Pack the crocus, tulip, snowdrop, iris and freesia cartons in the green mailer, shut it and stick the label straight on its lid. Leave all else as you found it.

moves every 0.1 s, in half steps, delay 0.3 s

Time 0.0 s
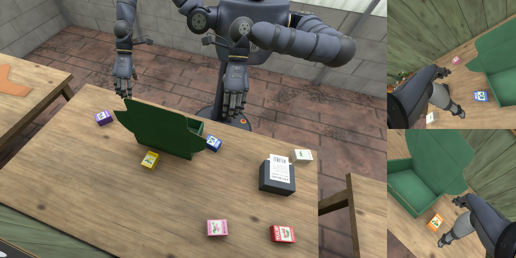C555 R435647407500600500491500400096t515488623i521606624m504606625r487607622l472604602e451548490 L530621363500600500509500600096t515512623i521394624m504394625r487393622l472396602e613584384

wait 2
Li501500500r500511501l500502501
Li502500500m501500500r500542494l502524507
Li502500500m502500500r502563467l506554496
Lr503551448l507561468
Ll504537454
Ll502511463
Ll500500484
Lr500499495l501500495
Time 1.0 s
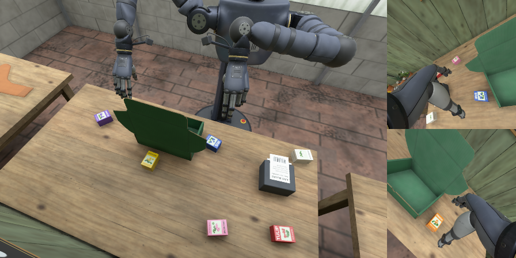C555 R435647407500600500491500400096t515488623i521606624m504606625r487607622l472604602e451548490 L530621363500600500509500600096t515512623i523394624m506394625r489457591l477450598e613584384

Ll500500498
Ri501500500r500489501l500498501
Ri502500500m501500500r500458494l502476507
Ri502500500m502500500r502437467l506446496
Rm502500500r503449447l507439468
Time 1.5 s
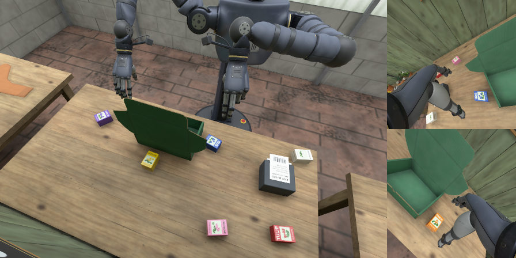C555 R435647407500600500491500400096t515488623i521606624m504606625r487607622l472604602e451548490 L530621363500600500509500600096t515512623i523394624m506394625r490460568l479461560e613584384

Rr502477457l505461455
Rl501488464
Rr500500496l500500486
Rr500500498l501500497
Rr500500498l501500498 B496500501
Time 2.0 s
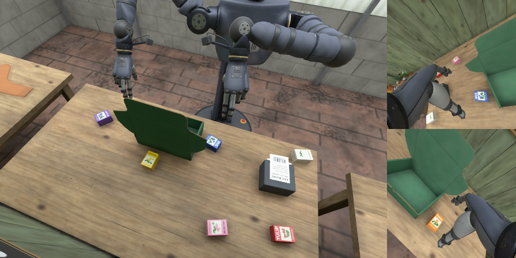C555 R435647407500600500491500400096t515488623i523606624m506606625r490540574l479538577e451548490 L530621363500600500509500600096t515512623i523394624m506394625r490460566l479461560e613584384

Rr500500498 B486500503
Rr500500498 B472500505
Rr500500498l500501499 B459500507
Rr500500498 B449500510
Rl500501499 B442499512
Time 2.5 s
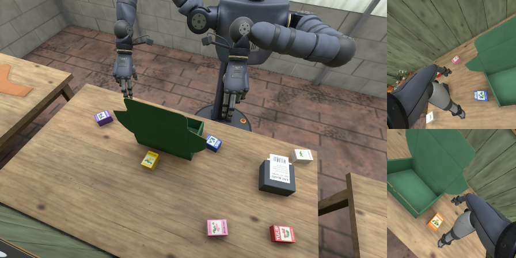C555 R436647408500600501492501400096t515488623i523606624m506606625r490540569l479538562e452548492 L531622365500600501508499600096t515512623i523394624m506394625r490460566l479461560e614584386

B438499512
B438499510
B442500509
B449500509
B460500508
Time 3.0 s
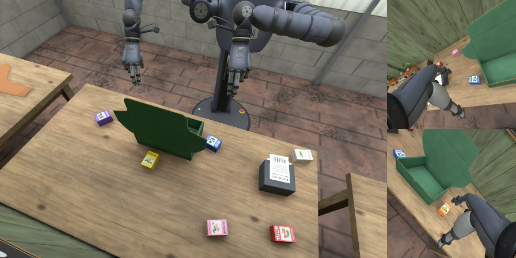C555 R441647432500600500495500400096t515488623i523606624m506606625r490540567l479539560e453548515 L538621392500600500505500600096t515512623i523394624m506394625r490460566l479461560e619584415

B472500506
B486500503
B497500497
B501500486
L499502496 B501500471
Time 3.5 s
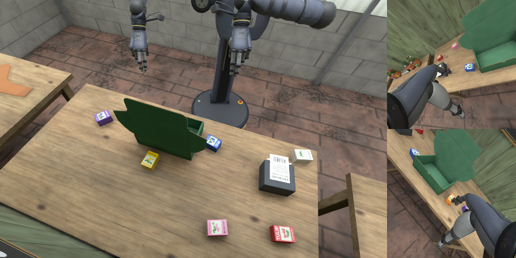C555 R444646454500600500498500400096t515488623i523606624m506606625r490540567l479539560e454548537 L542620417500600500502500600096t515512623i523394624m506394625r490460566l479461560e623584441

R498500504 L498498504 B500500457
R497498509 L495496508 B500500446
B500500438
B500500431
B500500426
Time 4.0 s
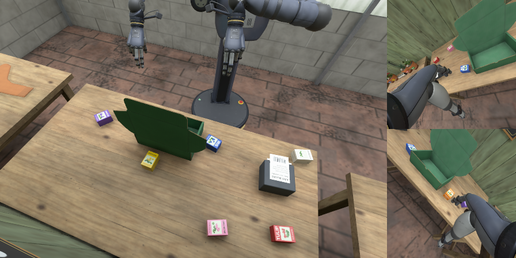C555 R438647462500600500491500400096t515488623i523606624m506606625r490540567l479539560e454548546 L533621418500600500509500600096t515512623i523394624m506394625r490460566l479461560e616584438

L500500500 B500500423
B500500424
R499500503 B500500426
B500500431
B500500438
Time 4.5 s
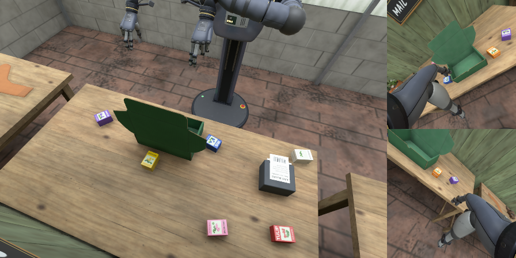C555 R423647499500600500466500406096t515488623i523606624m506606625r490540567l479539560e460548575 L503621432500600500534500594096t515512623i523394624m506394625r490460566l479461560e588584430

B500500447
B500500457
R502498496 B500500470
L503500498 B500500484
R501500494 L504500495 B503500496
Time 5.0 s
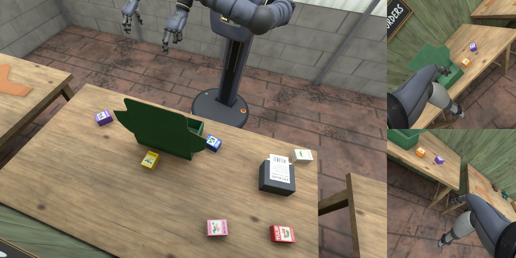C555 R417647534500600500445500416096t515488623i523606624m506606625r490540567l479539560e471549601 L480621450500600500555500584096t515512623i523394624m506394625r490460566l479461560e560584429

B511500503
B523500508
B536500512
B548501515
B556501517
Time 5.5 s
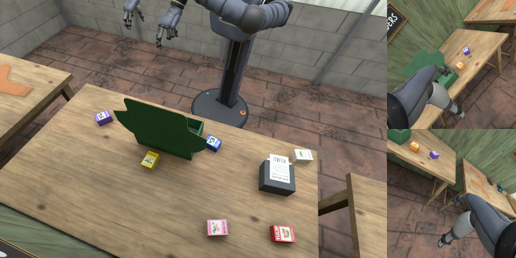C555 R416647543500600500439500421096t515488623i523606624m506606625r490540567l479539560e474548605 L473620456500600500561500580096t515512623i523394624m506394625r490460566l479461560e553584428

B561501518
B563501518
R501498502 B563501518
B560501517
B553501516
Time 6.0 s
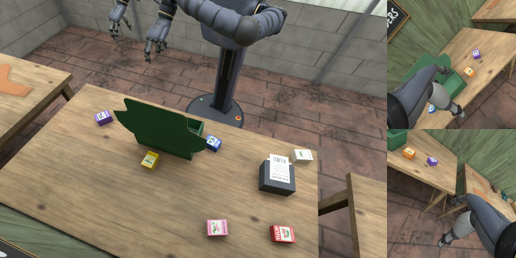C555 R401647514500600500444500417096t515488623i523606624m506606625r490540567l479539560e455548579 L462621429500600500556500583096t515512623i523394624m506394625r490460566l479461560e544584407

B543500513
B532500509
B520500506
hold
hold
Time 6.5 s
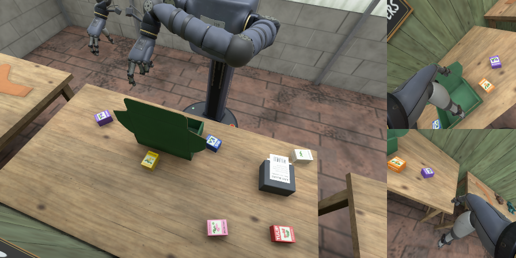C555 R386647481500600500449501414096t515488623i523606624m506606625r490540567l479539560e436548547 L452621400500600501551499586096t515512623i523394624m506394625r490460566l479461560e535584381

hold
hold
hold
hold
hold
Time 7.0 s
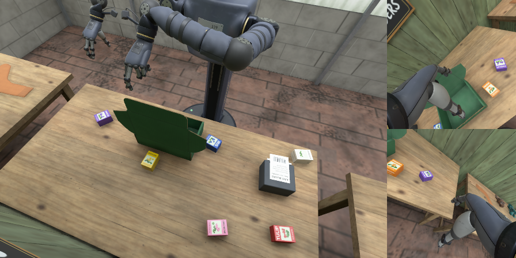C555 R383647474500600500450500414096t515488623i523606624m506606625r490540567l479539560e433548542 L451621394500600500550500587096t515512623i523394624m506394625r490460566l479461560e534584377

hold
hold
hold
hold
R499500496498500501500
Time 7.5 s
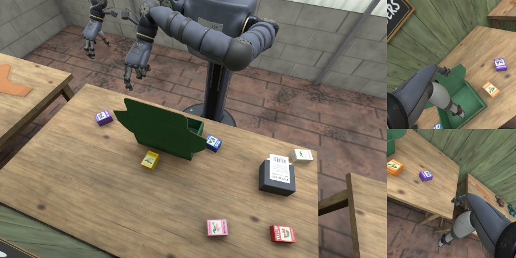C555 R383647474500600500450500414096t515488623i523606624m506606625r490540567l479539560e433548542 L450621394500600500550500586096t515512623i523394624m506394625r490460566l479461560e534584377

R497498488494500502500
R491496479491498504500
R485494467486498507500
R482492457481498508500e479526509
R477488450478498510500e474532508
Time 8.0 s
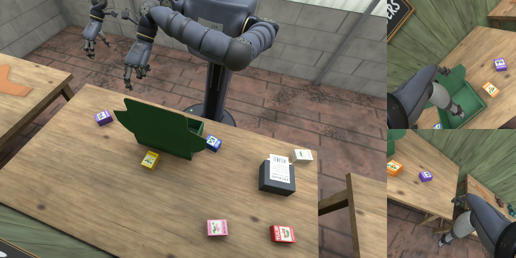C555 R383647472500600498450498414096t515488623i523606624m506606625r490540567l479539560e432549542 L450621394500600500550500586096t515512623i523394624m506394625r490460566l479461560e534584377

R469486446474500512500e470540512
R465484442471504514500
R460482438469506515500
R453480440469510515500e460566512
R450480442472516516500e459576510
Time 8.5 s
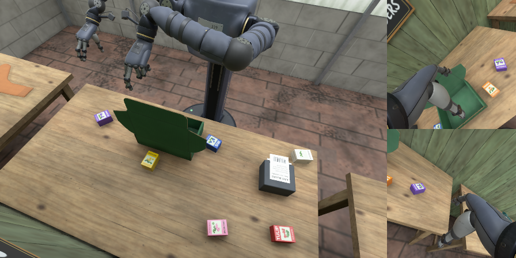C555 R376644460492598481452479415096t515488623i523606624m506606625r490540567l479539560e426556545 L450621394500600500550500586096t515512623i523394624m506394625r490460566l479461560e534584377

R447486448475522514500e458582506
R446494454479524511500e458588501
R447504458486528507500e458592494
R453516461491530501500e459594481
R464534466500528493500e464598478
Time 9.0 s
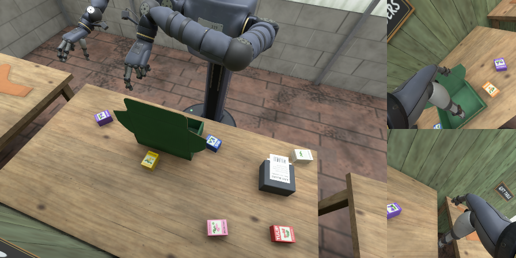C555 R363639444475588458447452430096t515488623i523606624m506606625r490540567l479539560e415574547 L450621394500600500550500586096t515512623i523394624m506394625r490460566l479461560e534584377

R479550468508524483500e468602469
R498562468516518477500
R504562476524506482500
R503552486530492488500
R503540491531484489500
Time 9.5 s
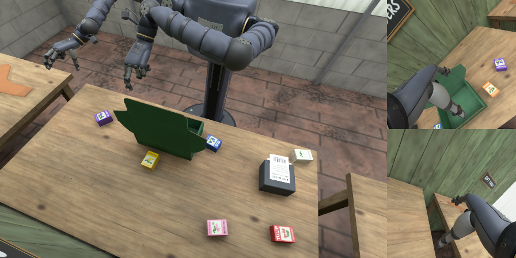C555 R352644435467586460432449446096t515488623i523606624m506606625r490540567l479539560e405600542 L450621394500600500550500586096t515512623i523394624m506394625r490460566l479461560e534584377

R511538488529476490500
R520536482527470490500
R526534478524464489500
R533528474520460487500
R540522469516456487500
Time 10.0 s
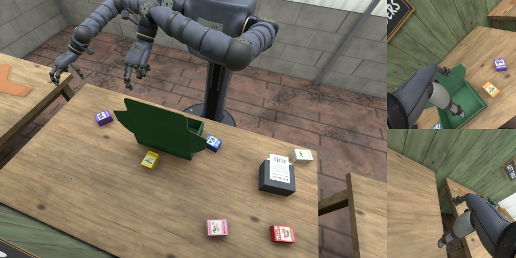C555 R354660430483597484429476433096t515488623i523606624m506606625r490540567l479539560e401617532 L450621394500600500550500587096t515512623i523394624m506394625r490460566l479461560e534584377

R545514466511452488500e497536459
R548510464507448488500
R549504461501448490500
R549496461497448492500
R550492463493448493500
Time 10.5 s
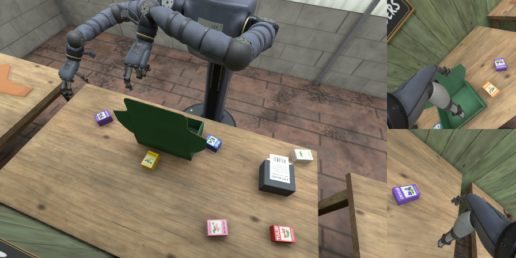C555 R364667423498600497459496409096t515488623i523606624m506606625r490540567l479539560e400625522 L450621394500600500550500586096t515512623i523394624m506394625r490460566l479461560e534584377

R547488462490450495500
R545486463485454495500
R542482465483456497500
R540480469482460498500e502508470
R536478472482464498500e501504473
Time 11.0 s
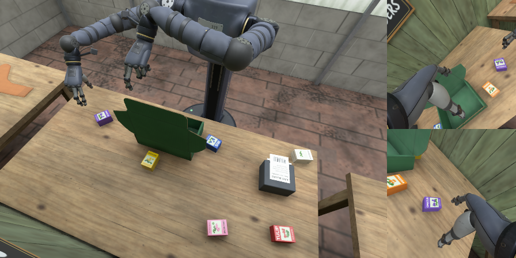C555 R377666413507600495505495400096t515488623i523606624m506606625r490540567l479539560e400632511 L450621394500600500550500586096t515512623i523394624m506394625r490460566l479461560e534584377

R531480475482468498500e501506473
R526484478484474498500e502508477
R522484483486478500500e502506482
R519486485487482499500e503504486
R514488488490488499500
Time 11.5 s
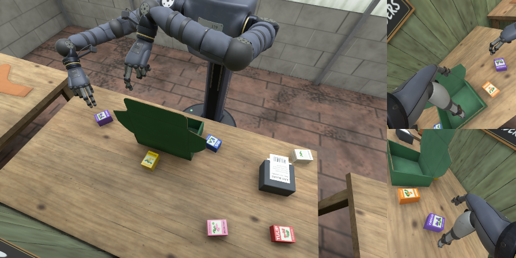C555 R387661404513598482539478411096t515488623i523606624m506606625r490540567l479539560e400635503 L450621394500600500550500586096t515512623i523394624m506394625r490460566l479461560e534584377

R510494493494492499500
R505496497497496499500
hold
hold
hold
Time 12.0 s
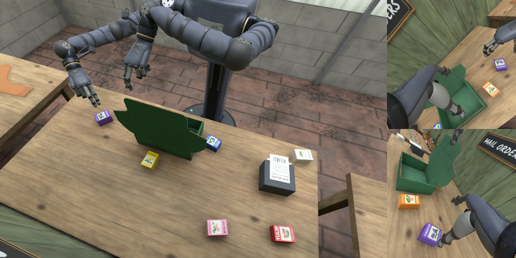C555 R392658400517595475552469420096t515488623i523606624m506606625r490540567l479539560e401636499 L450621394500600500550500586096t515512623i523394624m506394625r490460566l479461560e534584377

R500518500t500507501i500489501m500493500 L520512494498500501500t500493501i501511501m500508500
R500540500t500512501i500485501m500488500 L541526485497500502500t500488501i501515501m500512500
R502558499t500512501m500488500 L560540475495502503500t500488501m500512500
R502562499t500506500m500495500 L572550472493502504500t500494500i500504500m500505500
R501554502t500505500m500495500 L581554471492502505500t500495500i500501500m500505500
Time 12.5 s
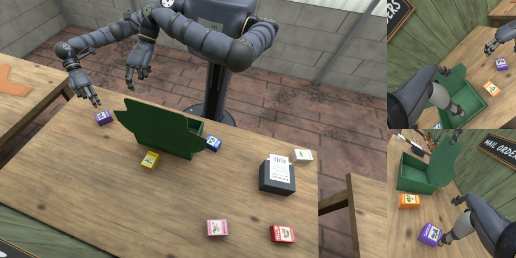C555 R392660400517595474552469420094t515492624i523599626m506602625r490540567l479539560e401636499 L453623393499600499550501587094t515508624i524401626m506398625r490460566l479461560e535584376

R501538502t500504500i500498500m500498500r500501499l500500499 L581554471492502505500t500493501i499504500r500500499l500500499e585530469
R501520502t500511501i500495501m500495500r500500498l500500498 L583556470492502503500t500498500i500501500l501500500e586528475
Rt500501500i501500500m500498500r500501500l501500500 L583556470492502503500e590532480
Rt500498500l500500501 L582556468493502504500e594532487
Rr500500501l500500501 L580556469493502504500i500499500e595534493
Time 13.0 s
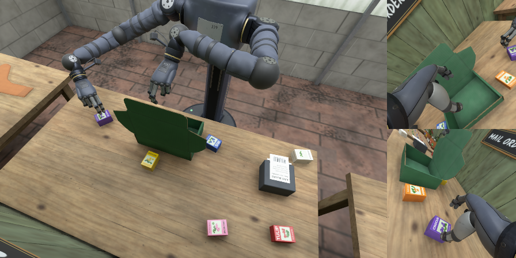C555 R392673400517595474552469420073t515503624i523590625m506592625r490540566l479539560e403642500 L470635385495600493551509585073t515497625i524410625m506409625r490460566l478461560e554592366

Ri500501500 L581554471492502505500e600534499
L583554470492502505500e605534508
L583556470492502505500e605534515
L583556470492502503500
L582556468492502503500
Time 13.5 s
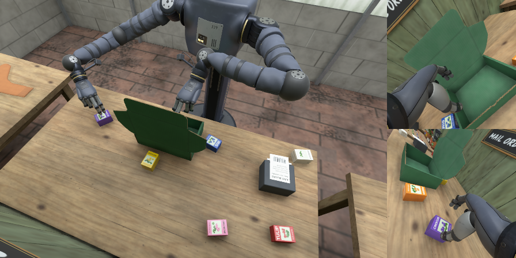C555 R392673400517595474552469420072t515503625i524590625m506590625r490540566l478539560e403642500 L494651376490598485553518583072t515497624i524410625m506410625r490460566l479461560e580601363

L580554469492500505500
L577552471492500505500
L573550474493502504500e590512554
L558540479495502503500e567502544
L541526485497500502500
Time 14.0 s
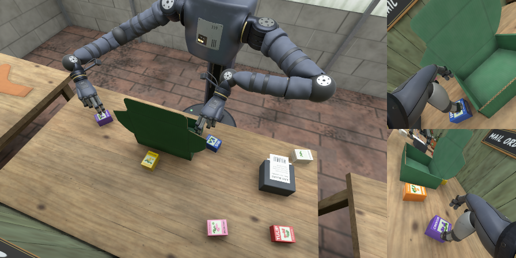C555 R392673400517595474552469420072t515503625i524590625m506590625r490540566l478539560e403642500 L516666367485596478553527581072t515497624i524410625m506410625r490460566l479461560e609610371

L519514492498500501500
hold
L500500500
hold
L500504500
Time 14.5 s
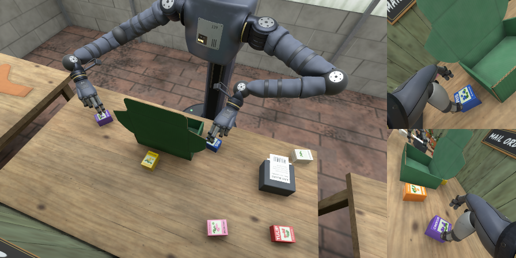C555 R392673400517595474552469420072t515503625i524590625m506590625r490540566l478539560e403642500 L527673363483595475553531579073t515497624i524410625m506410625r490460566l479461560e625612381

L500522500
L499544503500498500500t500495500i500504500m500504500
L499556503i500505500m500505500
L501556502t500495500i500505500m500505500
L501550502t500495500i500505500m500505500
L501540502t500495500i500505500m500505500
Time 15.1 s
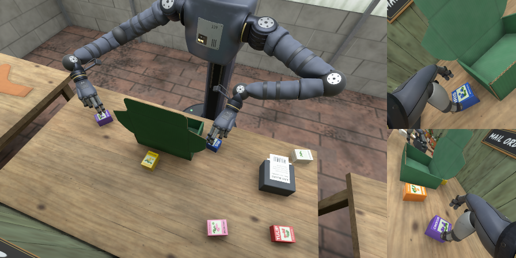C555 R392673400517595474552469420072t515503625i524590625m506590625r490540566l478539560e403642500 L527677363483595475553531579072t515497624i524410625m506410625r490460566l479461560e624614380

L500524500t500495500i500505500m501505500
Lt500496500i500505500m501505500
Lt500496500i500505500m500505500
Lt500496500i500505500m500505500
Lt500498500i500501500m500501500
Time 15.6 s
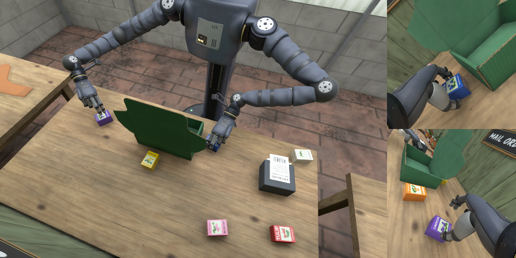C555 R392673400517595474552469420072t515503625i524590625m506590625r490540566l478539560e403642500 L527690363483595475552531580055t515488624i524419625m506419625r490460566l479461560e621620379

Lt500493499i500502499m500502499r500500499l500500499
Lt500488499i499504500m500504499r500500497l500500497
hold
Lt501488499i499507500m500506499r500500497l501500497
Li500508499m500507499r500500497l501499497
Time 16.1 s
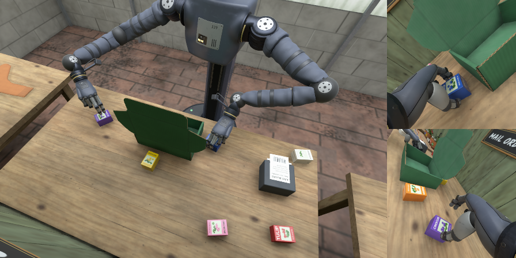C555 R392673400517595474552469420072t515503625i524590625m506590625r490540566l478539560e403642500 L527690363483595475552531580050t515486624i524422625m507422625r490460565l479461559e621620379

L500496500t501488499
L500478500r500500497l500500498e504486499
L500452500t501487498i499506499r500500497l500500498e508474502
L499428498e516468506
L492412495500496500500e508468502
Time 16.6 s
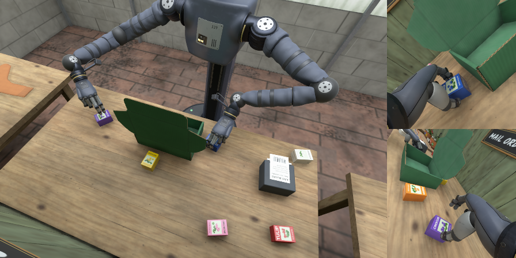C555 R392673400517595474552469420072t515503625i524590625m506590625r490540566l478539560e403642500 L527689363483595475552530580048t515486625i524423626m507423625r490460561l479460554e621620379

L472412490500490500500r499499498l500499499e475474480
L447422484500482500500e432480454
L424440493500480500500e397486438
L411454506499482498500r500499499l500499499e371492438
L405470519499486498500e363498448
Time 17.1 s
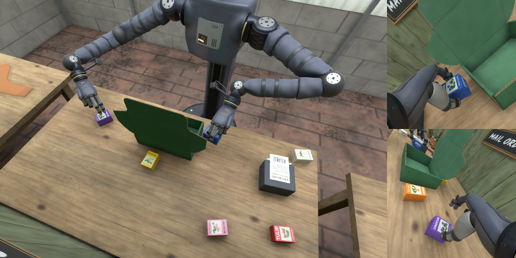C555 R392673400517595474552469420072t515503625i524590625m506590625r490540566l478539560e403642500 L525671362484595474549531581048t515485624i524423625m507423625r490460558l479460552e621612378

L404484525500488500500e360508465
L402498526498490501500r500498499e366514478
L402510526500492500500e372518490
L408518524e387522502
L416522521500498500500e401520510
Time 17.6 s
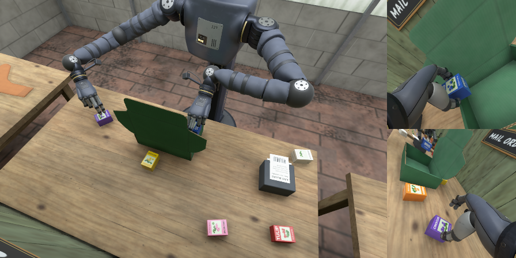C555 R392673400517595474552469420072t515503625i524590625m506590625r490540566l478539560e403642500 L499660365488595472536531588048t515485624i524423625m507423625r490458556l478458551e589611364

L434518517498498501500e426514510
L454514511
L479508504
L494502502
hold
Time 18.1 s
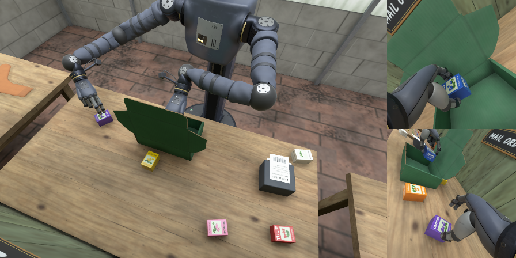C555 R392673400517595474552469420072t515503625i524590625m506590625r490540566l478539560e403642500 L477665370490595471532531590048t515485624i524423625m507423625r490457556l478458551e560616365

hold
R500522500 L499522496
R500546500t500503500i500496500m500496500 L497544492
R501558502t500504500m500495500 L496562491
R500556500t500504500i500495500m500495500 L496564491e497528507
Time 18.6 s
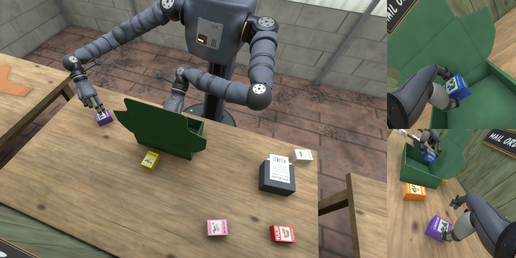C555 R392674400517595474552469420072t515503625i524590625m506590625r490540566l478539560e404642500 L476666371489595471532531589048t515485624i524423625m507423625r490457556l478458551e557617366

R501550502t500504500i500495500m500495500 L499562496e497526507
R501540502t500504500i500495500m500495500 L499554498e497526507
R500522500t500504500i500495500m500495500 L500548500e497524507
R500508500t500504500i500495500m500495500 L500540500
Rt500504500i500495500m500495500 L500522500
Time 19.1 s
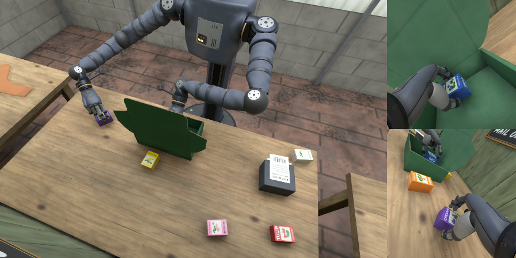C555 R392688400517595474552469420060t515508625i524584625m506583625r490540566l478539560e406647499 L475682369490595471532531589048t515485624i524423625m507423625r490457556l478458551e557624367

Rt500504500i500495500m500495500 Lt501490499i500504500m499504499
Rt500499500i500495500m501500500 Lt500497500i500501500m500502500
Rt500503500i500499500m500499500r500500499 Lt500501500i500499500m500499500
Rt500508499i499498499m500497499r500500498l501500498 Lt500502500i500498500m500498500
Rt501513498i499496499m500494498r500500497 Lt500503500i500497500m500497500
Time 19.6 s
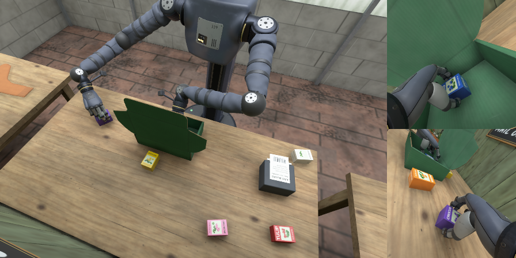C555 R392690400517595474552469420050t515512625i524577626m506577626r490540566l478539560e407648498 L475689369489595471532531589048t515485624i524423626m506423625r490457556l478458551e557628368

Rr500500497l501500497 Lt500504500i500496500m500496500
Rt501512499i500493500m500493499r500500497 Lt500504500i500495500m500495500r500502504l500501504
Rr500500497l501500497 Lt500502500l500501503
Rr500500497 Lr500502507l501502506
Ri499494499r500500497l500500498 Lr500500504l500501503
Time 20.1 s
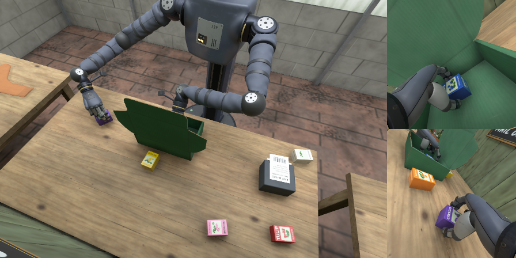C555 R392690400517595474552469420048t515514624i524577625m506577625r490540563l479539557e407648498 L475689369489595471532531589057t515490625i524419626m507419626r490457556l478458551e557628368

Rt501513499r500500497l500500498 Lr500500504l500500503
Ll500500502
Rr500501498l500501498 Lr500500502
Lr500500502
Ll501500501
R500496500r500501499l500501499 L500496500r500501501
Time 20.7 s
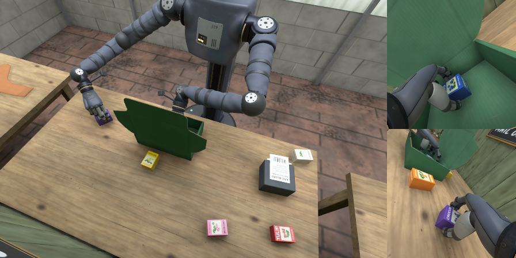C555 R392690400517595474552469420047t515513624i524576626m506576625r490540558l479540553e407648498 L475689369489595471532531589061t515491625i524416626m507416626r490459564l478460558e557628368

R500476500 L502474503
R502452499e487478509 L503446505
R505426497500504500500t500513498r499501499l500501499 L510420508e508458487
R518414491500510500500 L523406506t500504500i500495500m500495500e519450485
R546430479500522500500 L553420497501498502500t500505500i500494500m500494500e551456483
R576454467500534500500i500495499r500502499 L584446486t500505500e581464485
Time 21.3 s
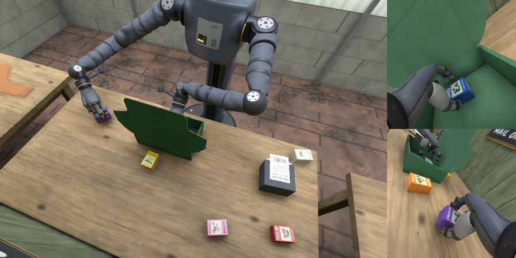C555 R392683400517595474552469420047t515513625i524576625m506576625r490541557l478541551e406646499 L475681369489595471532531589061t515491625i524416626m507416626r490460566l479460559e557626367

R596470464500540500500 L603468478501498502500e606474491
R601476465500540500500 L609480477e617482500
R602480469499538498500 L607484473501498502500e624480510
R603484471499538498500e514530474 L605486470501496502500e627480520
R603486471500538500500 L604486466501496502500e630482535
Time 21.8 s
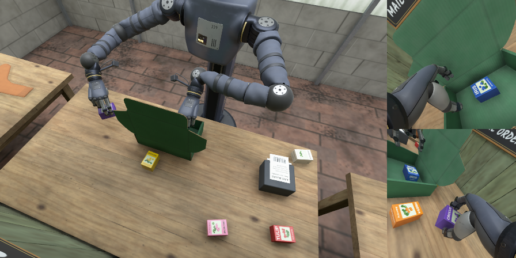C555 R408669393509595472529470409047t515513624i524576625m506576625r490543555l478542551e403641505 L494665367488595471531531590072t515497625i524410626m507410626r490460566l479460559e574615364

R600490470498538501500 L604490461501494502500e628482546
R600490470498538501500 L603492452501494502500e622482559
R600496470500538500500 L598496445500492500500e616486565
R595498469500536500500 L592500440500492500500e596486566
R587500469498534501500 L587504432500490500500
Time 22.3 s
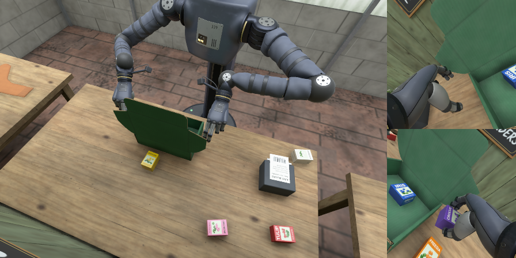C555 R435666385499595469497469405047t515513624i524576625m506576625r490543555l478542550e408649497 L522662357488595471527531591072t515497625i524410626m507410626r490460566l479460559e608610370

R567502475498526501500 L583504426500488500500
R548502483500518500500 L581502426502486499500
R523500492500510500500 L581494430501486497500
L585486437498486497500
R498500501 L590482448498488497500
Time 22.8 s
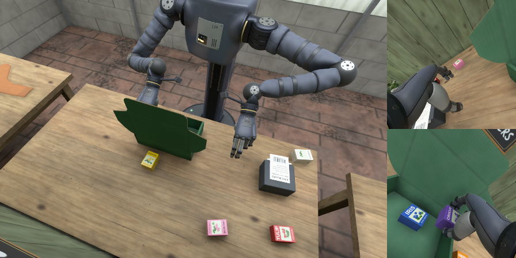C555 R458665377490595470470469410047t515513624i524576625m506576625r490543555l478542550e425662474 L546662339490595471519530593072t515497625i524410626m507410626r490460566l479460559e633607387

L587478458498490497500
L571480470499492498500
L552484481499496498500
L527492490499498498500
hold
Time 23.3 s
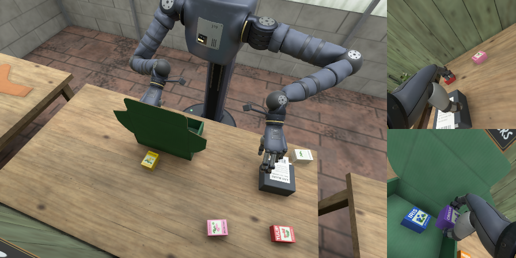C555 R459665377490595471468469411047t515513624i524576625m506576625r490543555l478542550e428663471 L569658325496595470509531595072t515497625i524410626m507410626r490460566l479460559e643606399

hold
hold
R498522497 L503508479
R497546492 L507516452
R496562491 L511524426500498500500
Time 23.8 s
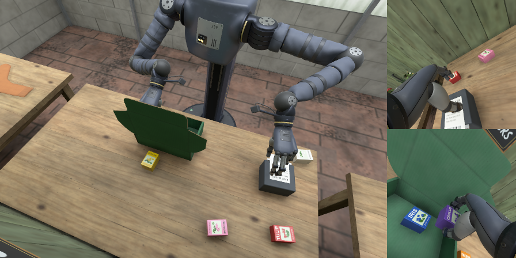C555 R459666377490595471468469411047t515513624i524576625m506576625r490543555l478542550e428663471 L574657322497595469508531595072t515497625i524410626m507410626r490460566l479460559e646606403

R495566489 L512528409
R497564492 L514530400
R499556498e504512517 L515530399500498500500
R500546500e503508515 L517530401e453502447
R500538500e505508511 L515530399
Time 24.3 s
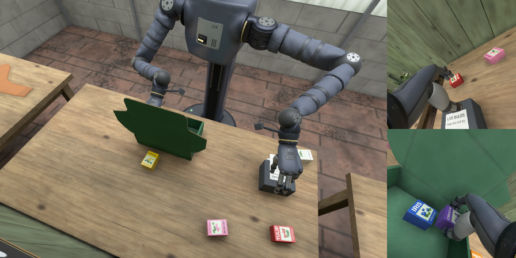C555 R459679375490595471468469410047t515513624i524576625m506576625r490543555l478542550e430667475 L576662305497595469507531595072t515497625i524410626m507410626r490460566l479460559e641606396

R500522500 L515528402
Rt501510500i499496500m500496499 L515530409
R498500501t500503500i500499500m500498500 L512522427497498499500
Rt500499500i500501500m500501500 L508514450
Rt500498500i500502500m500502500 L504506476
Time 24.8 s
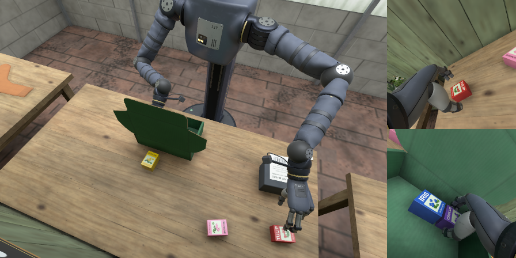C555 R459689374490595471468469411047t515513624i524576625m506576625r490543555l478542550e431670479 L580671279498595470507530595072t515497625i524410626m507410626r490460566l479460559e628608382

Rt500497500i500503500m500503500 L502500492
Rt500496500i500504500m500504500
Ri500506500m500506500r500498504l500498504
Rt500499500l501497504
Rt500501500r500498507l500499504 L498502501
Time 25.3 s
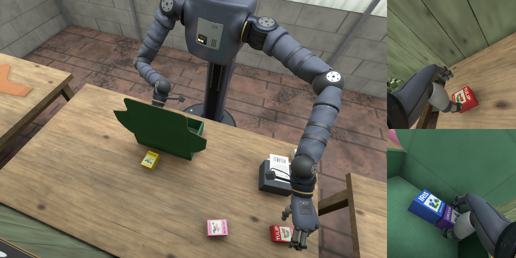C555 R458689375490595471468469411054t515510625i524579625m506579626r490543555l478542550e431670479 L582673270498595469506531595072t515497625i524410626m507410626r490460566l479460559e619610376

Rl500500502 L498522501
Rr500500502l500500502 L498544501500502500500t500497500i500503500m500504500
Rr500500502 L500558500t500496500i500504500m500505500
Rr500499503l501500502 L500556500500502500500t500496500m500505500e482518490
L500550500t500496500i500504500m500505500
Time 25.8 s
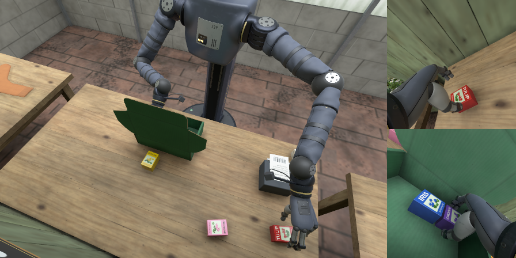C555 R458689375490595471468469411060t515509624i524584625m506584626r490541562l478540555e431670479 L581675270498595469506531595072t515497625i524410626m507410626r490460566l479460559e619611376

Rr500500502l500500502 L500540500t500496500i500504500m500505500
Rl500500502 L501524502t500496500i500504500m500505500
Lt500496500i500504500m500505500
L498500501t500496500i500505500m500505500
Rl501499501 Lt500496500i500505500m500506500
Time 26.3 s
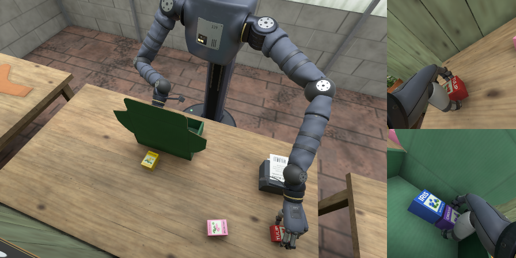C555 R458689375490595471468469411060t515509624i524584625m506584626r490540566l479540558e431670479 L581689270498595469507531595060t515491625i524416626m506417626r490460566l479460559e614617374

Lt500501500i500505500m500501500
Li500506500
Lt500498500i500501500m500502499
Lt500492500i500502500m500505499r500500499
Lt500487499i499503499m500506499r500500497l500500497
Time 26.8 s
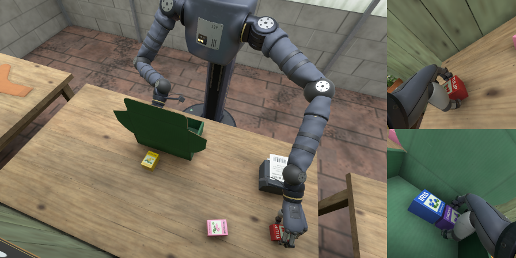C555 R458689375490595471468469411060t515509624i524584625m506584626r490540566l479539560e431670479 L581690270498595469507531595051t515489625i524423626m506422626r490460566l479460559e614617374

Lt501487499i499505499m500506499
R500496500 L502494499t501487498i499506499m500507498r500500497
R501474502 L502474499r500500497l501499498
R503446505 L498448501l501499498
R504416509 L489426512r500500497l500499498
R499406517503500501500t500496500i500504500m500504500 L476416525500502500500
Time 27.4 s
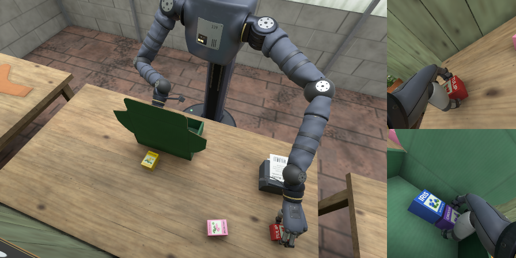C555 R458689375490595471468469411060t515509624i524584625m506584626r490540566l479539560e431669479 L581690270498595469507531595048t515487625i523424625m507424625r490460563l479460557e614617374

R473430539513500498500t500488500i500513500m500513500e466466489 L454434547500504500500r500499497l500500498
R446464559525498498500t500485500i500515500m500516500 L437458568501506502500
R421486566527498497500 L430472579500506500500t500487499l500499498
R410496563521496496500 L433474584500506500500r499499498l500499498e523490516
R412508562510496493500 L439476590e524488518
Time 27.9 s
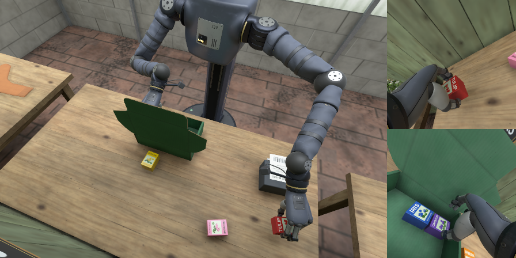C555 R457670379490596474468472409069t515505625i524589626m507589626r490540566l479539560e427664474 L576673275497595469508531595048t515487624i523424625m507424625r491460559l479459554e621610378

R422518563499498496500 L445476591502504499500e520488516
R442522554493498497500 L446480593502506499500r500498499
R463520538492498498500 L446480593501506502500
R483514521 L449486593501506502500
L448486592502506499500
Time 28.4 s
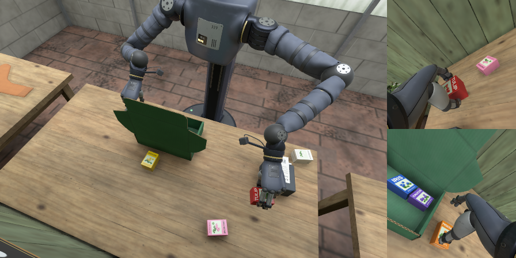C555 R438670395494599488470487406092t515493624i524600625m507601626r490540566l479539560e413657494 L561667295496595469512532594048t515487625i523424625m507424625r490459556l478458551e628607383

L445488591
L442490590502506499500
L439492590500506500500e472496475
L435492588500506500500
L430496584502506499500
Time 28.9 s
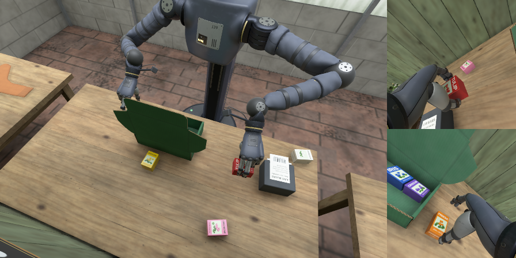C555 R431673402495599484470483406092t515493624i524600625m507601626r490540566l479539560e412655504 L545661323494595469517531593048t515487625i523424625m507424625r490457556l478458551e629607383

L427502581503508501500
L419504574501508502500
L415506567500508500500e402510452
L410510559502508499500e388510456
L407514551502508499500e386514464
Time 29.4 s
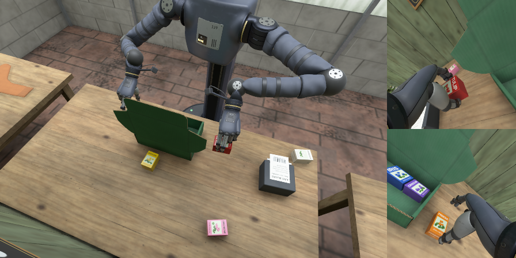C555 R431673402495599484470483406092t515494624i524600625m507601626r490540566l479539560e412655504 L528660346492595470523531592048t515487625i523424625m507424625r490457556l478458551e617608374

L406516542500508500500e388520475
L411516532500508500500e399516485
R500500500 L429516523500506500500
L449512514500504500500
L474506508
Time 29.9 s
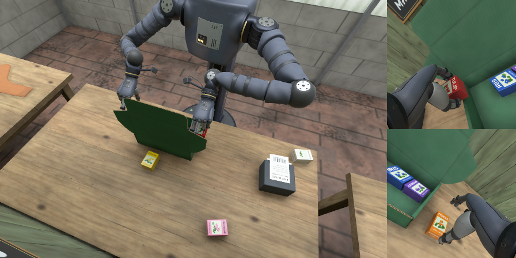C555 R431673402495599484470483406092t515494624i524600625m507601626r490540566l479539560e412655504 L503663362490595471529531591048t515487625i523424625m507424625r490457556l478458551e588612364

L492500503
hold
hold
hold
hold
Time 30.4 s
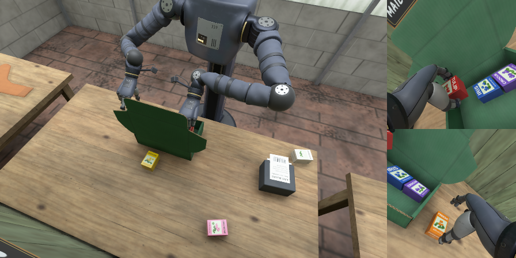C555 R431673402495599484470483406092t515494624i524600625m507601626r490540566l479539560e412655504 L492666365490595471532531590048t515487625i523424625m507424625r490457556l478458551e575615363

R501522502 L499522496
R501546502498502501500t500504500i500496500m500497500 L497544492
R501558502t500505500i500495500m500496500 L496560491e498528504
R500556500m500496500 L496566491e496530505
R500548500500500500500t500504500i500496500m500496500 L499564496e496528505
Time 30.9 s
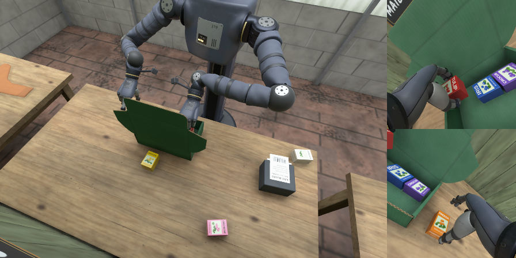C555 R431676402495599484470483406091t515494624i524600626m507601626r490540566l479539560e412656505 L492669364490595471532531590048t515487625i523424625m507424625r490457556l478458551e575616364

R500540500t500504500i500496500m500496500 L501554497
R501524502t500504500i500496500m500496500 L500546500
Rt500504500i500496500m500496500 L501540502
R500500500t500504500i500496500m500495500 L500522500
Rt500504500i500495500m500495500 L500506500t501490499i500504499m499505499
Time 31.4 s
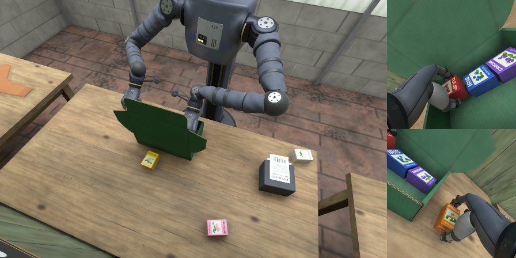C555 R431689402495598483470483406077t515501625i524592626m506594626r490540566l479539560e416660509 L491685363490595471532531590048t515487625i523424625m507424625r490457556l478458551e574624365

Rt500504500i500495500m500495500 Lt500497500i500501500m500502500
Rt500499500i500501500m500495500 Lt500501500i500499500m500499500
Rt500502500i500499500m500499499 Lt500502500i500498500m500498500
Rt500508500i500497500m500498499r500500498l500500498 Lt500503500i500497500m500496500
Rt500513500i499494500m500497499r500500497l500500497 Lt500504500i500495500m500496500
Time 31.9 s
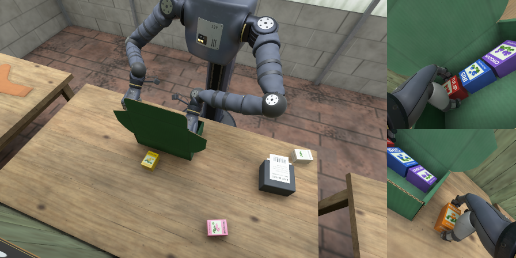C555 R431690402494598483470482406068t515504624i524588625m506588626r490540566l479539560e416660509 L491689363490595471532531590049t515487625i524424625m506424625r490457556l478458551e574627366

Rt500513500m500495500l501500497 L500500500i500494500m500494500r500502504l500502504
Rt501513500i499493500m500494500r500500497l501501497 Lt500501500l500501503
Rt501512500m500493500r500500497 Lt500499500r500502507l501502506
Rl500500498 Lr500500504
Rr500500497l500500498 Lr500500502l500500503
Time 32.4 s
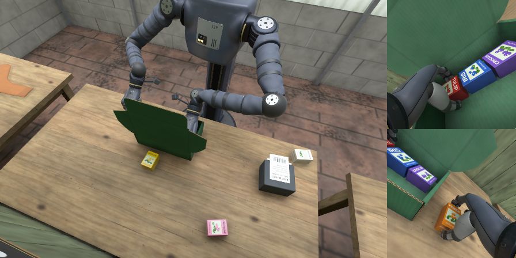C555 R431690402495598483470483406066t515506624i524587625m506588625r490540563l479539557e416660509 L491689363490595471532531590059t515492625i524418625m506419625r490457556l478459552e574627366

Lr500500502l500500502
Rr500501497l500501498 Ll500500502
R500496500 L500496500r500500502
R500476500 L501474502r500500502
R500452500i500494500m500495499r499501498l500501499 L503446505e506468491
R503426501500496500500 L511418510500502500500r500501501e517454489
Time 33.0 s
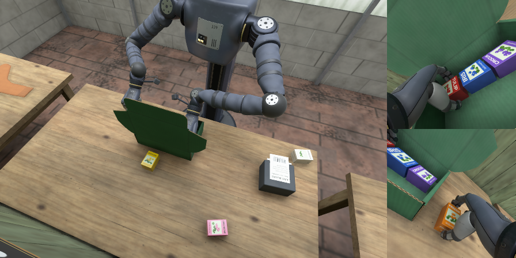C555 R431690402495598483470483406066t515506625i523587625m506587625r490540559l479540553e416660509 L491689363490595471532531590060t515491625i524416625m506416625r490459564l478461559e574627366

R506412501500486500500 L523408509502506499500t500504500i500495500m500495500e532446491
R513416498500466500500 L554428503505512497500t500513500i500487500m500487500e577448497
R527434494502448499500r500502499l500501499 L589458497509520496500t500515500i500487500m500485500e626454513
R538444485500438500500 L610478493513526494500i500489500
R548452478500436500500 L615490489513532494500i500495500
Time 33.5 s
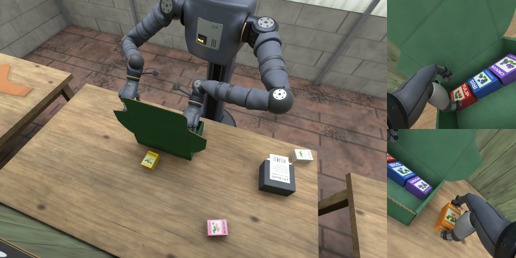C555 R431675402495598483474482405066t515506625i524587625m506587625r490542556l478541552e412655506 L493673364489595472534530589062t515492625i524415625m506415625r490460566l478461559e578618364

R555462474500436500500 L613494486512536497500
R559472469499436498500 L610496486512538497500
R557484470499440498500 L604496484512538497500
R555492474500446500500 L596496483511538498500
R552500478500450500500 L589498483507536500500
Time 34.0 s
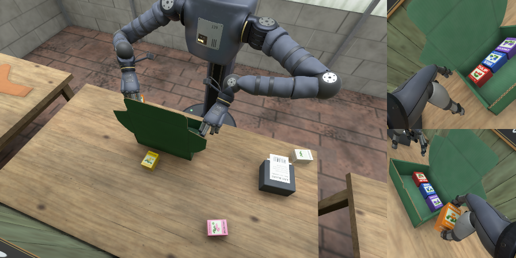C555 R442661398504599483527483405066t515506625i524587625m506587625r490543556l478542551e406646498 L520667363488598484557520580092t515507625i524400626m506400625r490460566l479461559e619609376

R547506481500454500500 L582498482506534501500
R544510483500456500500 L577498483506534501500
R542514487500456500500 L577500483504534499500
R539518491500458500500 L579502482504534499500e518506543
R536522493500460500500 L582504482506536501500e514510532
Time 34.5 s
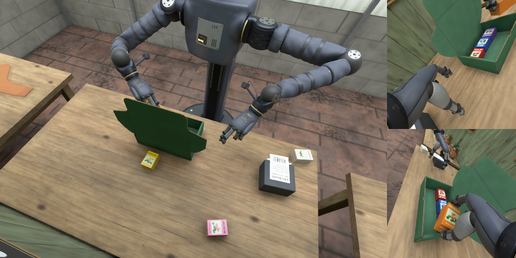C555 R457660391512599488569483429066t515506625i524587625m506587625r490543556l478542551e409646481 L546666359486599496580513558092t515507625i524400626m506400625r490460566l479461559e645606403

R530520495500464500500 L592504483504538502500e509512525
R524516496500472500500 L602506481502540503500
R513508498500484500500 L608506482499538503500
L609508484498534504500
R498500501 L610510486497528502500
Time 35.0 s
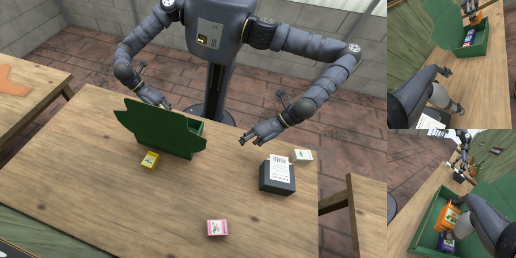C555 R467664389516599493590483460066t515506625i524587625m506587625r490543556l478542551e414647469 L568667354486599505594512531092t515507625i524400626m506400625r490460566l479461559e651608413

L609512488496524501500
L610514490496520501500
L612516492494516502500
L608516494493510500500
L600514497493506500500e499510498
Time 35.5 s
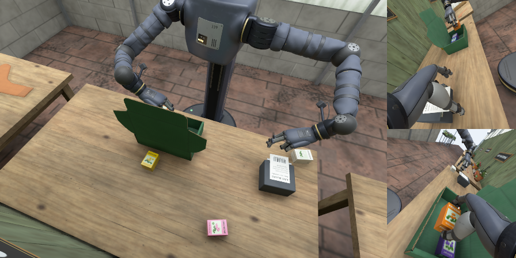C555 R469666389516599494593483467066t515506625i524587625m506587625r490543556l478542551e416648467 L594669349484599507599515505092t515507625i524400626m506400625r490460566l479461559e652609416

L580510498494504502500e498508501
L557508499496502501500
L528504499
L509502499499500498500
L500500500
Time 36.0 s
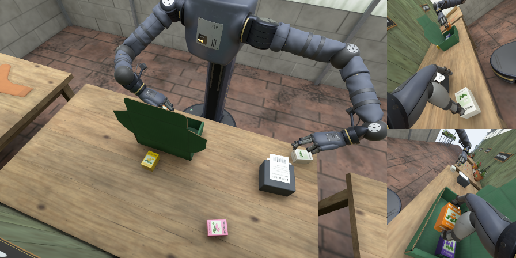C555 R469666389516599494593483466066t515506625i524587625m506587625r490543556l478542551e416648467 L624673347482598502598518494092t515507625i524400626m506400625r490460566l479461559e652610416

hold
R500502500 L498502501
R500522500 L497522499
R498544501 L494544499t500497500i500504500m500504500
R497560499 L494556499t500496500i500505500m500505500
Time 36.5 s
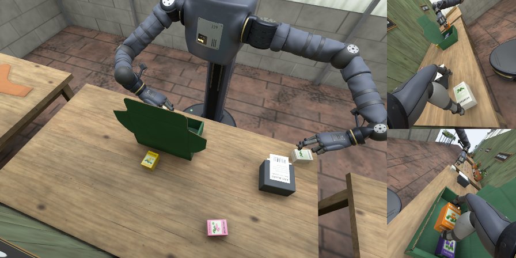C555 R469666389516599494593483466066t515506625i524587625m506587625r490543556l478542551e416648467 L628673347482598501598518493092t515507625i524400626m506400625r490460566l479461559e651610415

R497566499 L497556499m500505500
R498562501 L500550500t500497500i500504500m500505500
R498554501 L500540500t500496500i500504500m500505500
R500546500 L500522500i500504500m500505500
R500538500 L500508500t500497500i500504500m500505500
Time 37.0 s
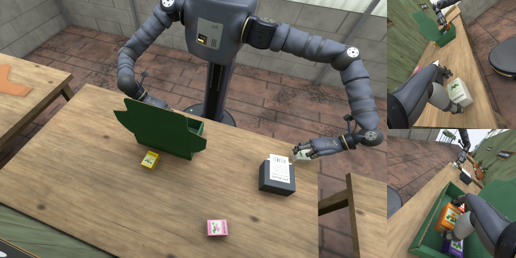C555 R468676388516599494593483466066t515506625i524587625m506587625r490543556l478542551e418652470 L627683347483598501598517493084t515503625i524404626m506404625r490460566l479461559e650609411

R501522502 Lt500497500i500504500m500505500
R501508502t500509500i500495500m500496500 Lt500497500i500504500m500505500
R500500500t500503500i500498500m500499500 Lt500497500i500504500m500505500
Rt500499500i500501500m500501500 Lt500502500i500504500m500499500
Rt500498500i500502500m500502500 Li500504500m500499500
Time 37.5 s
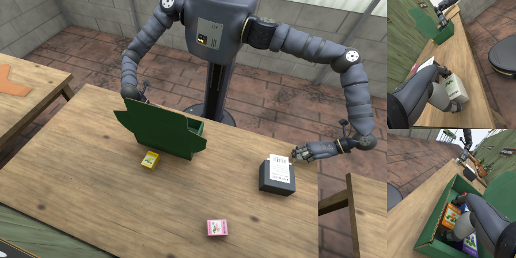C555 R468689389516599494593483466066t515506625i524587625m506587625r490543556l478542551e420656472 L627690347483598501598517493072t515498625i524411626m506412625r490460566l479461559e648609407

Rt500497500i500504500m500503500 Lt500497500i500500499m500502500
Rt500496500i500504500m500504500 Lt500490500i500501500m500505499r500499498l500500498
Rt500496500i500505500m500505500r500498504l500498503 Lt500485500i500503500m500507499r500500497l501500497
Rr500499503l501497505 Lt500488500r500500497
Rr500498507l500499503 Lt500489500i499507500m500507499r500500497l501499497
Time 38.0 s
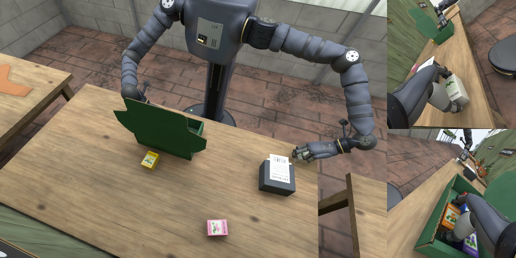C555 R468689389516599494593483466072t515503625i524590625m507590625r490543556l478542551e420656472 L627690347483598501598517493069t515498625i524414625m506414625r490460566l479461559e648609408

Rr500499504l501499505 Lm500508499r500500497
Lt500489500r500500497l500500498
Rr500500502l501499504 Lr500500497l500500498
Rr500500502
R500496500r500500502 L500494500t501488500i500505500m500506499r500499497l500499498
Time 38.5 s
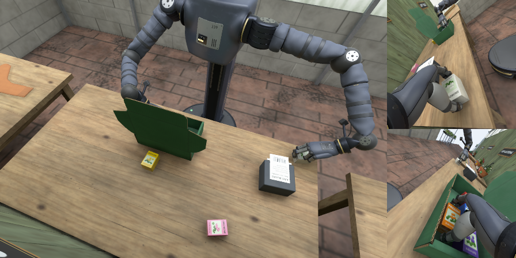C555 R468689388516599494593483466080t515499624i524594625m507594625r490541562l478540556e420656472 L627690347483598501598517493066t515496625i523415625m506415625r490460561l479460555e648609408

R500476500r500500502 L498474501
R500450500 L497448502
R498424501r500499501 L483428506t500488500r499499499l500499499
R493410504500502500500 L462422511500504500500
R470416517499518498500 L430442517500508500500
R443436530498538497500 L404468522500508500500r500498499
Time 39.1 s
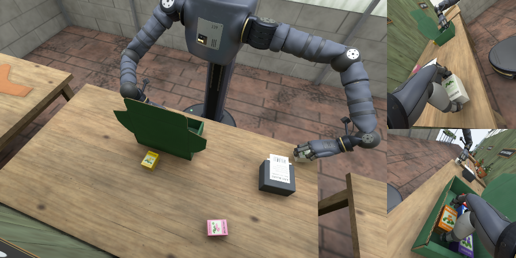C555 R468684388516599494593483466080t515499624i524594625m507594625r490541565l479539559e419655471 L627685347483598501598517493066t516496625i524415625m506415625r491459557l479459552e650609411

R422452541498552497500 L392482528501508502500e504504514
R415462549498556497500 L391484531501510502500e502504506
R415464549495558496500 L394486531500510500500e498500494
R415464546495560496500 L394486528500508500500e496498491
R414466547496560498500 L394486528501506502500
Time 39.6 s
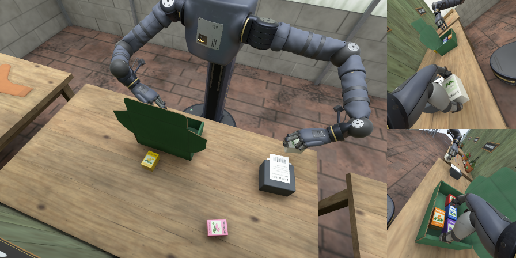C555 R458664394515598489582481445080t515499624i524594625m507594625r490540566l479539559e410648481 L607672352483599502598517488066t516496625i524415625m506415625r490457556l478458551e652610418

R414466547496558498500 L394486528499506503500
R417468545498556497500 L395488530500506500500
R424468540498552497500 L395488530500506500500
R440476532499542498500 L394490528501506502500
R458484523499530498500 L394490528499506503500
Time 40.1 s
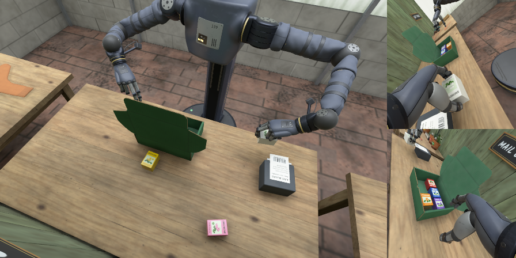C555 R437656405510597479546477414080t515499624i524594625m507594625r490540566l479539559e403639511 L582669359483599504597517481066t516496625i524415625m506415625r490457556l478458551e651609414

R478492510499516498500 L393492527499506503500
R492496503 L393494527500506500500
L394494524500504500500
L394496524498504501500
Re499500498 L394496524499504503500e429482427
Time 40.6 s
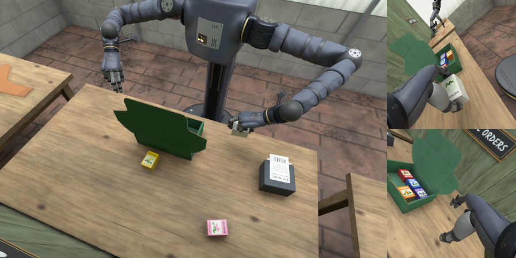C555 R420649414503597474509474404080t515499624i524594625m507594625r490540566l479539559e402629525 L550666368483598505595517475066t516496625i524415625m506415625r490457556l478458551e644606400

L393498522501504502500
L392498521500504500500
L392500521500504500500
L395502518498504501500e400484446
Re498496501 L403502516498504501500e401484455
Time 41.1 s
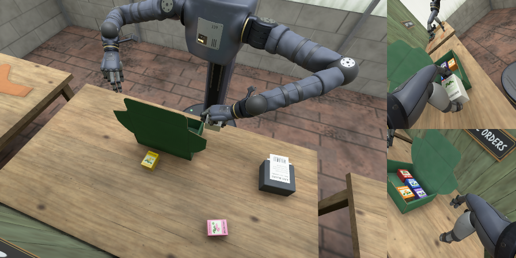C555 R420649414503597474509474404080t515499624i524594625m507594625r490540566l479539559e402629525 L522665375483598506594517471066t516496625i524415625m506415625r490457556l478458551e626602381

L422502513e423488469
L443500508499502503500e442494481
L473502503
L493500500
hold
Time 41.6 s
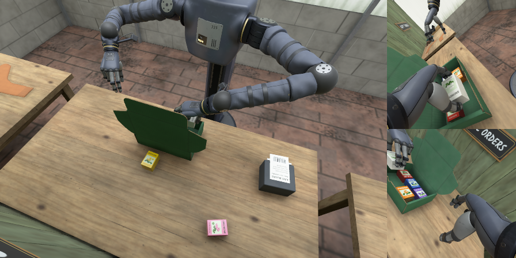C555 R420649414503597474509474404080t515499624i524594625m507594625r490540566l479539559e401628525 L495665380484599506593517467066t516496625i524415625m506415625r490457556l478458551e600598367

hold
L502520499
L502544499
L502562499
L500566500
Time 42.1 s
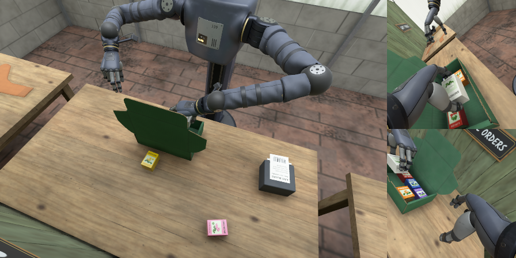C555 R420649414503597474509474404080t515499624i524594625m507594625r490540566l479539559e401628525 L492666380483598506593518467066t516496625i524415625m506415625r490457556l478458551e596598366

L500562500e485526495
L501554502
L500546500
R500500500 L500538500
L502522499
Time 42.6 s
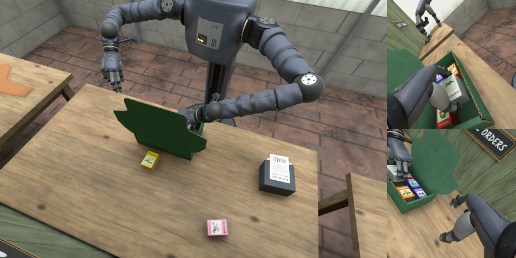C555 R420649414503597474509474404080t515499624i524594625m507594625r490540566l479539559e401628525 L492679380483598506593518467066t516496625i524415625m506415625r490457556l478458551e594606365

Lt500491500i500504500m500505500
L500500500t500497500i500501500m500502500
Lt500501500i500499500m500499500
Lt500502500i500498500m500498500
Lt500503500i500496500m500496500
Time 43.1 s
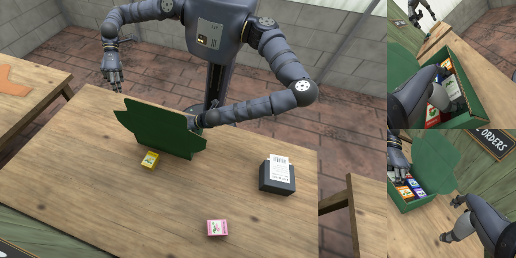C555 R420649414503597474509474404080t515499624i524594625m507594625r490540566l479539559e401628525 L492689380483598506593518467066t516496624i524415625m506415625r490457556l478458551e592610365

Lt500504500i500495500m500496500
Li500493500m500493500r500502503l501502502
Lt499500500m500494500l500501503
Lt500499500r500502507l500502506
Lr500500504
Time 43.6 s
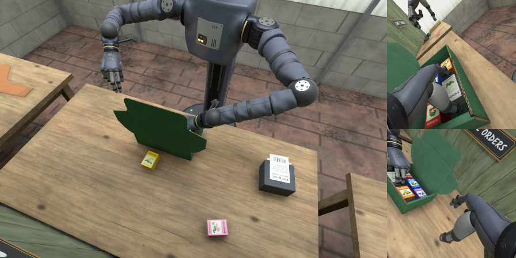C555 R420649414503597474509474404080t515499624i524594625m507594625r490540566l479539559e401628525 L492689380483598506593518467075t515501624i524411625m507411625r490457556l478458551e592610365

Lr500500503l500500503
Lr500500502l501500502
Lr500500502
Lr500500502
Lr500500502l500500501
L500496500
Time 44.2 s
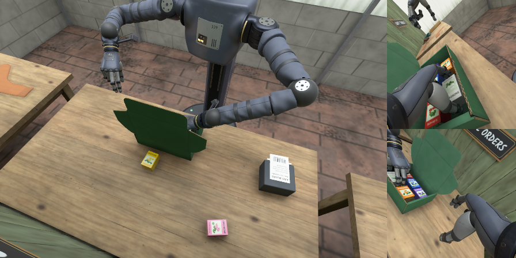C555 R420649414503597474509474404080t515499624i524594625m507594625r490540566l479539559e401628525 L492689380483598506593518467081t515501624i524406625m507406625r490459563l478461558e592610365

L500476500r500501501
L500452500
Re500500500 L500426500e513454501
L503410498499498498500
L519410485501484497500
L540420469502466499500
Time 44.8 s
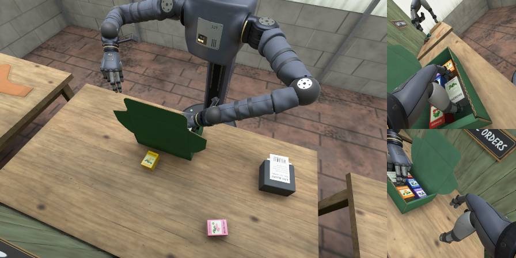C555 R420649414503597474509474404080t515499624i524594625m507594625r490540566l479539559e401628525 L492685380483598506593518467081t515501624i524406625m507406625r490460566l478461559e593608365

L555432457502454499500
L562438452501446497500e580470539
L563440447501442497500e582494542
L562442445501442497500
L562442448501444497500
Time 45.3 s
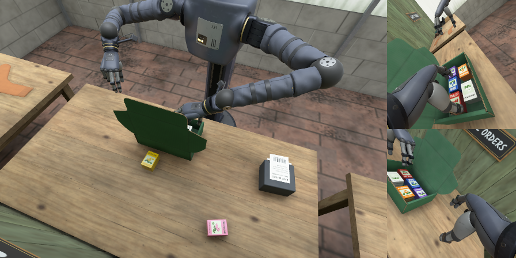C555 R420649414503597474509474404080t515499624i524594625m507594625r490540566l479539559e401628525 L497664375483599503597517483081t515501624i524406625m507406625r490460566l478461559e605592370

L555446452501448497500
L544458462501458497500
L530472473501472497500
L516486487501486497500
L505496497
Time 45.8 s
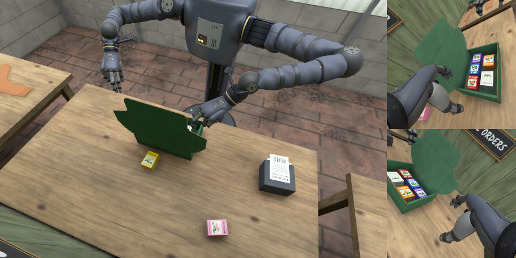C555 R420649414503597474509474404080t515499624i524594625m507594625r490540566l479539559e401628525 L515647360486599495592515537081t515501624i524406625m507406625r490460566l478461559e624591380

hold
L500500500500500500500
B499500501
B494500511
B486500528
R504498502 B477499545
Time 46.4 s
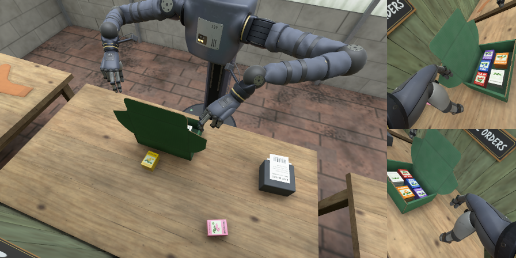C555 R420649414503597474509474404080t515499624i524594625m507594625r490540566l479539559e401628525 L520643356488599493586514549081t515501624i524406625m507406625r490460566l478461559e626591382

L508498505 B470499556
R507496503 L508498505 B468498559
L502498503 B471499554
B478499541
B488500522
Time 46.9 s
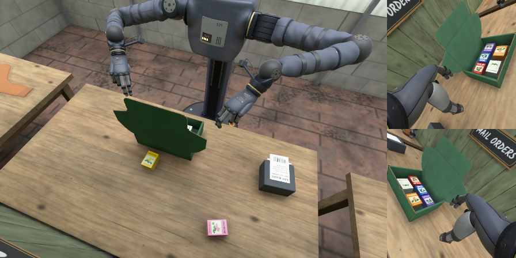C555 R434649408506597475520474406080t515499624i524594625m507594625r490540566l479539559e402628517 L540643363489599492579514559081t515501624i524406625m507406625r490460566l478461559e642591402

R495504496500500500500 L494502494
R495502496 L494502494
hold
R499500503
hold
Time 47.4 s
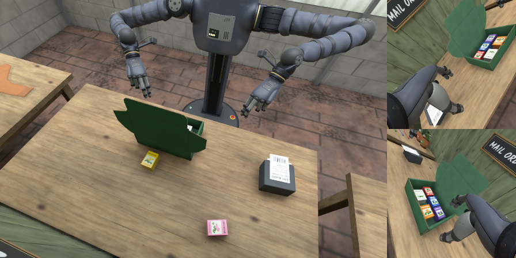C555 R450649405509597475532474409080t515499624i524594625m507594625r490540566l479539559e404628509 L560642374489599490571514569081t515501624i524406625m507406625r490460566l478461559e657591425

hold
hold
hold
hold
hold
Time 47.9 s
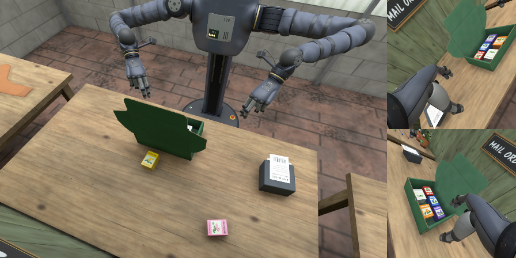C555 R449649405509597475532474409080t515499624i524594625m507594625r490540566l479539559e404628509 L560643373490599490571514569081t515501624i524406625m507406625r490460566l478461559e656591425

R507488481497510499500t500508500i500492500m500492500 L480498487502492503500t500491500i500508500m500508500
R513474461492520498500t500512500i500488500m500488500 L454494470504482507500t500487500i500512500m500512500
R519458442491528497500t500511500i500488500m500488500 L434490450509474511500t500488500i500512500m500512500
R524444434491534497500t500511500i500488500m500488500 L422484436516468513500t500489500i500512500m500512500
R528430434492536498500t500510500i500488500m500488500 L423476426521464517500t500489500i500512500m500512500e415468436
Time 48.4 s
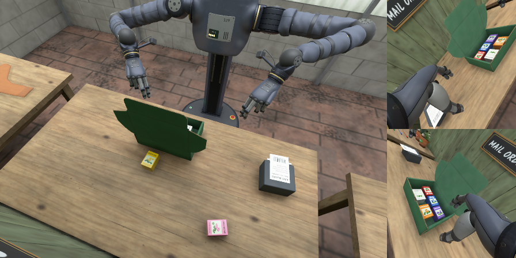C555 R450648404508596475529473408077t515500625i524592625m507593625r490540566l479539559e404629507 L558642373489599491570514570077t515499624i524407625m507407625r490460566l478461559e655591423

R528424436492534498500t500510500i500495500m500493500 L428472423525462520500t499490500i500512500m500512500e416472445
R526420438493532500500t500508500i500495500m500495500 L430470422528464520500t500491500i500506500m500505500e415482450
R525422436494532499500t500501500i499497500 L426472424532470520500t500498500i500505500m500505500e412492453
R523424433497530499500t500505499i499493499m500495499r500501498l500500498 L422476429531476518500t500497500
R519428430500528500500t500501500i500499500m500499500r500501500l500500501 L424484438529480515500t500499500i500502500m500501500
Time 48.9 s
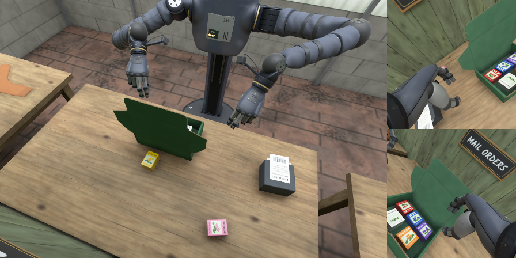C555 R455635389502594466504466406042t515517625i524574626m507574625r490540566l479539559e411638481 L540638358479598500548510587041t515482624i524426626m507426626r490460566l478461559e635583407

R514436426501526502500t500506499i500498499m500497499r500500499l500500499 L436490453523484509500t500494499i499503499m500503499r500500499l500500499
R510446427501522502500t500500501i500502500m500501500r500500501l500500501 L453494468516490506500t500499500i500501500m500501500r500500501l501500500
R504464440504516502500t500499500 L476496485t500495499i500502499m500503499r500500499
R499480455504510502500t500498500r500500501 Lt500500501i500499500m500499500r500500501l500500501
R499492477501506502500
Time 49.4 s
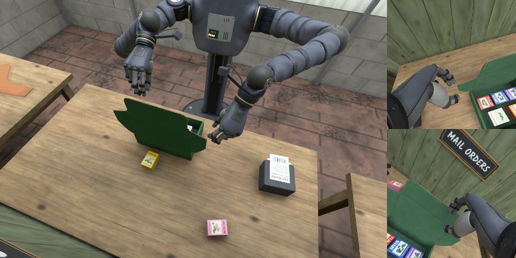C555 R460615370494593465478464409031t515523624i524569625m507570625r490541565l479539559e424628451 L520632341463590521525488596029t515476624i524433626m506432625r490460566l478461559e611584396

hold
R498500501 Lt500501500
hold
hold
hold
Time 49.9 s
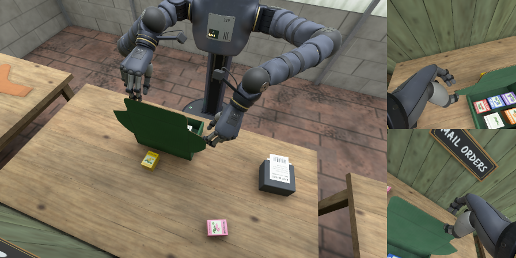C555 R460608358488594468468466412032t515523624i523570625m507570625r490540566l478539559e431621442 L515632338460589524523484596026t515474625i523433625m506433625r490460566l478461560e607584395

R500516500
R500534500t500504500i500497500m500497500
R500548500t500505500i500496500m500496500
R500550500m500496500
R500546500t500504500i500496500m500496500
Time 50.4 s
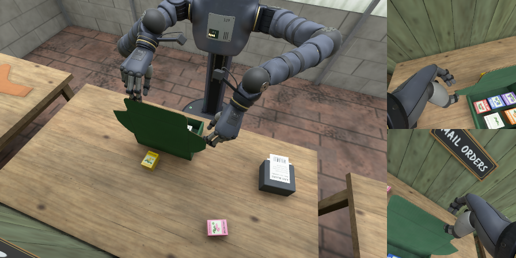C555 R460610358488594468468466412032t515523624i523570625m507570625r490540566l478539559e431622443 L515632338460589524523485596027t515474625i523433625m506432625r490460566l478461560e607584395

R500534500t500503500i500496500m500496500
R501518502t500503500i500496500m500496500
R501506502t500503500i500496500m500496500
R500500500t500504500i500496500m500496500
Rt500504500i500496500m500496500
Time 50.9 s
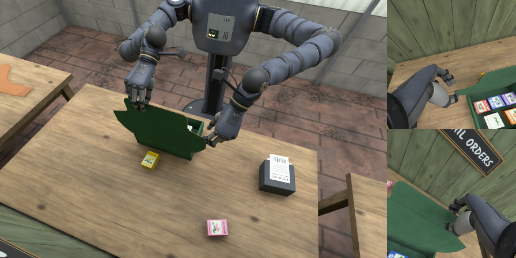C555 R460621358488594468468466412020t515529624i523564625m507564625r490540566l478539559e430629446 L515632338460589524523484596027t515474625i523433625m507432625r490460566l478461560e608584395

Rt500504500i500496500m500496500
Rt500504500i500496500m500496500
Rt500504500i500496500m500495500
Rt500504500i500496500m500495500
Rt500504500i500495500m500495500
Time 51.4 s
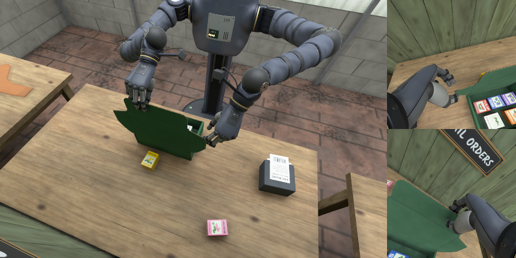C555 R460622358488594468468466412008t515535624i523558625m507558625r490540566l478539559e430630446 L515632338460589524523485596027t515474625i523433625m506432625r490460566l478461560e608584395

Rt499500500m500499500
Rt500506498i499498499m499497498r500500499
Rt501513495i499496498m499495497r500500497l501500497
Rt502518493i498494497m499493496
Rr500500497
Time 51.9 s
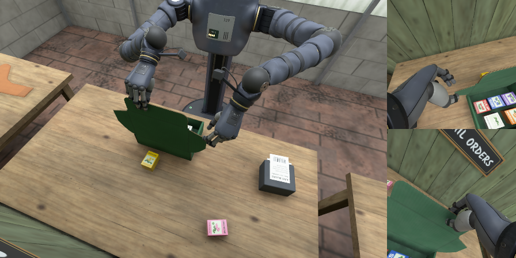C555 R460621358488594468468466412001t515537625i524553626m507554626r490540566l478539559e430630446 L515632338460589524523485596027t515474625i523433625m507432625r490460566l478461560e608584395

R501500502497500499500i498492497m499491496r500500497l501501497
R503502508484500505500
R504504517471500510500r500500497e477526534
R506508524459500515500r500500497l500500498
R506514524452500517500
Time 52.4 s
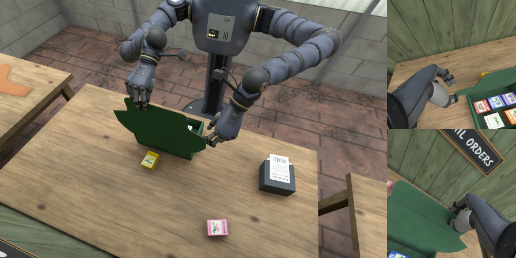C555 R460622358488593466468464412000t515540624i523553625m506553625r490540561l479540555e430630447 L515632338460589524523484596027t515474625i523433625m506432625r490460566l478461560e608584395

R505522518447500518500r500501497l500500498
R502530511447500518500
R499542503448500519500e499562560 L499502498
R496556493448502519500t502514495i498489496m500491495r499501499l500501499e508562557
R491572479448502519500e520564549
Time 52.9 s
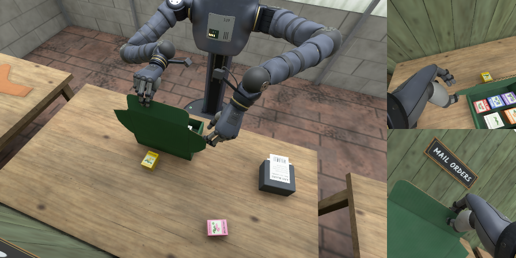C555 R462623363476569432476428435000t515540624i523555626m505553626r490541558l479540552e425641459 L515631338460589524523485596027t515474625i523433625m506432625r490460566l478461560e608584395

R490582471450500518500t501511496i498489495m500488493r500501499e530562535
R489582469460498516500
R491566472472498511500
R495540482484500505500
hold
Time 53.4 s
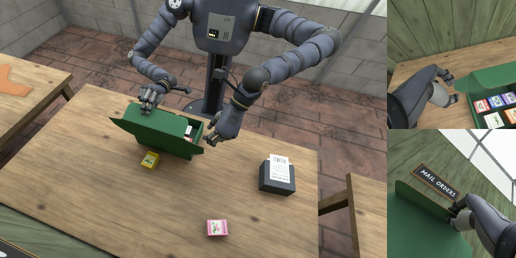C555 R461632360467530410489405472000t516543623i524555626m506555626r490542556l478541551e428656471 L515631338460589524523485596027t515474625i523433625m507432625r490460566l478461560e608584395

hold
hold
R504498509514500496500t500511496i498493497m499492496r499501500l500501500
R509484525523500492500t500504499i499498499m500497499r500501500
R514474536528500491500t500499500i500501500m500501500r500499500l500499500
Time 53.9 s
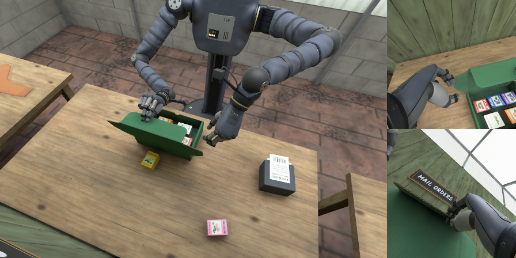C555 R459639356466514407495401487000t516540624i524554625m507555625r490542556l479541551e431660471 L515631338460589524523485596027t515474625i523433625m507432625r490460566l478461560e607585395

R515468541531500489500t500498500i500502500m500502500r500499500l500499500
R517466544535500487500t500497500i500503500m500503500e479476497
R517466548537500488500t500496500i500504500m500504500e481470489
R519464555537500488500t500488500i501513500m500513500r500500503l500500503e485470481
R517460558535502487500t500496500i500504500m500504500r500499503l501499503e490472473
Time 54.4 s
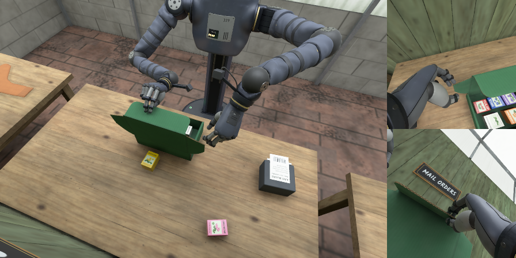C555 R462633365469536412487407466003t515539624i524556625m506557625r490542556l478541551e428659474 L515632338460589524523485596027t515474625i523433625m507432625r490460566l478461560e608585395

R494456557535506480500t500493500i500506500m500506500r500499507
R466456546535510470500t500496500l501499505
R433464525535510463500
R406472506535508455500r500500502
R394482491536504453500r500500502l500500502
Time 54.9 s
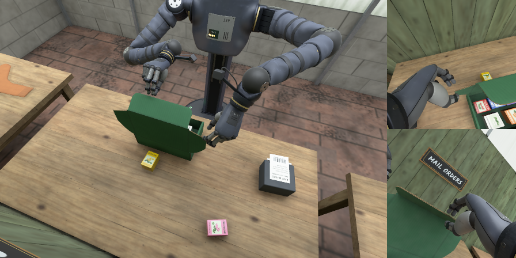C555 R464624380475566429473425440021t515530624i524566625m507566626r490540561l479540554e424651469 L515632338460589524523484596027t515474625i523433625m506432625r490460566l478461560e608585395

R391492480538498452500r500500502
R399506470539492450500
R408520465539488450500
R423538459540484455500
R438550457536484460500
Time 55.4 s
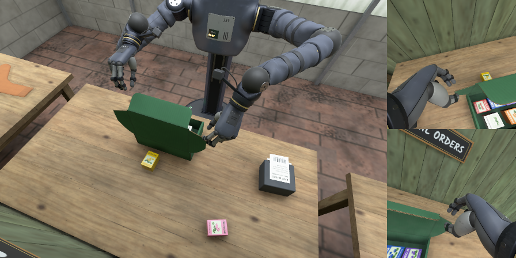C555 R442619381502589454449461424026t515527624i524567625m507568626r490540565l479539559e418642469 L515632338460589524523485596027t515474625i523433625m506432625r490460566l478461560e608585395

R460550464528488470500
R478540474520492480500
R491522487511496491500
R498508497503498498500
hold
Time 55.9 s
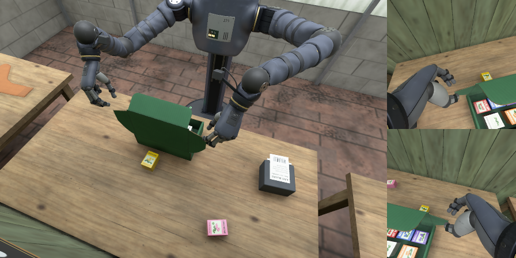C555 R425630372543589489454512412026t515527624i524567625m507568626r490540566l479539559e419635462 L515632338460589524523485596027t515474625i523433625m506432625r490460566l478461560e608585395

hold
R508516497 L492516503
R516532495t500503500i500496500m500495500 L484532505t500494499i500503500m500504500
R522544493498500501500t500504500i500495500 L479544509498500501500i500504500e487508494
R521544496i500495500m500494500 L479544509t500494500m500505500
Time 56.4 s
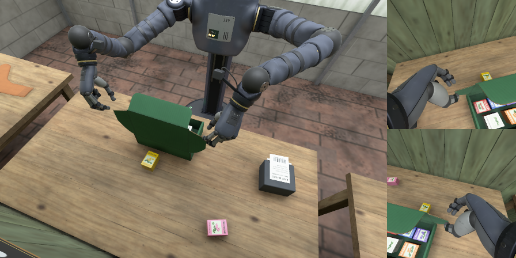C555 R424632371546589493456516411026t515527624i524567625m507568626r490540566l479539559e420634460 L515632338460589524523485596027t515474625i523433625m507432625r490460566l478461560e608585395

R519540497t500503500i500495500m500494500 L482538509i500504500m500505500
R515530497t500503500i500495500m500494500 L486530507t500497500i500504500m500505500
R511516498t500503500i500495500m500494499 L492518503t500496500i500504500m500505500
R504506499t500503500i500495500m500494499 L498508501t500496500i500504500m500505500
Rt500503500i500495500m500499500 Lt500496500i500504500m500505500
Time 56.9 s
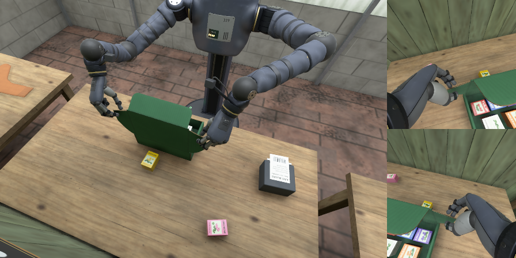C555 R429642369545589492456515411016t515531624i524562625m507561626r490540566l479539559e422640462 L510642340460589523523485596015t515468624i523437625m506438625r490460566l478461560e605587394

Rt500503500i500495500 L501498502t500496500i500504500m500505500
Rt500504500i500495500 Lt500496500i500504500m500505500
Rt499504500 Lt499500500i500504500m500500499
Rt499504501 Li500505500m500499499
Rt500502499i499497499m500498499 Lt500494498i500501499m499504498r500500499
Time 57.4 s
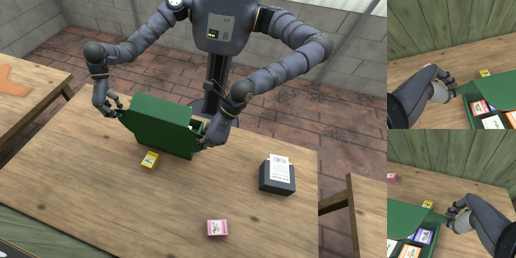C555 R430644369545589492456515411004t516535624i524553626m507556626r490540566l479539559e422642462 L509644340460589523523485596003t515463625i524444625m507445626r490460566l478461560e604588393

Rt501508497i498494498m499495498r500500498l500500499 Lt501487496i499503498m499508498r500500497l501500498
Rt502514494i497491496m499492496r500500497l501500497 Lt502481493i498505497m499510496
Rt502516494i497491496 Lr500500497l501500497
Rt502516494i497490496m500492497r500500497l501501497 Li499505498m499510495r500500497
Rm500493497r500500497 Lr500500497l501500497
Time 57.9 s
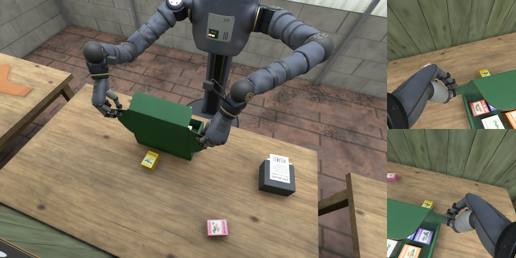C555 R430644369545589492456515411000t515538624i524551626m506555625r490540565l478539559e422642462 L509644340460589523523485596000t515462624i523448624m506446626r490460565l479461559e604588393

Rl500500498 Lr500500497
Rr500500497l500500498 Lr500500497l500500498
Ll500500498
Ri498491496r500501497l500501498 Lr500499497l500500498
hold
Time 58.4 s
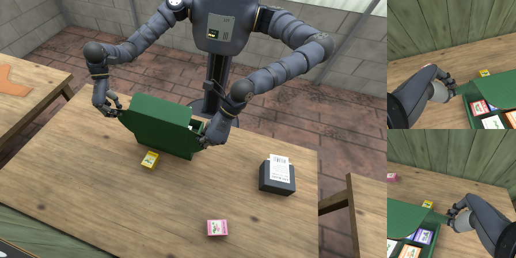C555 R430644369545589492456515411000t515539624i523551626m507553625r490540561l479540555e422642462 L509644340460589523523486596000t515461624i523449624m506446626r490460560l479461555e604588393

Ll500499498
Rt503516494r499501499l500501499
R503498505500508500500 L502500506500492500500i499504498r499499499
R509498513501522497500 L503500515503478501500
R516498521501536494500r500501499l500500499 L502500525506464501500m500511495r499498499l500499499
R522498526503546493500 L500500533507454503500e494462509
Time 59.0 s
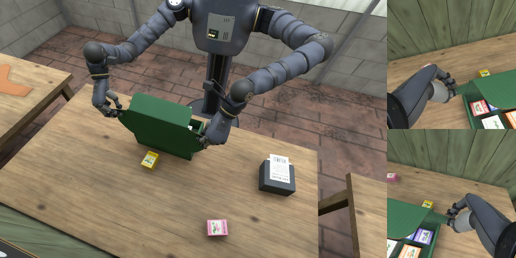C555 R430644369545589492456515411000t515538624i524550625m507553625r490541557l479541552e422642462 L509644340460589523523486596000t515461624i523449624m506446626r491459557l479460552e604588393

R529500526502550492500 L495500539506450506500e487462509
R534500523501550490500e509518506 L489500541507448507500e478470507
R538500518500550488500t508515495i498493498m498490496 L481502541507448510500i499503499m497513493r500499500e469478504
R541502511498550489500 L475502538505450511500t507485495e460484500
R545504507495552489500t511513496i498492497m498488495 L471504536502450511500e450486500
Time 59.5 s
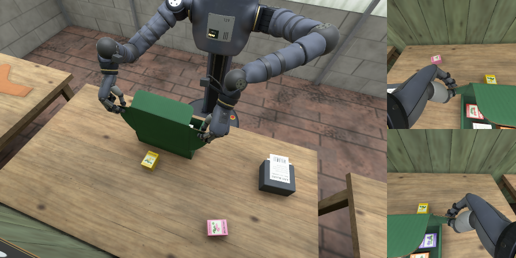C555 R433644374544587478430518431000t511540623i523549625m507555625r490542556l478542551e423646466 L510644346452587511491482598000t512460624i523449624m508445626r490458556l478459551e604581395

R546504501493552490500 L468506531502450511500e442490499
R548506497492550491500t512513495 L464506528500450512500m500510495e433494500
R549506492490548492500i497490496 L461508528499452513500
R540510495488538496500i496488495m501492496 L465510530494462513500t498483494
R530516506484520501500m501495498 L475518535489482512500t495483494e472520494
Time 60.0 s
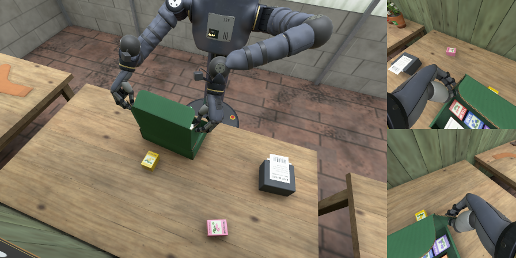C555 R440644377535582455407523471000t511541623i524551626m505556626r490542556l478541551e428651464 L506643353445582487448477582002t517462625i523443626m506447625r490457556l478459551e594576396

R525520517481506503500 L481524541485500510500e515592471
R523522521479502504500t501516494m500495497 L489524538483504511500t497481493i498512496m498510496e537652462
R524524518479500504500 L495526532482502512500e529656474
R526538529472498509500 L497540540472504516500
R527554542461496513500 L502554554462506518500e519682511
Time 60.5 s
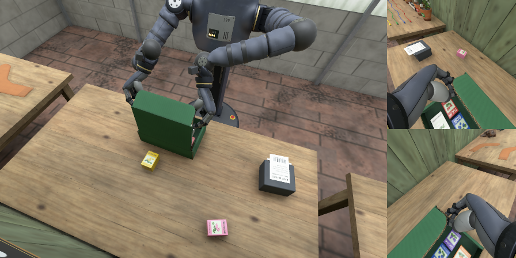C555 R446645378520575437403523496001t519538624i526555627m506553625r490542556l478541551e434658464 L503644357446576464427478565004t520462625i524441626m507445626r490457556l478459551e586583394

R529568548455494515500 L504566557455506520500e524694530
R525576541453494516500 L504574550453508519500e523672547
R516580535457488521500 L507576541452512515500e532634553
R507582533461484525500t500515494 L514578532452516507500e546608556
R503572527470482524500 L515566523458518501500e547580550
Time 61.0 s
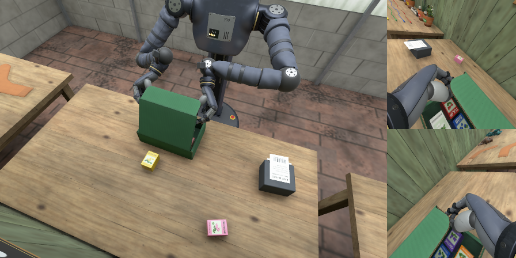C555 R451653389510552415401509494001t519538624i526555627m507553625r490542556l478541551e433669488 L506653369438553442428491569003t520460624i525439627m506445627r490457556l478459551e592626393

R500558519478484521500 L512552518468516499500e542558542
R499538510490488514500t499517494m499497499 L504532509482512498500t501484494m500512494e527532527
R501522504499494506500
Lt502484493
hold
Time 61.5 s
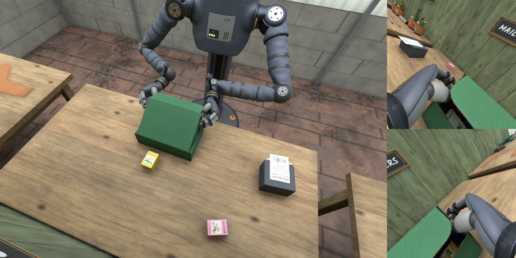C555 R452667397510525404402487486001t519537624i526555627m507552624r490542556l478541551e432669515 L510667375431525433434514574002t517459624i525441626m506445627r490457556l478459551e602652406

Rt497517494i495484494m500499500 L500500500500500500500
hold
L497500499t502482493i498509497
hold
L500500500500500500500
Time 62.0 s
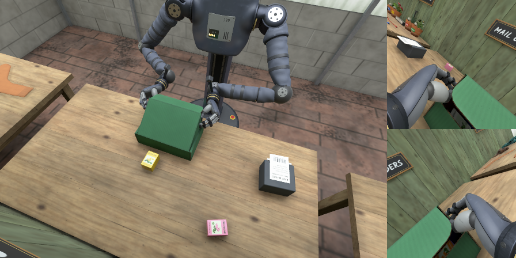C555 R451669397511521403403482485001t519537624i526555627m506552624r490542556l478541551e432669517 L511670376429522433436518574002t518460624i524443626m507445627r490457556l478459551e603654408

hold
Rt496517494
Ri493483493
hold
Lt502490497i499505499m499506497
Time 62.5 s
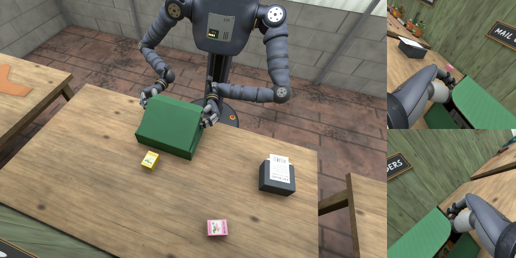C555 R451669398512521403403482485002t519537625i527555627m506551624r490542556l478541551e432669517 L511670376430521432434518573002t518461624i524443626m507446626r490457556l478459551e603654408

Rt495517494i497484494m501500500 Lt500499500i500501500m500501500
Lt500501500i500499500m500498500
Lt500502500i500497500m500497500
Lt500503500i500496500m500495500
Lt499507499i500493499m500491499r500501502l500501501
Rt494517493m499500500 Lt498506499i499496499r500502503l500501503
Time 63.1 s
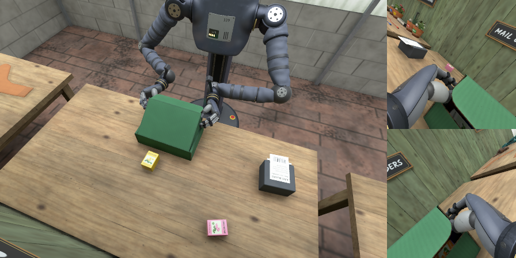C555 R452669397512522403403482484001t518537624i524555627m507552625r490542556l478541551e432669517 L511670376430521432434518573003t518462625i525443626m507446626r490457556l478459551e603654408

Lt498503500m499496500r500502507l501502506
Rt495516494i496485494m499494497 Lt498501500i500501500m499499500r500500505
Li500501500m499501500r500501503
Lt499500500r500500502l500500502
Rt494517494m499497498 Lr500500502l500500502
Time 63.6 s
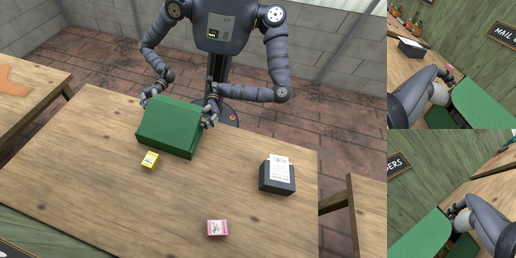C555 R452669398512522403403482484002t518537624i525555627m506552625r490542556l478541551e432669517 L511670376430522432435518574018t517469624i524436625m507436625r490459560l478460554e603654408

L498500501t499506500i500495500m500495500r500500502
L494502509502504499500r500500502l500500502e502508506
L496500519502506499500e507516514
L507496533m500498500r500501501e515524523
Rt494517493 L519488547502502499500l501500500e524532532
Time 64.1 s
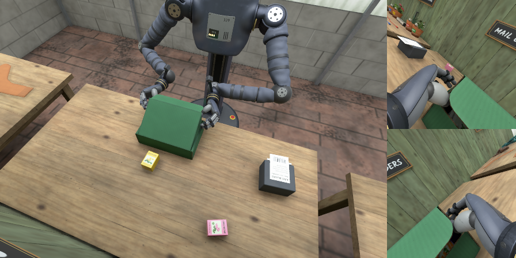C555 R452669397512522403403482484001t517536625i524554627m506551624r490542556l478541551e432669517 L511670376430522432435518574019t515470624i524436625m506436625r490459564l478461558e603654408

L526482562503504493500e531536540
L524470570506510484500t500507500i500492500m500493500e535530539
L515450571509520470500t500515500i500484500m500484500e526504514
R503506501 L494432557513526458500t500516500i500484500m500484500e495478477
Rt493517493m501499499 L462420530515530450500e451458446
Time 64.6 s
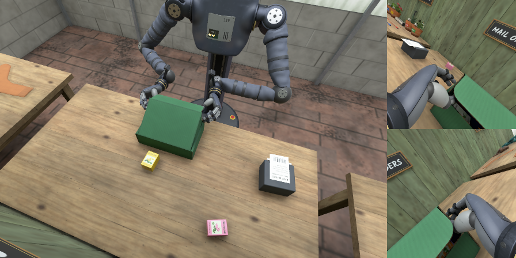C555 R452670397512522403403483484001t517536624i524554627m505550623r490542556l478541551e432669517 L514668386428525436438518577028t515475624i524432625m506432625r490460566l479461559e608661415

L431418504513532446500e416444433
L413426487511532447500e400432434
L405438476511530447500e396424444
L400450472513530446500e397420455
Rm499499500 L398466471514532445500e403422468
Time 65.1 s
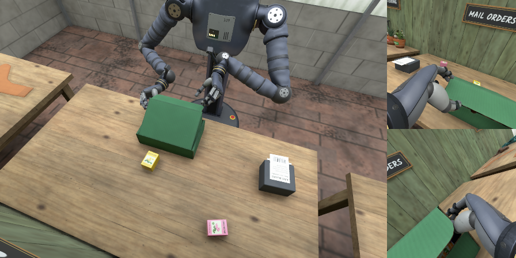C555 R452670397512522403403482484001t516536624i524554627m506551623r490542556l478541551e432669517 L509652398431559457467527590062t515492624i524415626m506415625r490460566l479461559e602655408

L400486475513532444500e403424482
Rt496510497i498492497 L409510481511532443500e409434495
Rt500501500i500499500m501500500 L419534489512530445500e415446505
Rt500499500i500501500m501502500 L436546497509526451500e431446507
Rt500498500i500502500m501503500 L457544500506520462500e451450506
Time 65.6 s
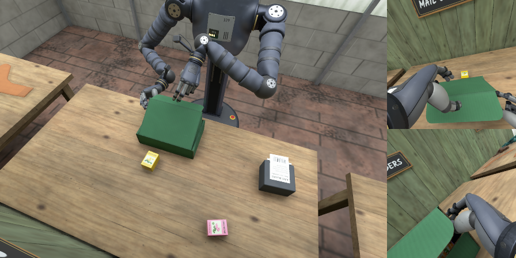C555 R452670397512522403403483484001t516536624i524553627m506550623r490542556l478541551e432669517 L484642393461590482508523597063t515492624i524415625m506414625r490460566l479461559e574634398

Rt499497500i500504500m500505500 L476534499504512476500e472464504
Rt499494499i500510500m500508500r500499502l500499501 Le491484501
Rt498494499i501514499m500508501r500499504l500499504 L500506500
Rt498498500i500512498m500506502l500499503
Rt499502500i500503498r500499506l501499505 L500502500500500500500
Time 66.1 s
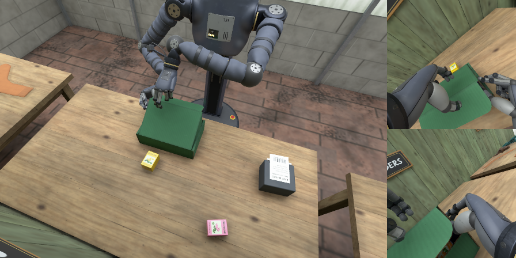C555 R452670398513522403403482483006t517533625i524554627m507553623r490542556l478541551e432668517 L470651393497600493535507593063t515492624i524415625m506414625r490460566l479461559e558620400

Ri499497499m500502501l501500503
Ri500496500r500499505l500500503
Rt500495500i500503500m500506500r500500502l500500502 L502500499t501499501
R503498501503500498500m500506500r500500502
R504496507506500498500
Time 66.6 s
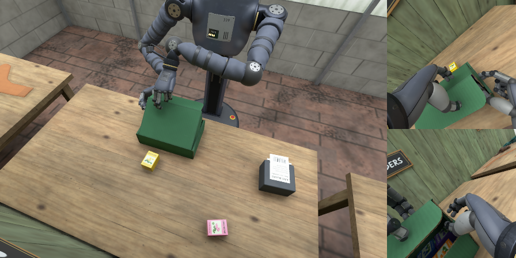C555 R452670398513523403403482483018t515530624i524565625m507562625r490541563l478540556e432668517 L470652393498600493535507593063t515492624i524415625m506414625r490460566l479461559e557620400

R506490517506500498500l501500501
R509484532504498499500
R508476549506494501500
R489474553507484510500t500492500i500508500m500508500l500499501
R457478540505466523500t500484500i500516500m500516500e427392567 Lt500500499
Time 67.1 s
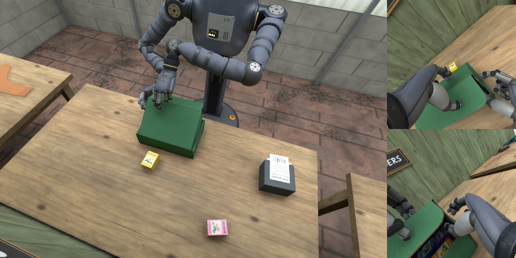C555 R453670399513526404403484482028t515525624i524568625m507568625r490540566l478540558e431668518 L470652393497600494535507593062t515492625i524415625m506414625r490460566l479461559e557620399

R437488510505452533500t500482500i500518500m500517500e432384561
R439500473504446538500t500488500e460426531
R446508442503446541500i500505500e491488497
R456518426501448542500e509534466
R465520418498448542500
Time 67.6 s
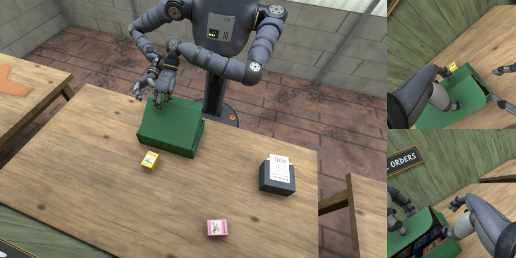C555 R447665409530534411413472460055t515512624i524582625m507582625r490540566l479539560e418648532 L470652393497600493535507593062t515492624i524415625m506414625r490460566l479461559e557620399

R476520415497448543500
R487520418498450544500e510544395
R495518420496450545500e503522384
R500516423497450547500e501508377
R506514429497450547500e504496378
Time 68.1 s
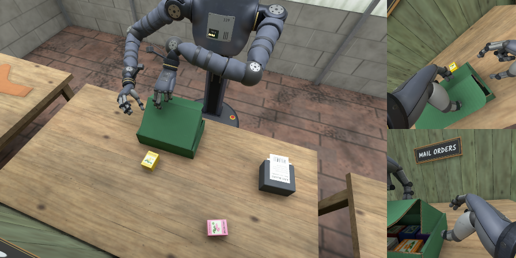C555 R436669391553551432458446427066t515506624i524587625m507587625r490540566l478539560e419654521 L470652393497600493535507593063t515492624i524415625m506414625r490460566l479461559e557620399

R509514437497450547500
R511512443497450547500
R514510448499452546500 Lt499500501
R515508454498454544500
R515508461499460539500
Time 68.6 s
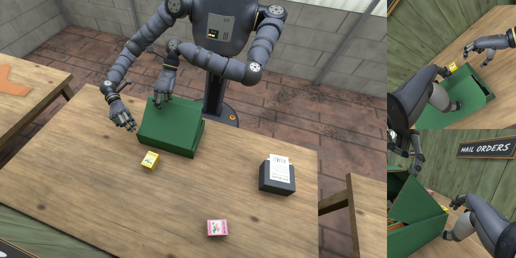C555 R436675373552573456519439423066t515506624i524587625m507587625r490540566l478539560e420655489 L470652393497600493535507593063t515492624i524415625m506414625r490460566l479461559e557620399

R512506471499470532500
R508502483500480522500
R503500493
hold
Lt500499499
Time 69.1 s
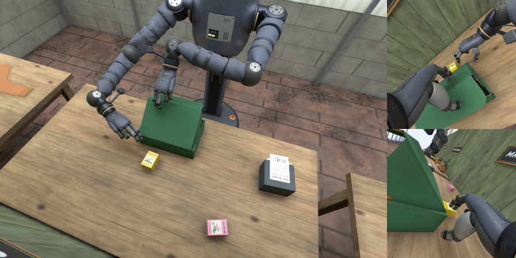C555 R439678362536589472567455441066t515506624i524587625m507587625r490540566l478539560e424645463 L470652393497600493535507593063t515492625i524415625m506414625r490460566l479461559e557620399

hold
hold
R500500500
R502502499
hold
hold
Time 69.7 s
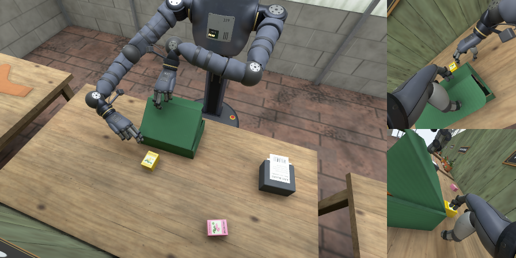C555 R439678361533591474571458443066t515506624i524587625m507587625r490540566l478539560e425643460 L470652393497600493535507593062t515491624i524415625m506414625r490460566l479461559e557620399

hold
R508512502500498500500
R518526505500494500500 L500502500498500501500
R520530506500494500500 L501514497488498503500e505492497
R516524506500496500500 L503526493477494508500t500500501e510486493
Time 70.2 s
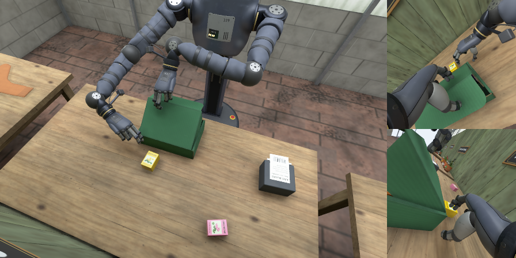C555 R439678361533591474571458443066t515506624i524587625m507587625r490540566l478539560e425643460 L470652393497600493535507593062t515491624i524415625m506414625r490460566l479461559e557620399

R510514505 L502532489477494508500e505494497
R504506502500498500500 L500534481486496504500
L495534474497498502500
R501500497 L494534473503498501500t499496500
L497536481500500500500t499495500
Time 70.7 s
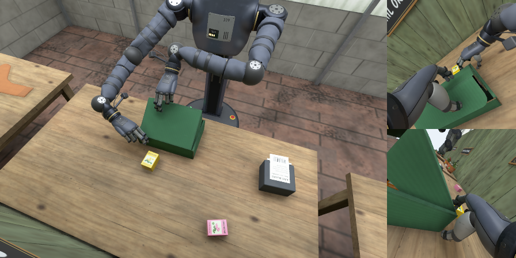C555 R443684363534590475573457446066t515506624i524587625m507587625r490540566l478539560e427646460 L470657391493598480531521592065t516494625i524415625m506414625r490460566l479461559e558619399

L500538493492500503500t499493500e502530506
L502540503488500503500t500491500e503534508
L504538507489500502500t500497500i500493500m500493500
L504530507498500501500t500500501i500491500m500492500
L503522508508498497500t500501501i500492500m500493500
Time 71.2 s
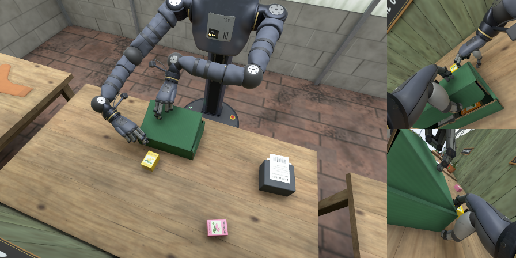C555 R443684363534591475573457446066t515506624i523588625m507587625r490540566l478539560e427646460 L469666387492597477530524592068t514497624i524415625m506414625r490460566l479461559e559624400

L504514509514500496500i500495500m500496500
L505508511516500495500t500502500i500493499m500494500
Ri502499500 L505508511517500494500t500508500i499491499m500491500
L506510513517500494500i499492499m500492500
L505520511516500495500i499495499
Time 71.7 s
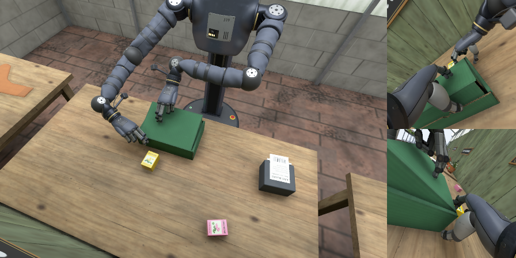C555 R443684363534591475573458446066t515506624i523587625m507587625r490540566l478539560e427646460 L470670390492598479531522593081t515499625i524403625m506403625r490460566l479461559e559628401

L503526508512500497500i500499500m500500501
L502532506509500496500i500501500m500502501
L503530505509500496500i500504501m500504501
L502522503i500505501m499505501
Ri501500500 Lm500507502
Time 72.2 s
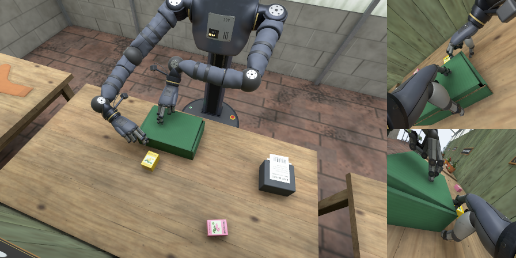C555 R443684363534591475573458446066t515506624i524587625m507587625r490540566l478539560e427646460 L471674393496599489531511594096t514507624i523393624m506393624r490460566l479461559e559630401

Li501502501m500509502
Li501502501m500510502
R499496498 L501508502t501496500i500507501
R491476494i500500501 L504488502t501489500i500513500m500516501e501488494
R485452488t500505500i500495500m500496500 L512464500t500489500e507476488
R490426495500502500500t500513500i499488500m500488500 L543456489497500499500t500490499i500510499m500513500e536478479
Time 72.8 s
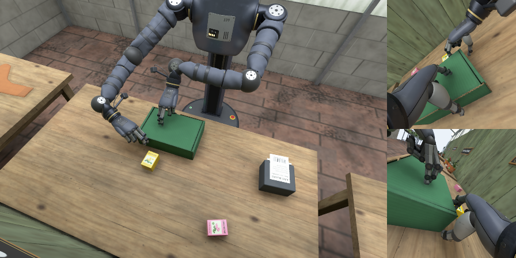C555 R443684363534591475573458446066t515506624i524587625m507587625r490540566l478539560e427646460 L471676393497599490531510595096t514507624i524398625m507392624r490460566l479461559e559631402

R503410508501506502500m500488500 L577464479490500499500t500489500i500511500m500512501e570486471
R522416533501512502500t500511500i500488500m500488500 L597478473486500500500t500486500i500512500m500512500e588492471
R538432554501514502500t500510500i500488500m500488500 L600486473486500500500t500487500i500513500m500512500e592490476
R538454559500512500500t500509500i500487500m500488500 L601490472486498500500t500490500i500512500m500512500e598490482
R528468546500510500500t500510500i500494500m500494500 L602492469486498500500t500491500i500507500m500512500e604490487
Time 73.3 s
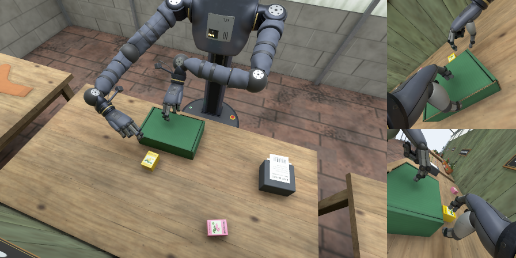C555 R441670362534591475572458445046t515516624i524577626m507577625r490540566l478539560e423641461 L479669390497599488531512594064t515492624i524415625m506412625r490460566l479461559e567627398

R515486526t500503500i500495500m500495500 L603494468487500502500t500497500i500505500m500505500e607490495
R505496508t500504500 L603496468487500502500t500497500i500503500m500505500e609490503
Rt500501499i500498499m500498499 L603498468488498500500t500500499i500501500m500501500e612490511
Rt500507498i499496498m499496498r500500499l500500499 L605500470488498500500t500494499i500503500m500504499r500500499l500500499e611490521
Rt500501500i500499500m500499500r500499500l501500500 L606502472487500502500t500499500i500501500m500501500r500499500l500500501e613488531
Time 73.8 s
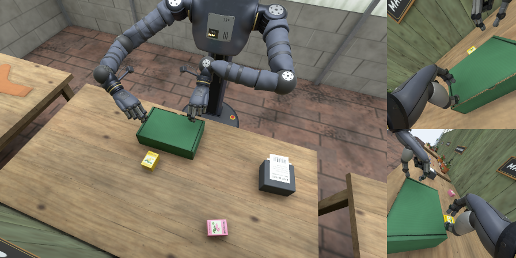C555 R448658374529591472567459438019t515529625i524563626m507564626r490540566l478539560e414640477 L506666382496597474530526592032t515477625i524430625m506430625r490460566l479461559e594625393

Rt500505499i500497500m500497500r500500499l500500499 L605502470487500502500t500493499i500504499m500504499r500500499l500500499e614488540
Rt501510497i499495499m500496498r500500497l501500497 L605502470488500503500t500501500i500501500m499500500r500500501l500500501e612486551
Rt500499500i500502500m500502500r500501500l500500501 L605502470486498504500i500499500m500499500e611488561
Rt499496502r500500501l500500501 L605504470484498505500e605486570
Rm500504502r500500502 L605504470484498505500e598484577
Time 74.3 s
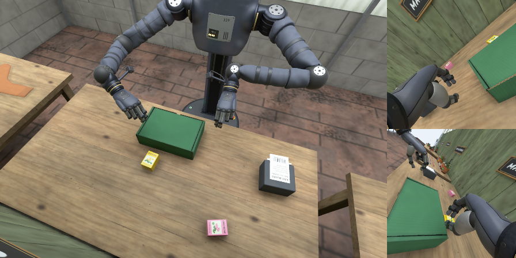C555 R449659374530591472567459438012t515533624i524560625m506560625r490540566l479539559e414641477 L534665373495593463529537588025t515473624i524434625m506433625r490460566l479461559e624622399

L605504470486498507500e591482584
L605504470484498508500e581482588
L606502469482498509500e566480586
L603502468479498509500e556474578
L602502469479498509500
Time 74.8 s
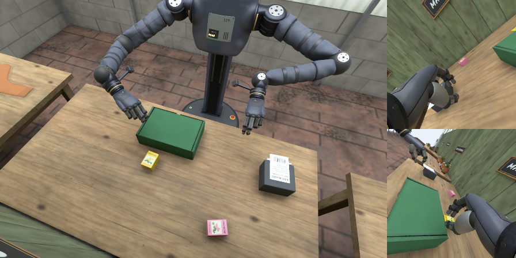C555 R449659374530591472567459438014t515532625i524561625m506561625r490540566l478539559e414641477 L559666365491587452526549583027t515474624i524433625m506432625r490460566l479461560e652618419

R500500500 L596502471480498510500
L578500477482498509500
L554500484487498506500
L528500491493498504500
hold
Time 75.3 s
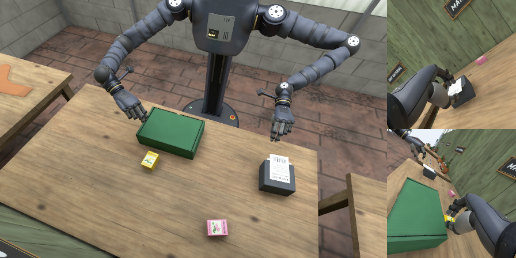C555 R449659374530591472567459438014t515532625i524562625m506561625r490540566l478539559e414641477 L589666355485575436520566573027t515474624i524433625m506432625r490460566l479461560e666612439

hold
hold
hold
L499516491489500502500
L497534481479498504500
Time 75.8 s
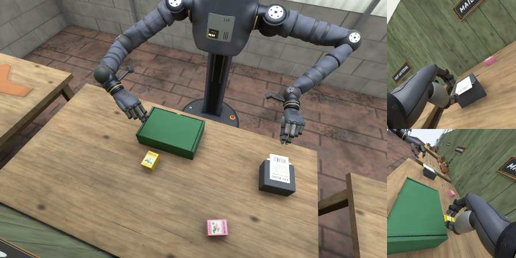C555 R449659374530591472567459438014t515532625i524562625m506561625r490540566l478539559e414640477 L597666353483571432516571569027t515474624i524433625m506432625r490460566l479461560e668610442

L495548474473498506500
L492550469473500506500
L491536468479500504500
L490518466489500502500t500497500i500503500m500504500
L491506468i500504500
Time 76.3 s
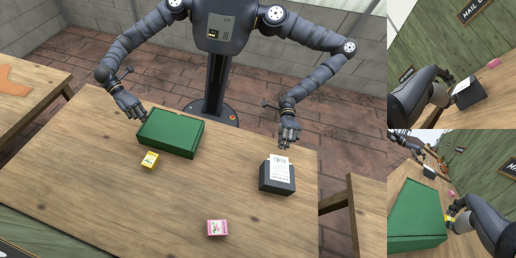C555 R449659373530591472567459438014t515532625i524562625m506561625r490540566l478539559e414640477 L596673348481559422513581558027t515474624i524433625m506432625r490460566l479461560e664616436

L493502471t500497500i500504500m500504500
L498500482t500497500i500504500m500504500
Li500504500m500504500
L500498500t500497500i500504500m500504500
Li500505500m500505500
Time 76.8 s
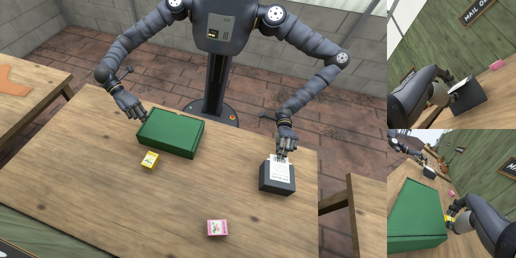C555 R449659374530591472567459438014t515532625i524562625m506561625r490540566l478539559e414640477 L594677340480553418512585552020t515471624i524437625m506436625r490460566l479461560e658623428

Lt500497500i500505500m500505500
Lt500497500i500505500m500505500
Li500505500m500505500
Lt500497500i500505500m500505500
Lt499497501
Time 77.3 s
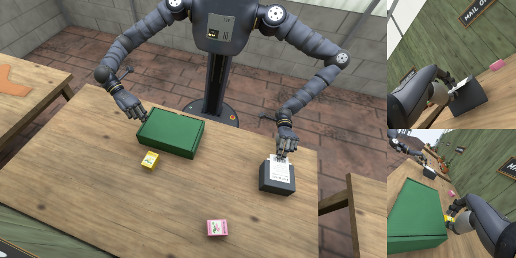C555 R449659374530591472567459438014t515532625i524562625m506561625r490540566l478539559e414640477 L594677340480553418512585552010t515468624i524443625m506443625r490460566l479461560e658623428

Lt499496501i500501500m500501500
Lt500494500
Lt500495498i499503499m500502499r500500499l500500499
Lt501492497i498506498m499505498r500500498l500500498
Lt501489496i498508497m499508497r500500497l501500497
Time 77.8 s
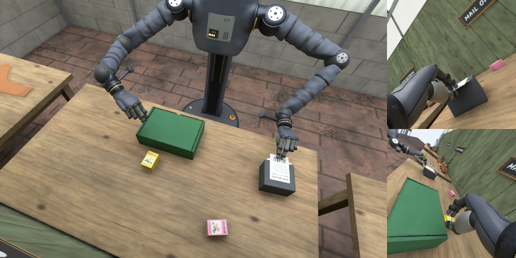C555 R449658374530591472567459438014t515532625i524562625m506561625r490540566l478539559e414640477 L594677340480553418512585552003t515465625i524448626m507448626r490460566l479461560e658623428

L499500498m499507497r500500497
L499484496504500499500r500500497l501499497
L499464491511500498500r500500497
L499448491512500497500r500500497l501500498
L498436494512500497500t501491497i498506498m500506497r500500497l500500498
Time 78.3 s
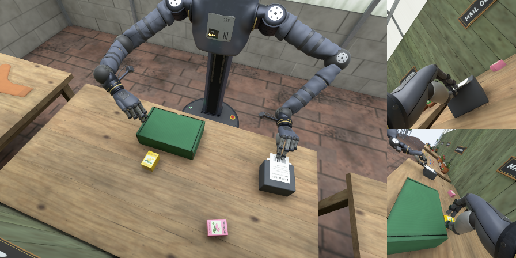C555 R449658374530591472567459438014t515532625i524562625m506561625r490540566l478539559e414640477 L594676340480553418512585552000t515463624i524450625m506449625r490460563l479461557e658623428

L501418497512500497500l500500498
L496404501513500498500r500499497l500500498
L471410510511502498500e510468512
L438432519508502497500t501490497l500499498e497480488
L414464525506502498500
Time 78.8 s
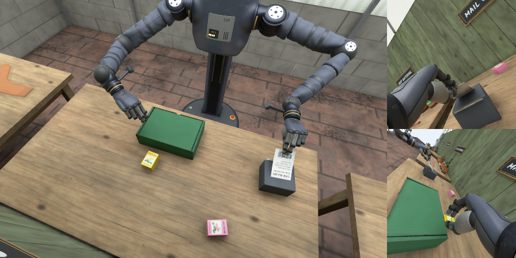C555 R449659374530591472567459438014t515532625i524562625m506561625r490540566l478539559e414641477 L593659338482563424514578561000t515462624i523451625m507451625r490460559l479460553e663615433

L399488532r499499499
L393498534500502500500
L393500534500504500500
L394500536r500498499l500499500e434522428
L394498536500502500500e427522428
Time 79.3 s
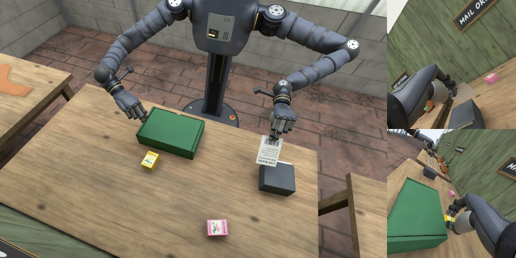C555 R449659374530591472567459438014t515532625i524562625m506561625r490540566l478539559e414640477 L577647344482567428516574565000t515462624i523451625m507451625r490459557l478459551e660612428

L393498534e418524429
L393500534500504500500e411526436
L394498536e404522441
L394498536e398524447
L394498536500502500500e392526456
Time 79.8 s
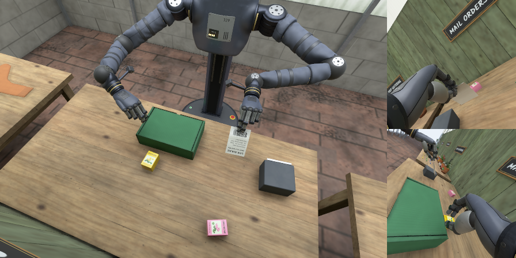C555 R449659374530591472567459438014t515532625i524562625m506561625r490540566l478539559e414640477 L545647354480567429518574565000t515462624i523451625m507451625r490457556l478458551e642619410

L394498536500504500500e392526466
L394498536e389520472
L393498534500504500500e387516481
L393498534e390514488
L394498536e388512497
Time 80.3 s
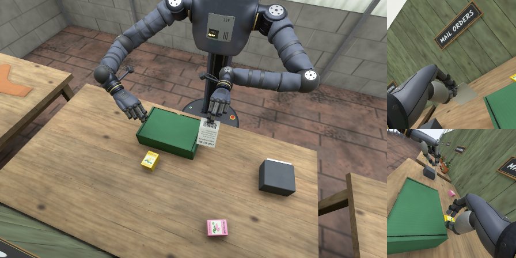C555 R449659374530591472567459438014t515532625i524562625m506561625r490540566l478539559e414640477 L517647364478567429520574564000t515462624i523451625m507451625r490457556l478458551e614626397

L399498535498502501500e391508504
L404498532e402510511
L424498526500502500500e427508512
L447498518500502500500e447502511
L473500510
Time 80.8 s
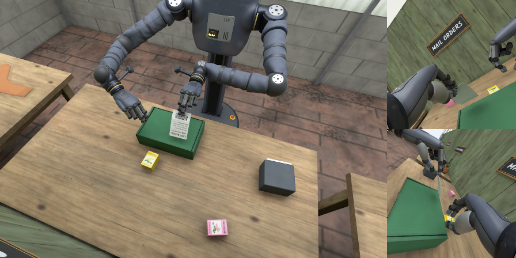C555 R449659374530591472567459438014t515532625i524562625m506561625r490540566l478539559e414640477 L489646373477567429521574564000t515462624i523451625m507451625r490457556l478458551e584629395

hold
hold
hold
L504522502501504502500
L505542504501508502500
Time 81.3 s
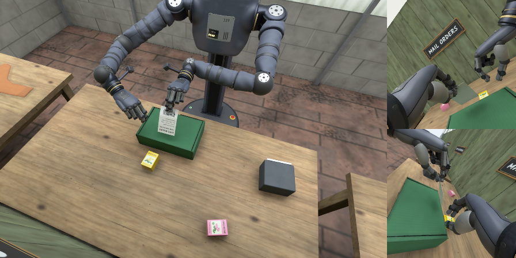C555 R449659374530591472567459438014t515532625i524562625m506561625r490540566l478539559e414641477 L479646376476567429521574563000t515462624i523451625m507451625r490457556l478458551e571630397

L506546506
L504540507e506516506
L505538511e502514506
R504502499 L505536516i500505498e500518507
R523508492500502500500 L507538522t501488496i499506498e501522509
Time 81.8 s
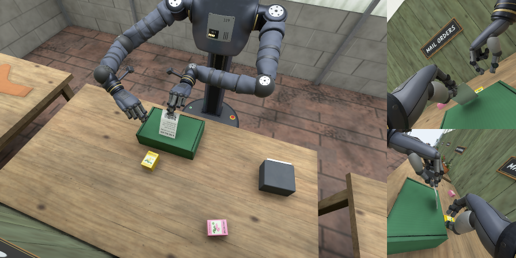C555 R449659373530591472567459438014t515532625i524562625m506561625r490540566l478539559e414641477 L480654377473567431523574563000t515462624i523451625m507451625r490457556l478458551e574634398

R550514484 L509536525e499522510
R576520477 L509536525e499522510
R590526470 L508538523e499522510
R592528469 L508536519e499520510
R582528473500502500500 L504532514t501491497i499504498m499504498e501516509
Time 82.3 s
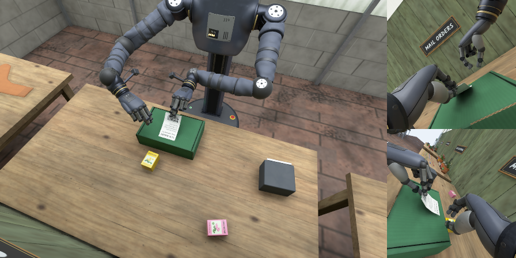C555 R456661371530591472566459437014t515532625i524562625m506561625r490540566l478539559e415642475 L481664383473567431523574563000t515462624i523452625m507451625r490457556l478458551e574639400

R560530482 L503518508t500497499i500501499m500501499
R538534489 Lt500501500i500499500m500499500
R517534496 L498498501t500501500i501495502m500497500
R504526499 L499496498t500502499i501494501m500496500
R501514502 L499496498t500503499i501493501m500495500
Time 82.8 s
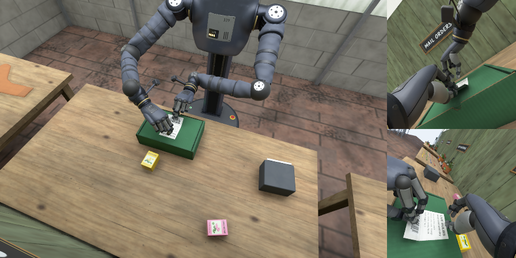C555 R476669364530591472566460437014t515532625i524562625m506561625r490540566l478539559e423646466 L483671386473567431523574563000t515464625i523453625m507451624r490457556l478458551e574643402

L498496497t501507500i500487501m500490501r500502503l501502502
Rt501497500 Lt501508500i500493499r500501503l500501503
L499496496t501507500i500491499r500502506l501502506
R502510499t501496501 Lr500501503l500500504
Rt501495501 Li500496500l500500502
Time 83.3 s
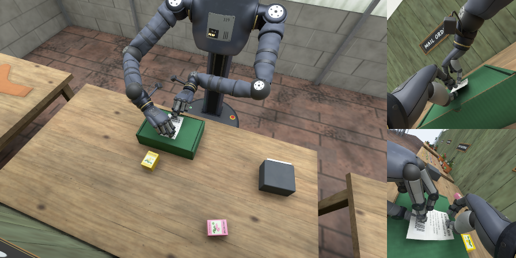C555 R477672364530591472566459437012t514535624i524562625m506561625r490540566l478539559e425649466 L482671386473567431523574563007t514468624i523447626m507445625r490457556l478459552e574643402

Rt501495502 Lr500500502l500500502
Rt501494502 Lt501500501
L502500503r500500502
Rt501493502 L513498516t501499501r500500502l501500501
L523494528t500499500r500500502
R503510501 L534490530504500502500t500498500l500500501e525516502
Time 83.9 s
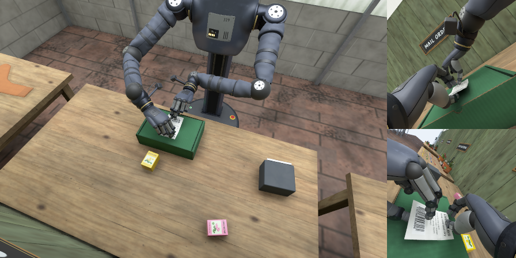C555 R477672364529591472566459437012t515535624i524562625m506561625r490540566l478539559e425649466 L482670385473567431523574563020t515474624i523439625m506439625r490459563l478460558e574643402

R503508501t499492502 L544488519507498503500t499502500i500494501m500494500r500501501l500501501e541524504
R502496499 L562488500508498505500t499511500i500486501m500485500r500501501e564514499
R503484505t499492502 L582488482509498506500t499520500i500479500m500478500e584494490
R511484536t499493501 L592488473t500525500i500475500m500475500e598480489
R520492563t500501499 L595486469t500525500i500476500m500476500e603474493
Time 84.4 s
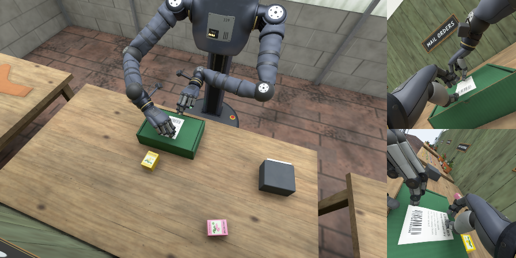C555 R477672364530591472566459437013t516534624i524562625m506561625r490540566l478539559e425649466 L491668391473569433522573565023t515473625i523435626m507436625r490460565l478461560e579646403

R516512550t500505499 L594482468497500499500t500516499e603466497
R506526520t500505499 L590482465496500498500t500507499i500492499e602460503
R500524500 L585482461495500496500e599458509
R501510497 L579480463492502495500e591458515
R502496499 L562482471492502495500
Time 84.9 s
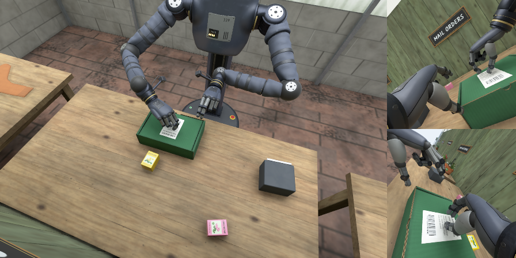C555 R480671373529591472566459437018t515529625i524562625m506561625r490540566l478539559e421649473 L513664385471570434520571567087t515504625i523403626m507403626r490460566l479461560e605641400

R502484503 L541486478
R509482532 L518492488499500498500
R519490562 L505496497
R516512550
R506526520
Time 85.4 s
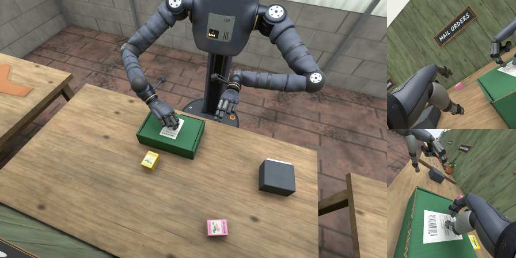C555 R481671374529591472566460437014t515532624i524562625m506561625r490540566l478539559e421649473 L531659376473567431523574563090t515505624i523400625m507401626r490460566l479461560e627631404

R503524501
hold
hold
hold
R501482497t500496501
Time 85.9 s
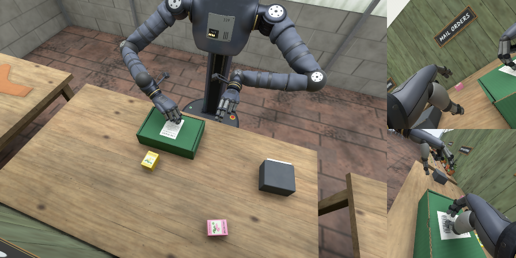C555 R483673382530591472566459437012t515534624i524562625m506561625r490540566l478539559e418649480 L531659376473567431523574563090t515505624i523400625m507401626r490460566l479461560e628631404

R494458499t500490501i500504500m500505500
R463446510t500484500i500513500m500513500
R430452524t500480500i500520500m500520500
R408458531t500476500i500525500m500525500
R402466533t500475500i500523501m500526500
R401470531i500516500
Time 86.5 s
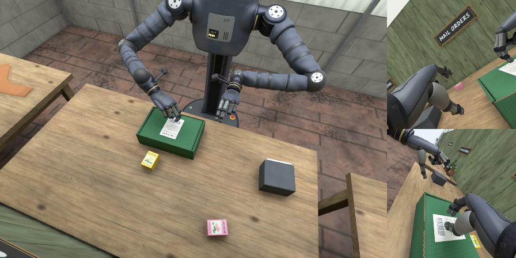C555 R481666383529591472566460437026t515526625i524566625m506567625r490540566l478539559e416646480 L532659375473567431523574563090t515505624i523400625m507401626r490460566l479461560e628631404

R401470531i500509499
R404470532i500504499
R410472530i500502500
R430478524
R450484516
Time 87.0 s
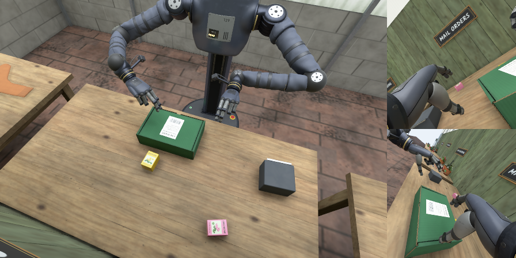C555 R458657391530591472566459437087t515495625i524597626m506598626r490540566l478539559e408637494 L531659376473567431523574563090t515505624i523400625m507401626r490460566l479461560e628631404

R474492508
hold
hold
hold
hold
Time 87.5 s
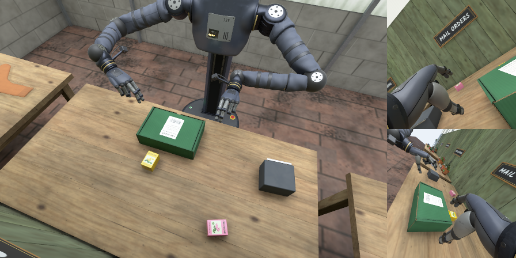C555 R439651397530591472566459437090t515494625i524599625m506599626r490540566l478539559e405631501 L531659376473567431523574563090t515505624i523400625m507401626r490460566l479461560e628631404

hold
hold
hold
hold
hold
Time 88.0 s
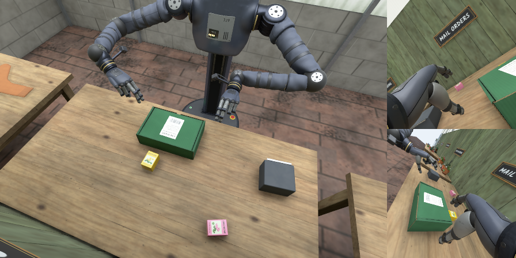C555 R438651397530591472566459437090t515494625i524599626m506599626r490540566l478539559e405631501 L531659376473567431523574563090t515505624i523400625m507401626r490460566l479461560e628631404

hold
hold
hold
hold
hold
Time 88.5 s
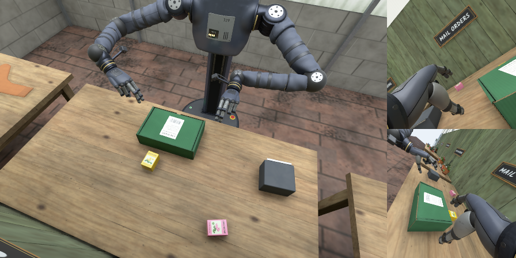C555 R438651397530591472566459437090t515494625i524599626m506599626r490540566l478539559e405631501 L531659376473567431523574563090t515505624i523400625m507401626r490460566l479461560e628631404

done
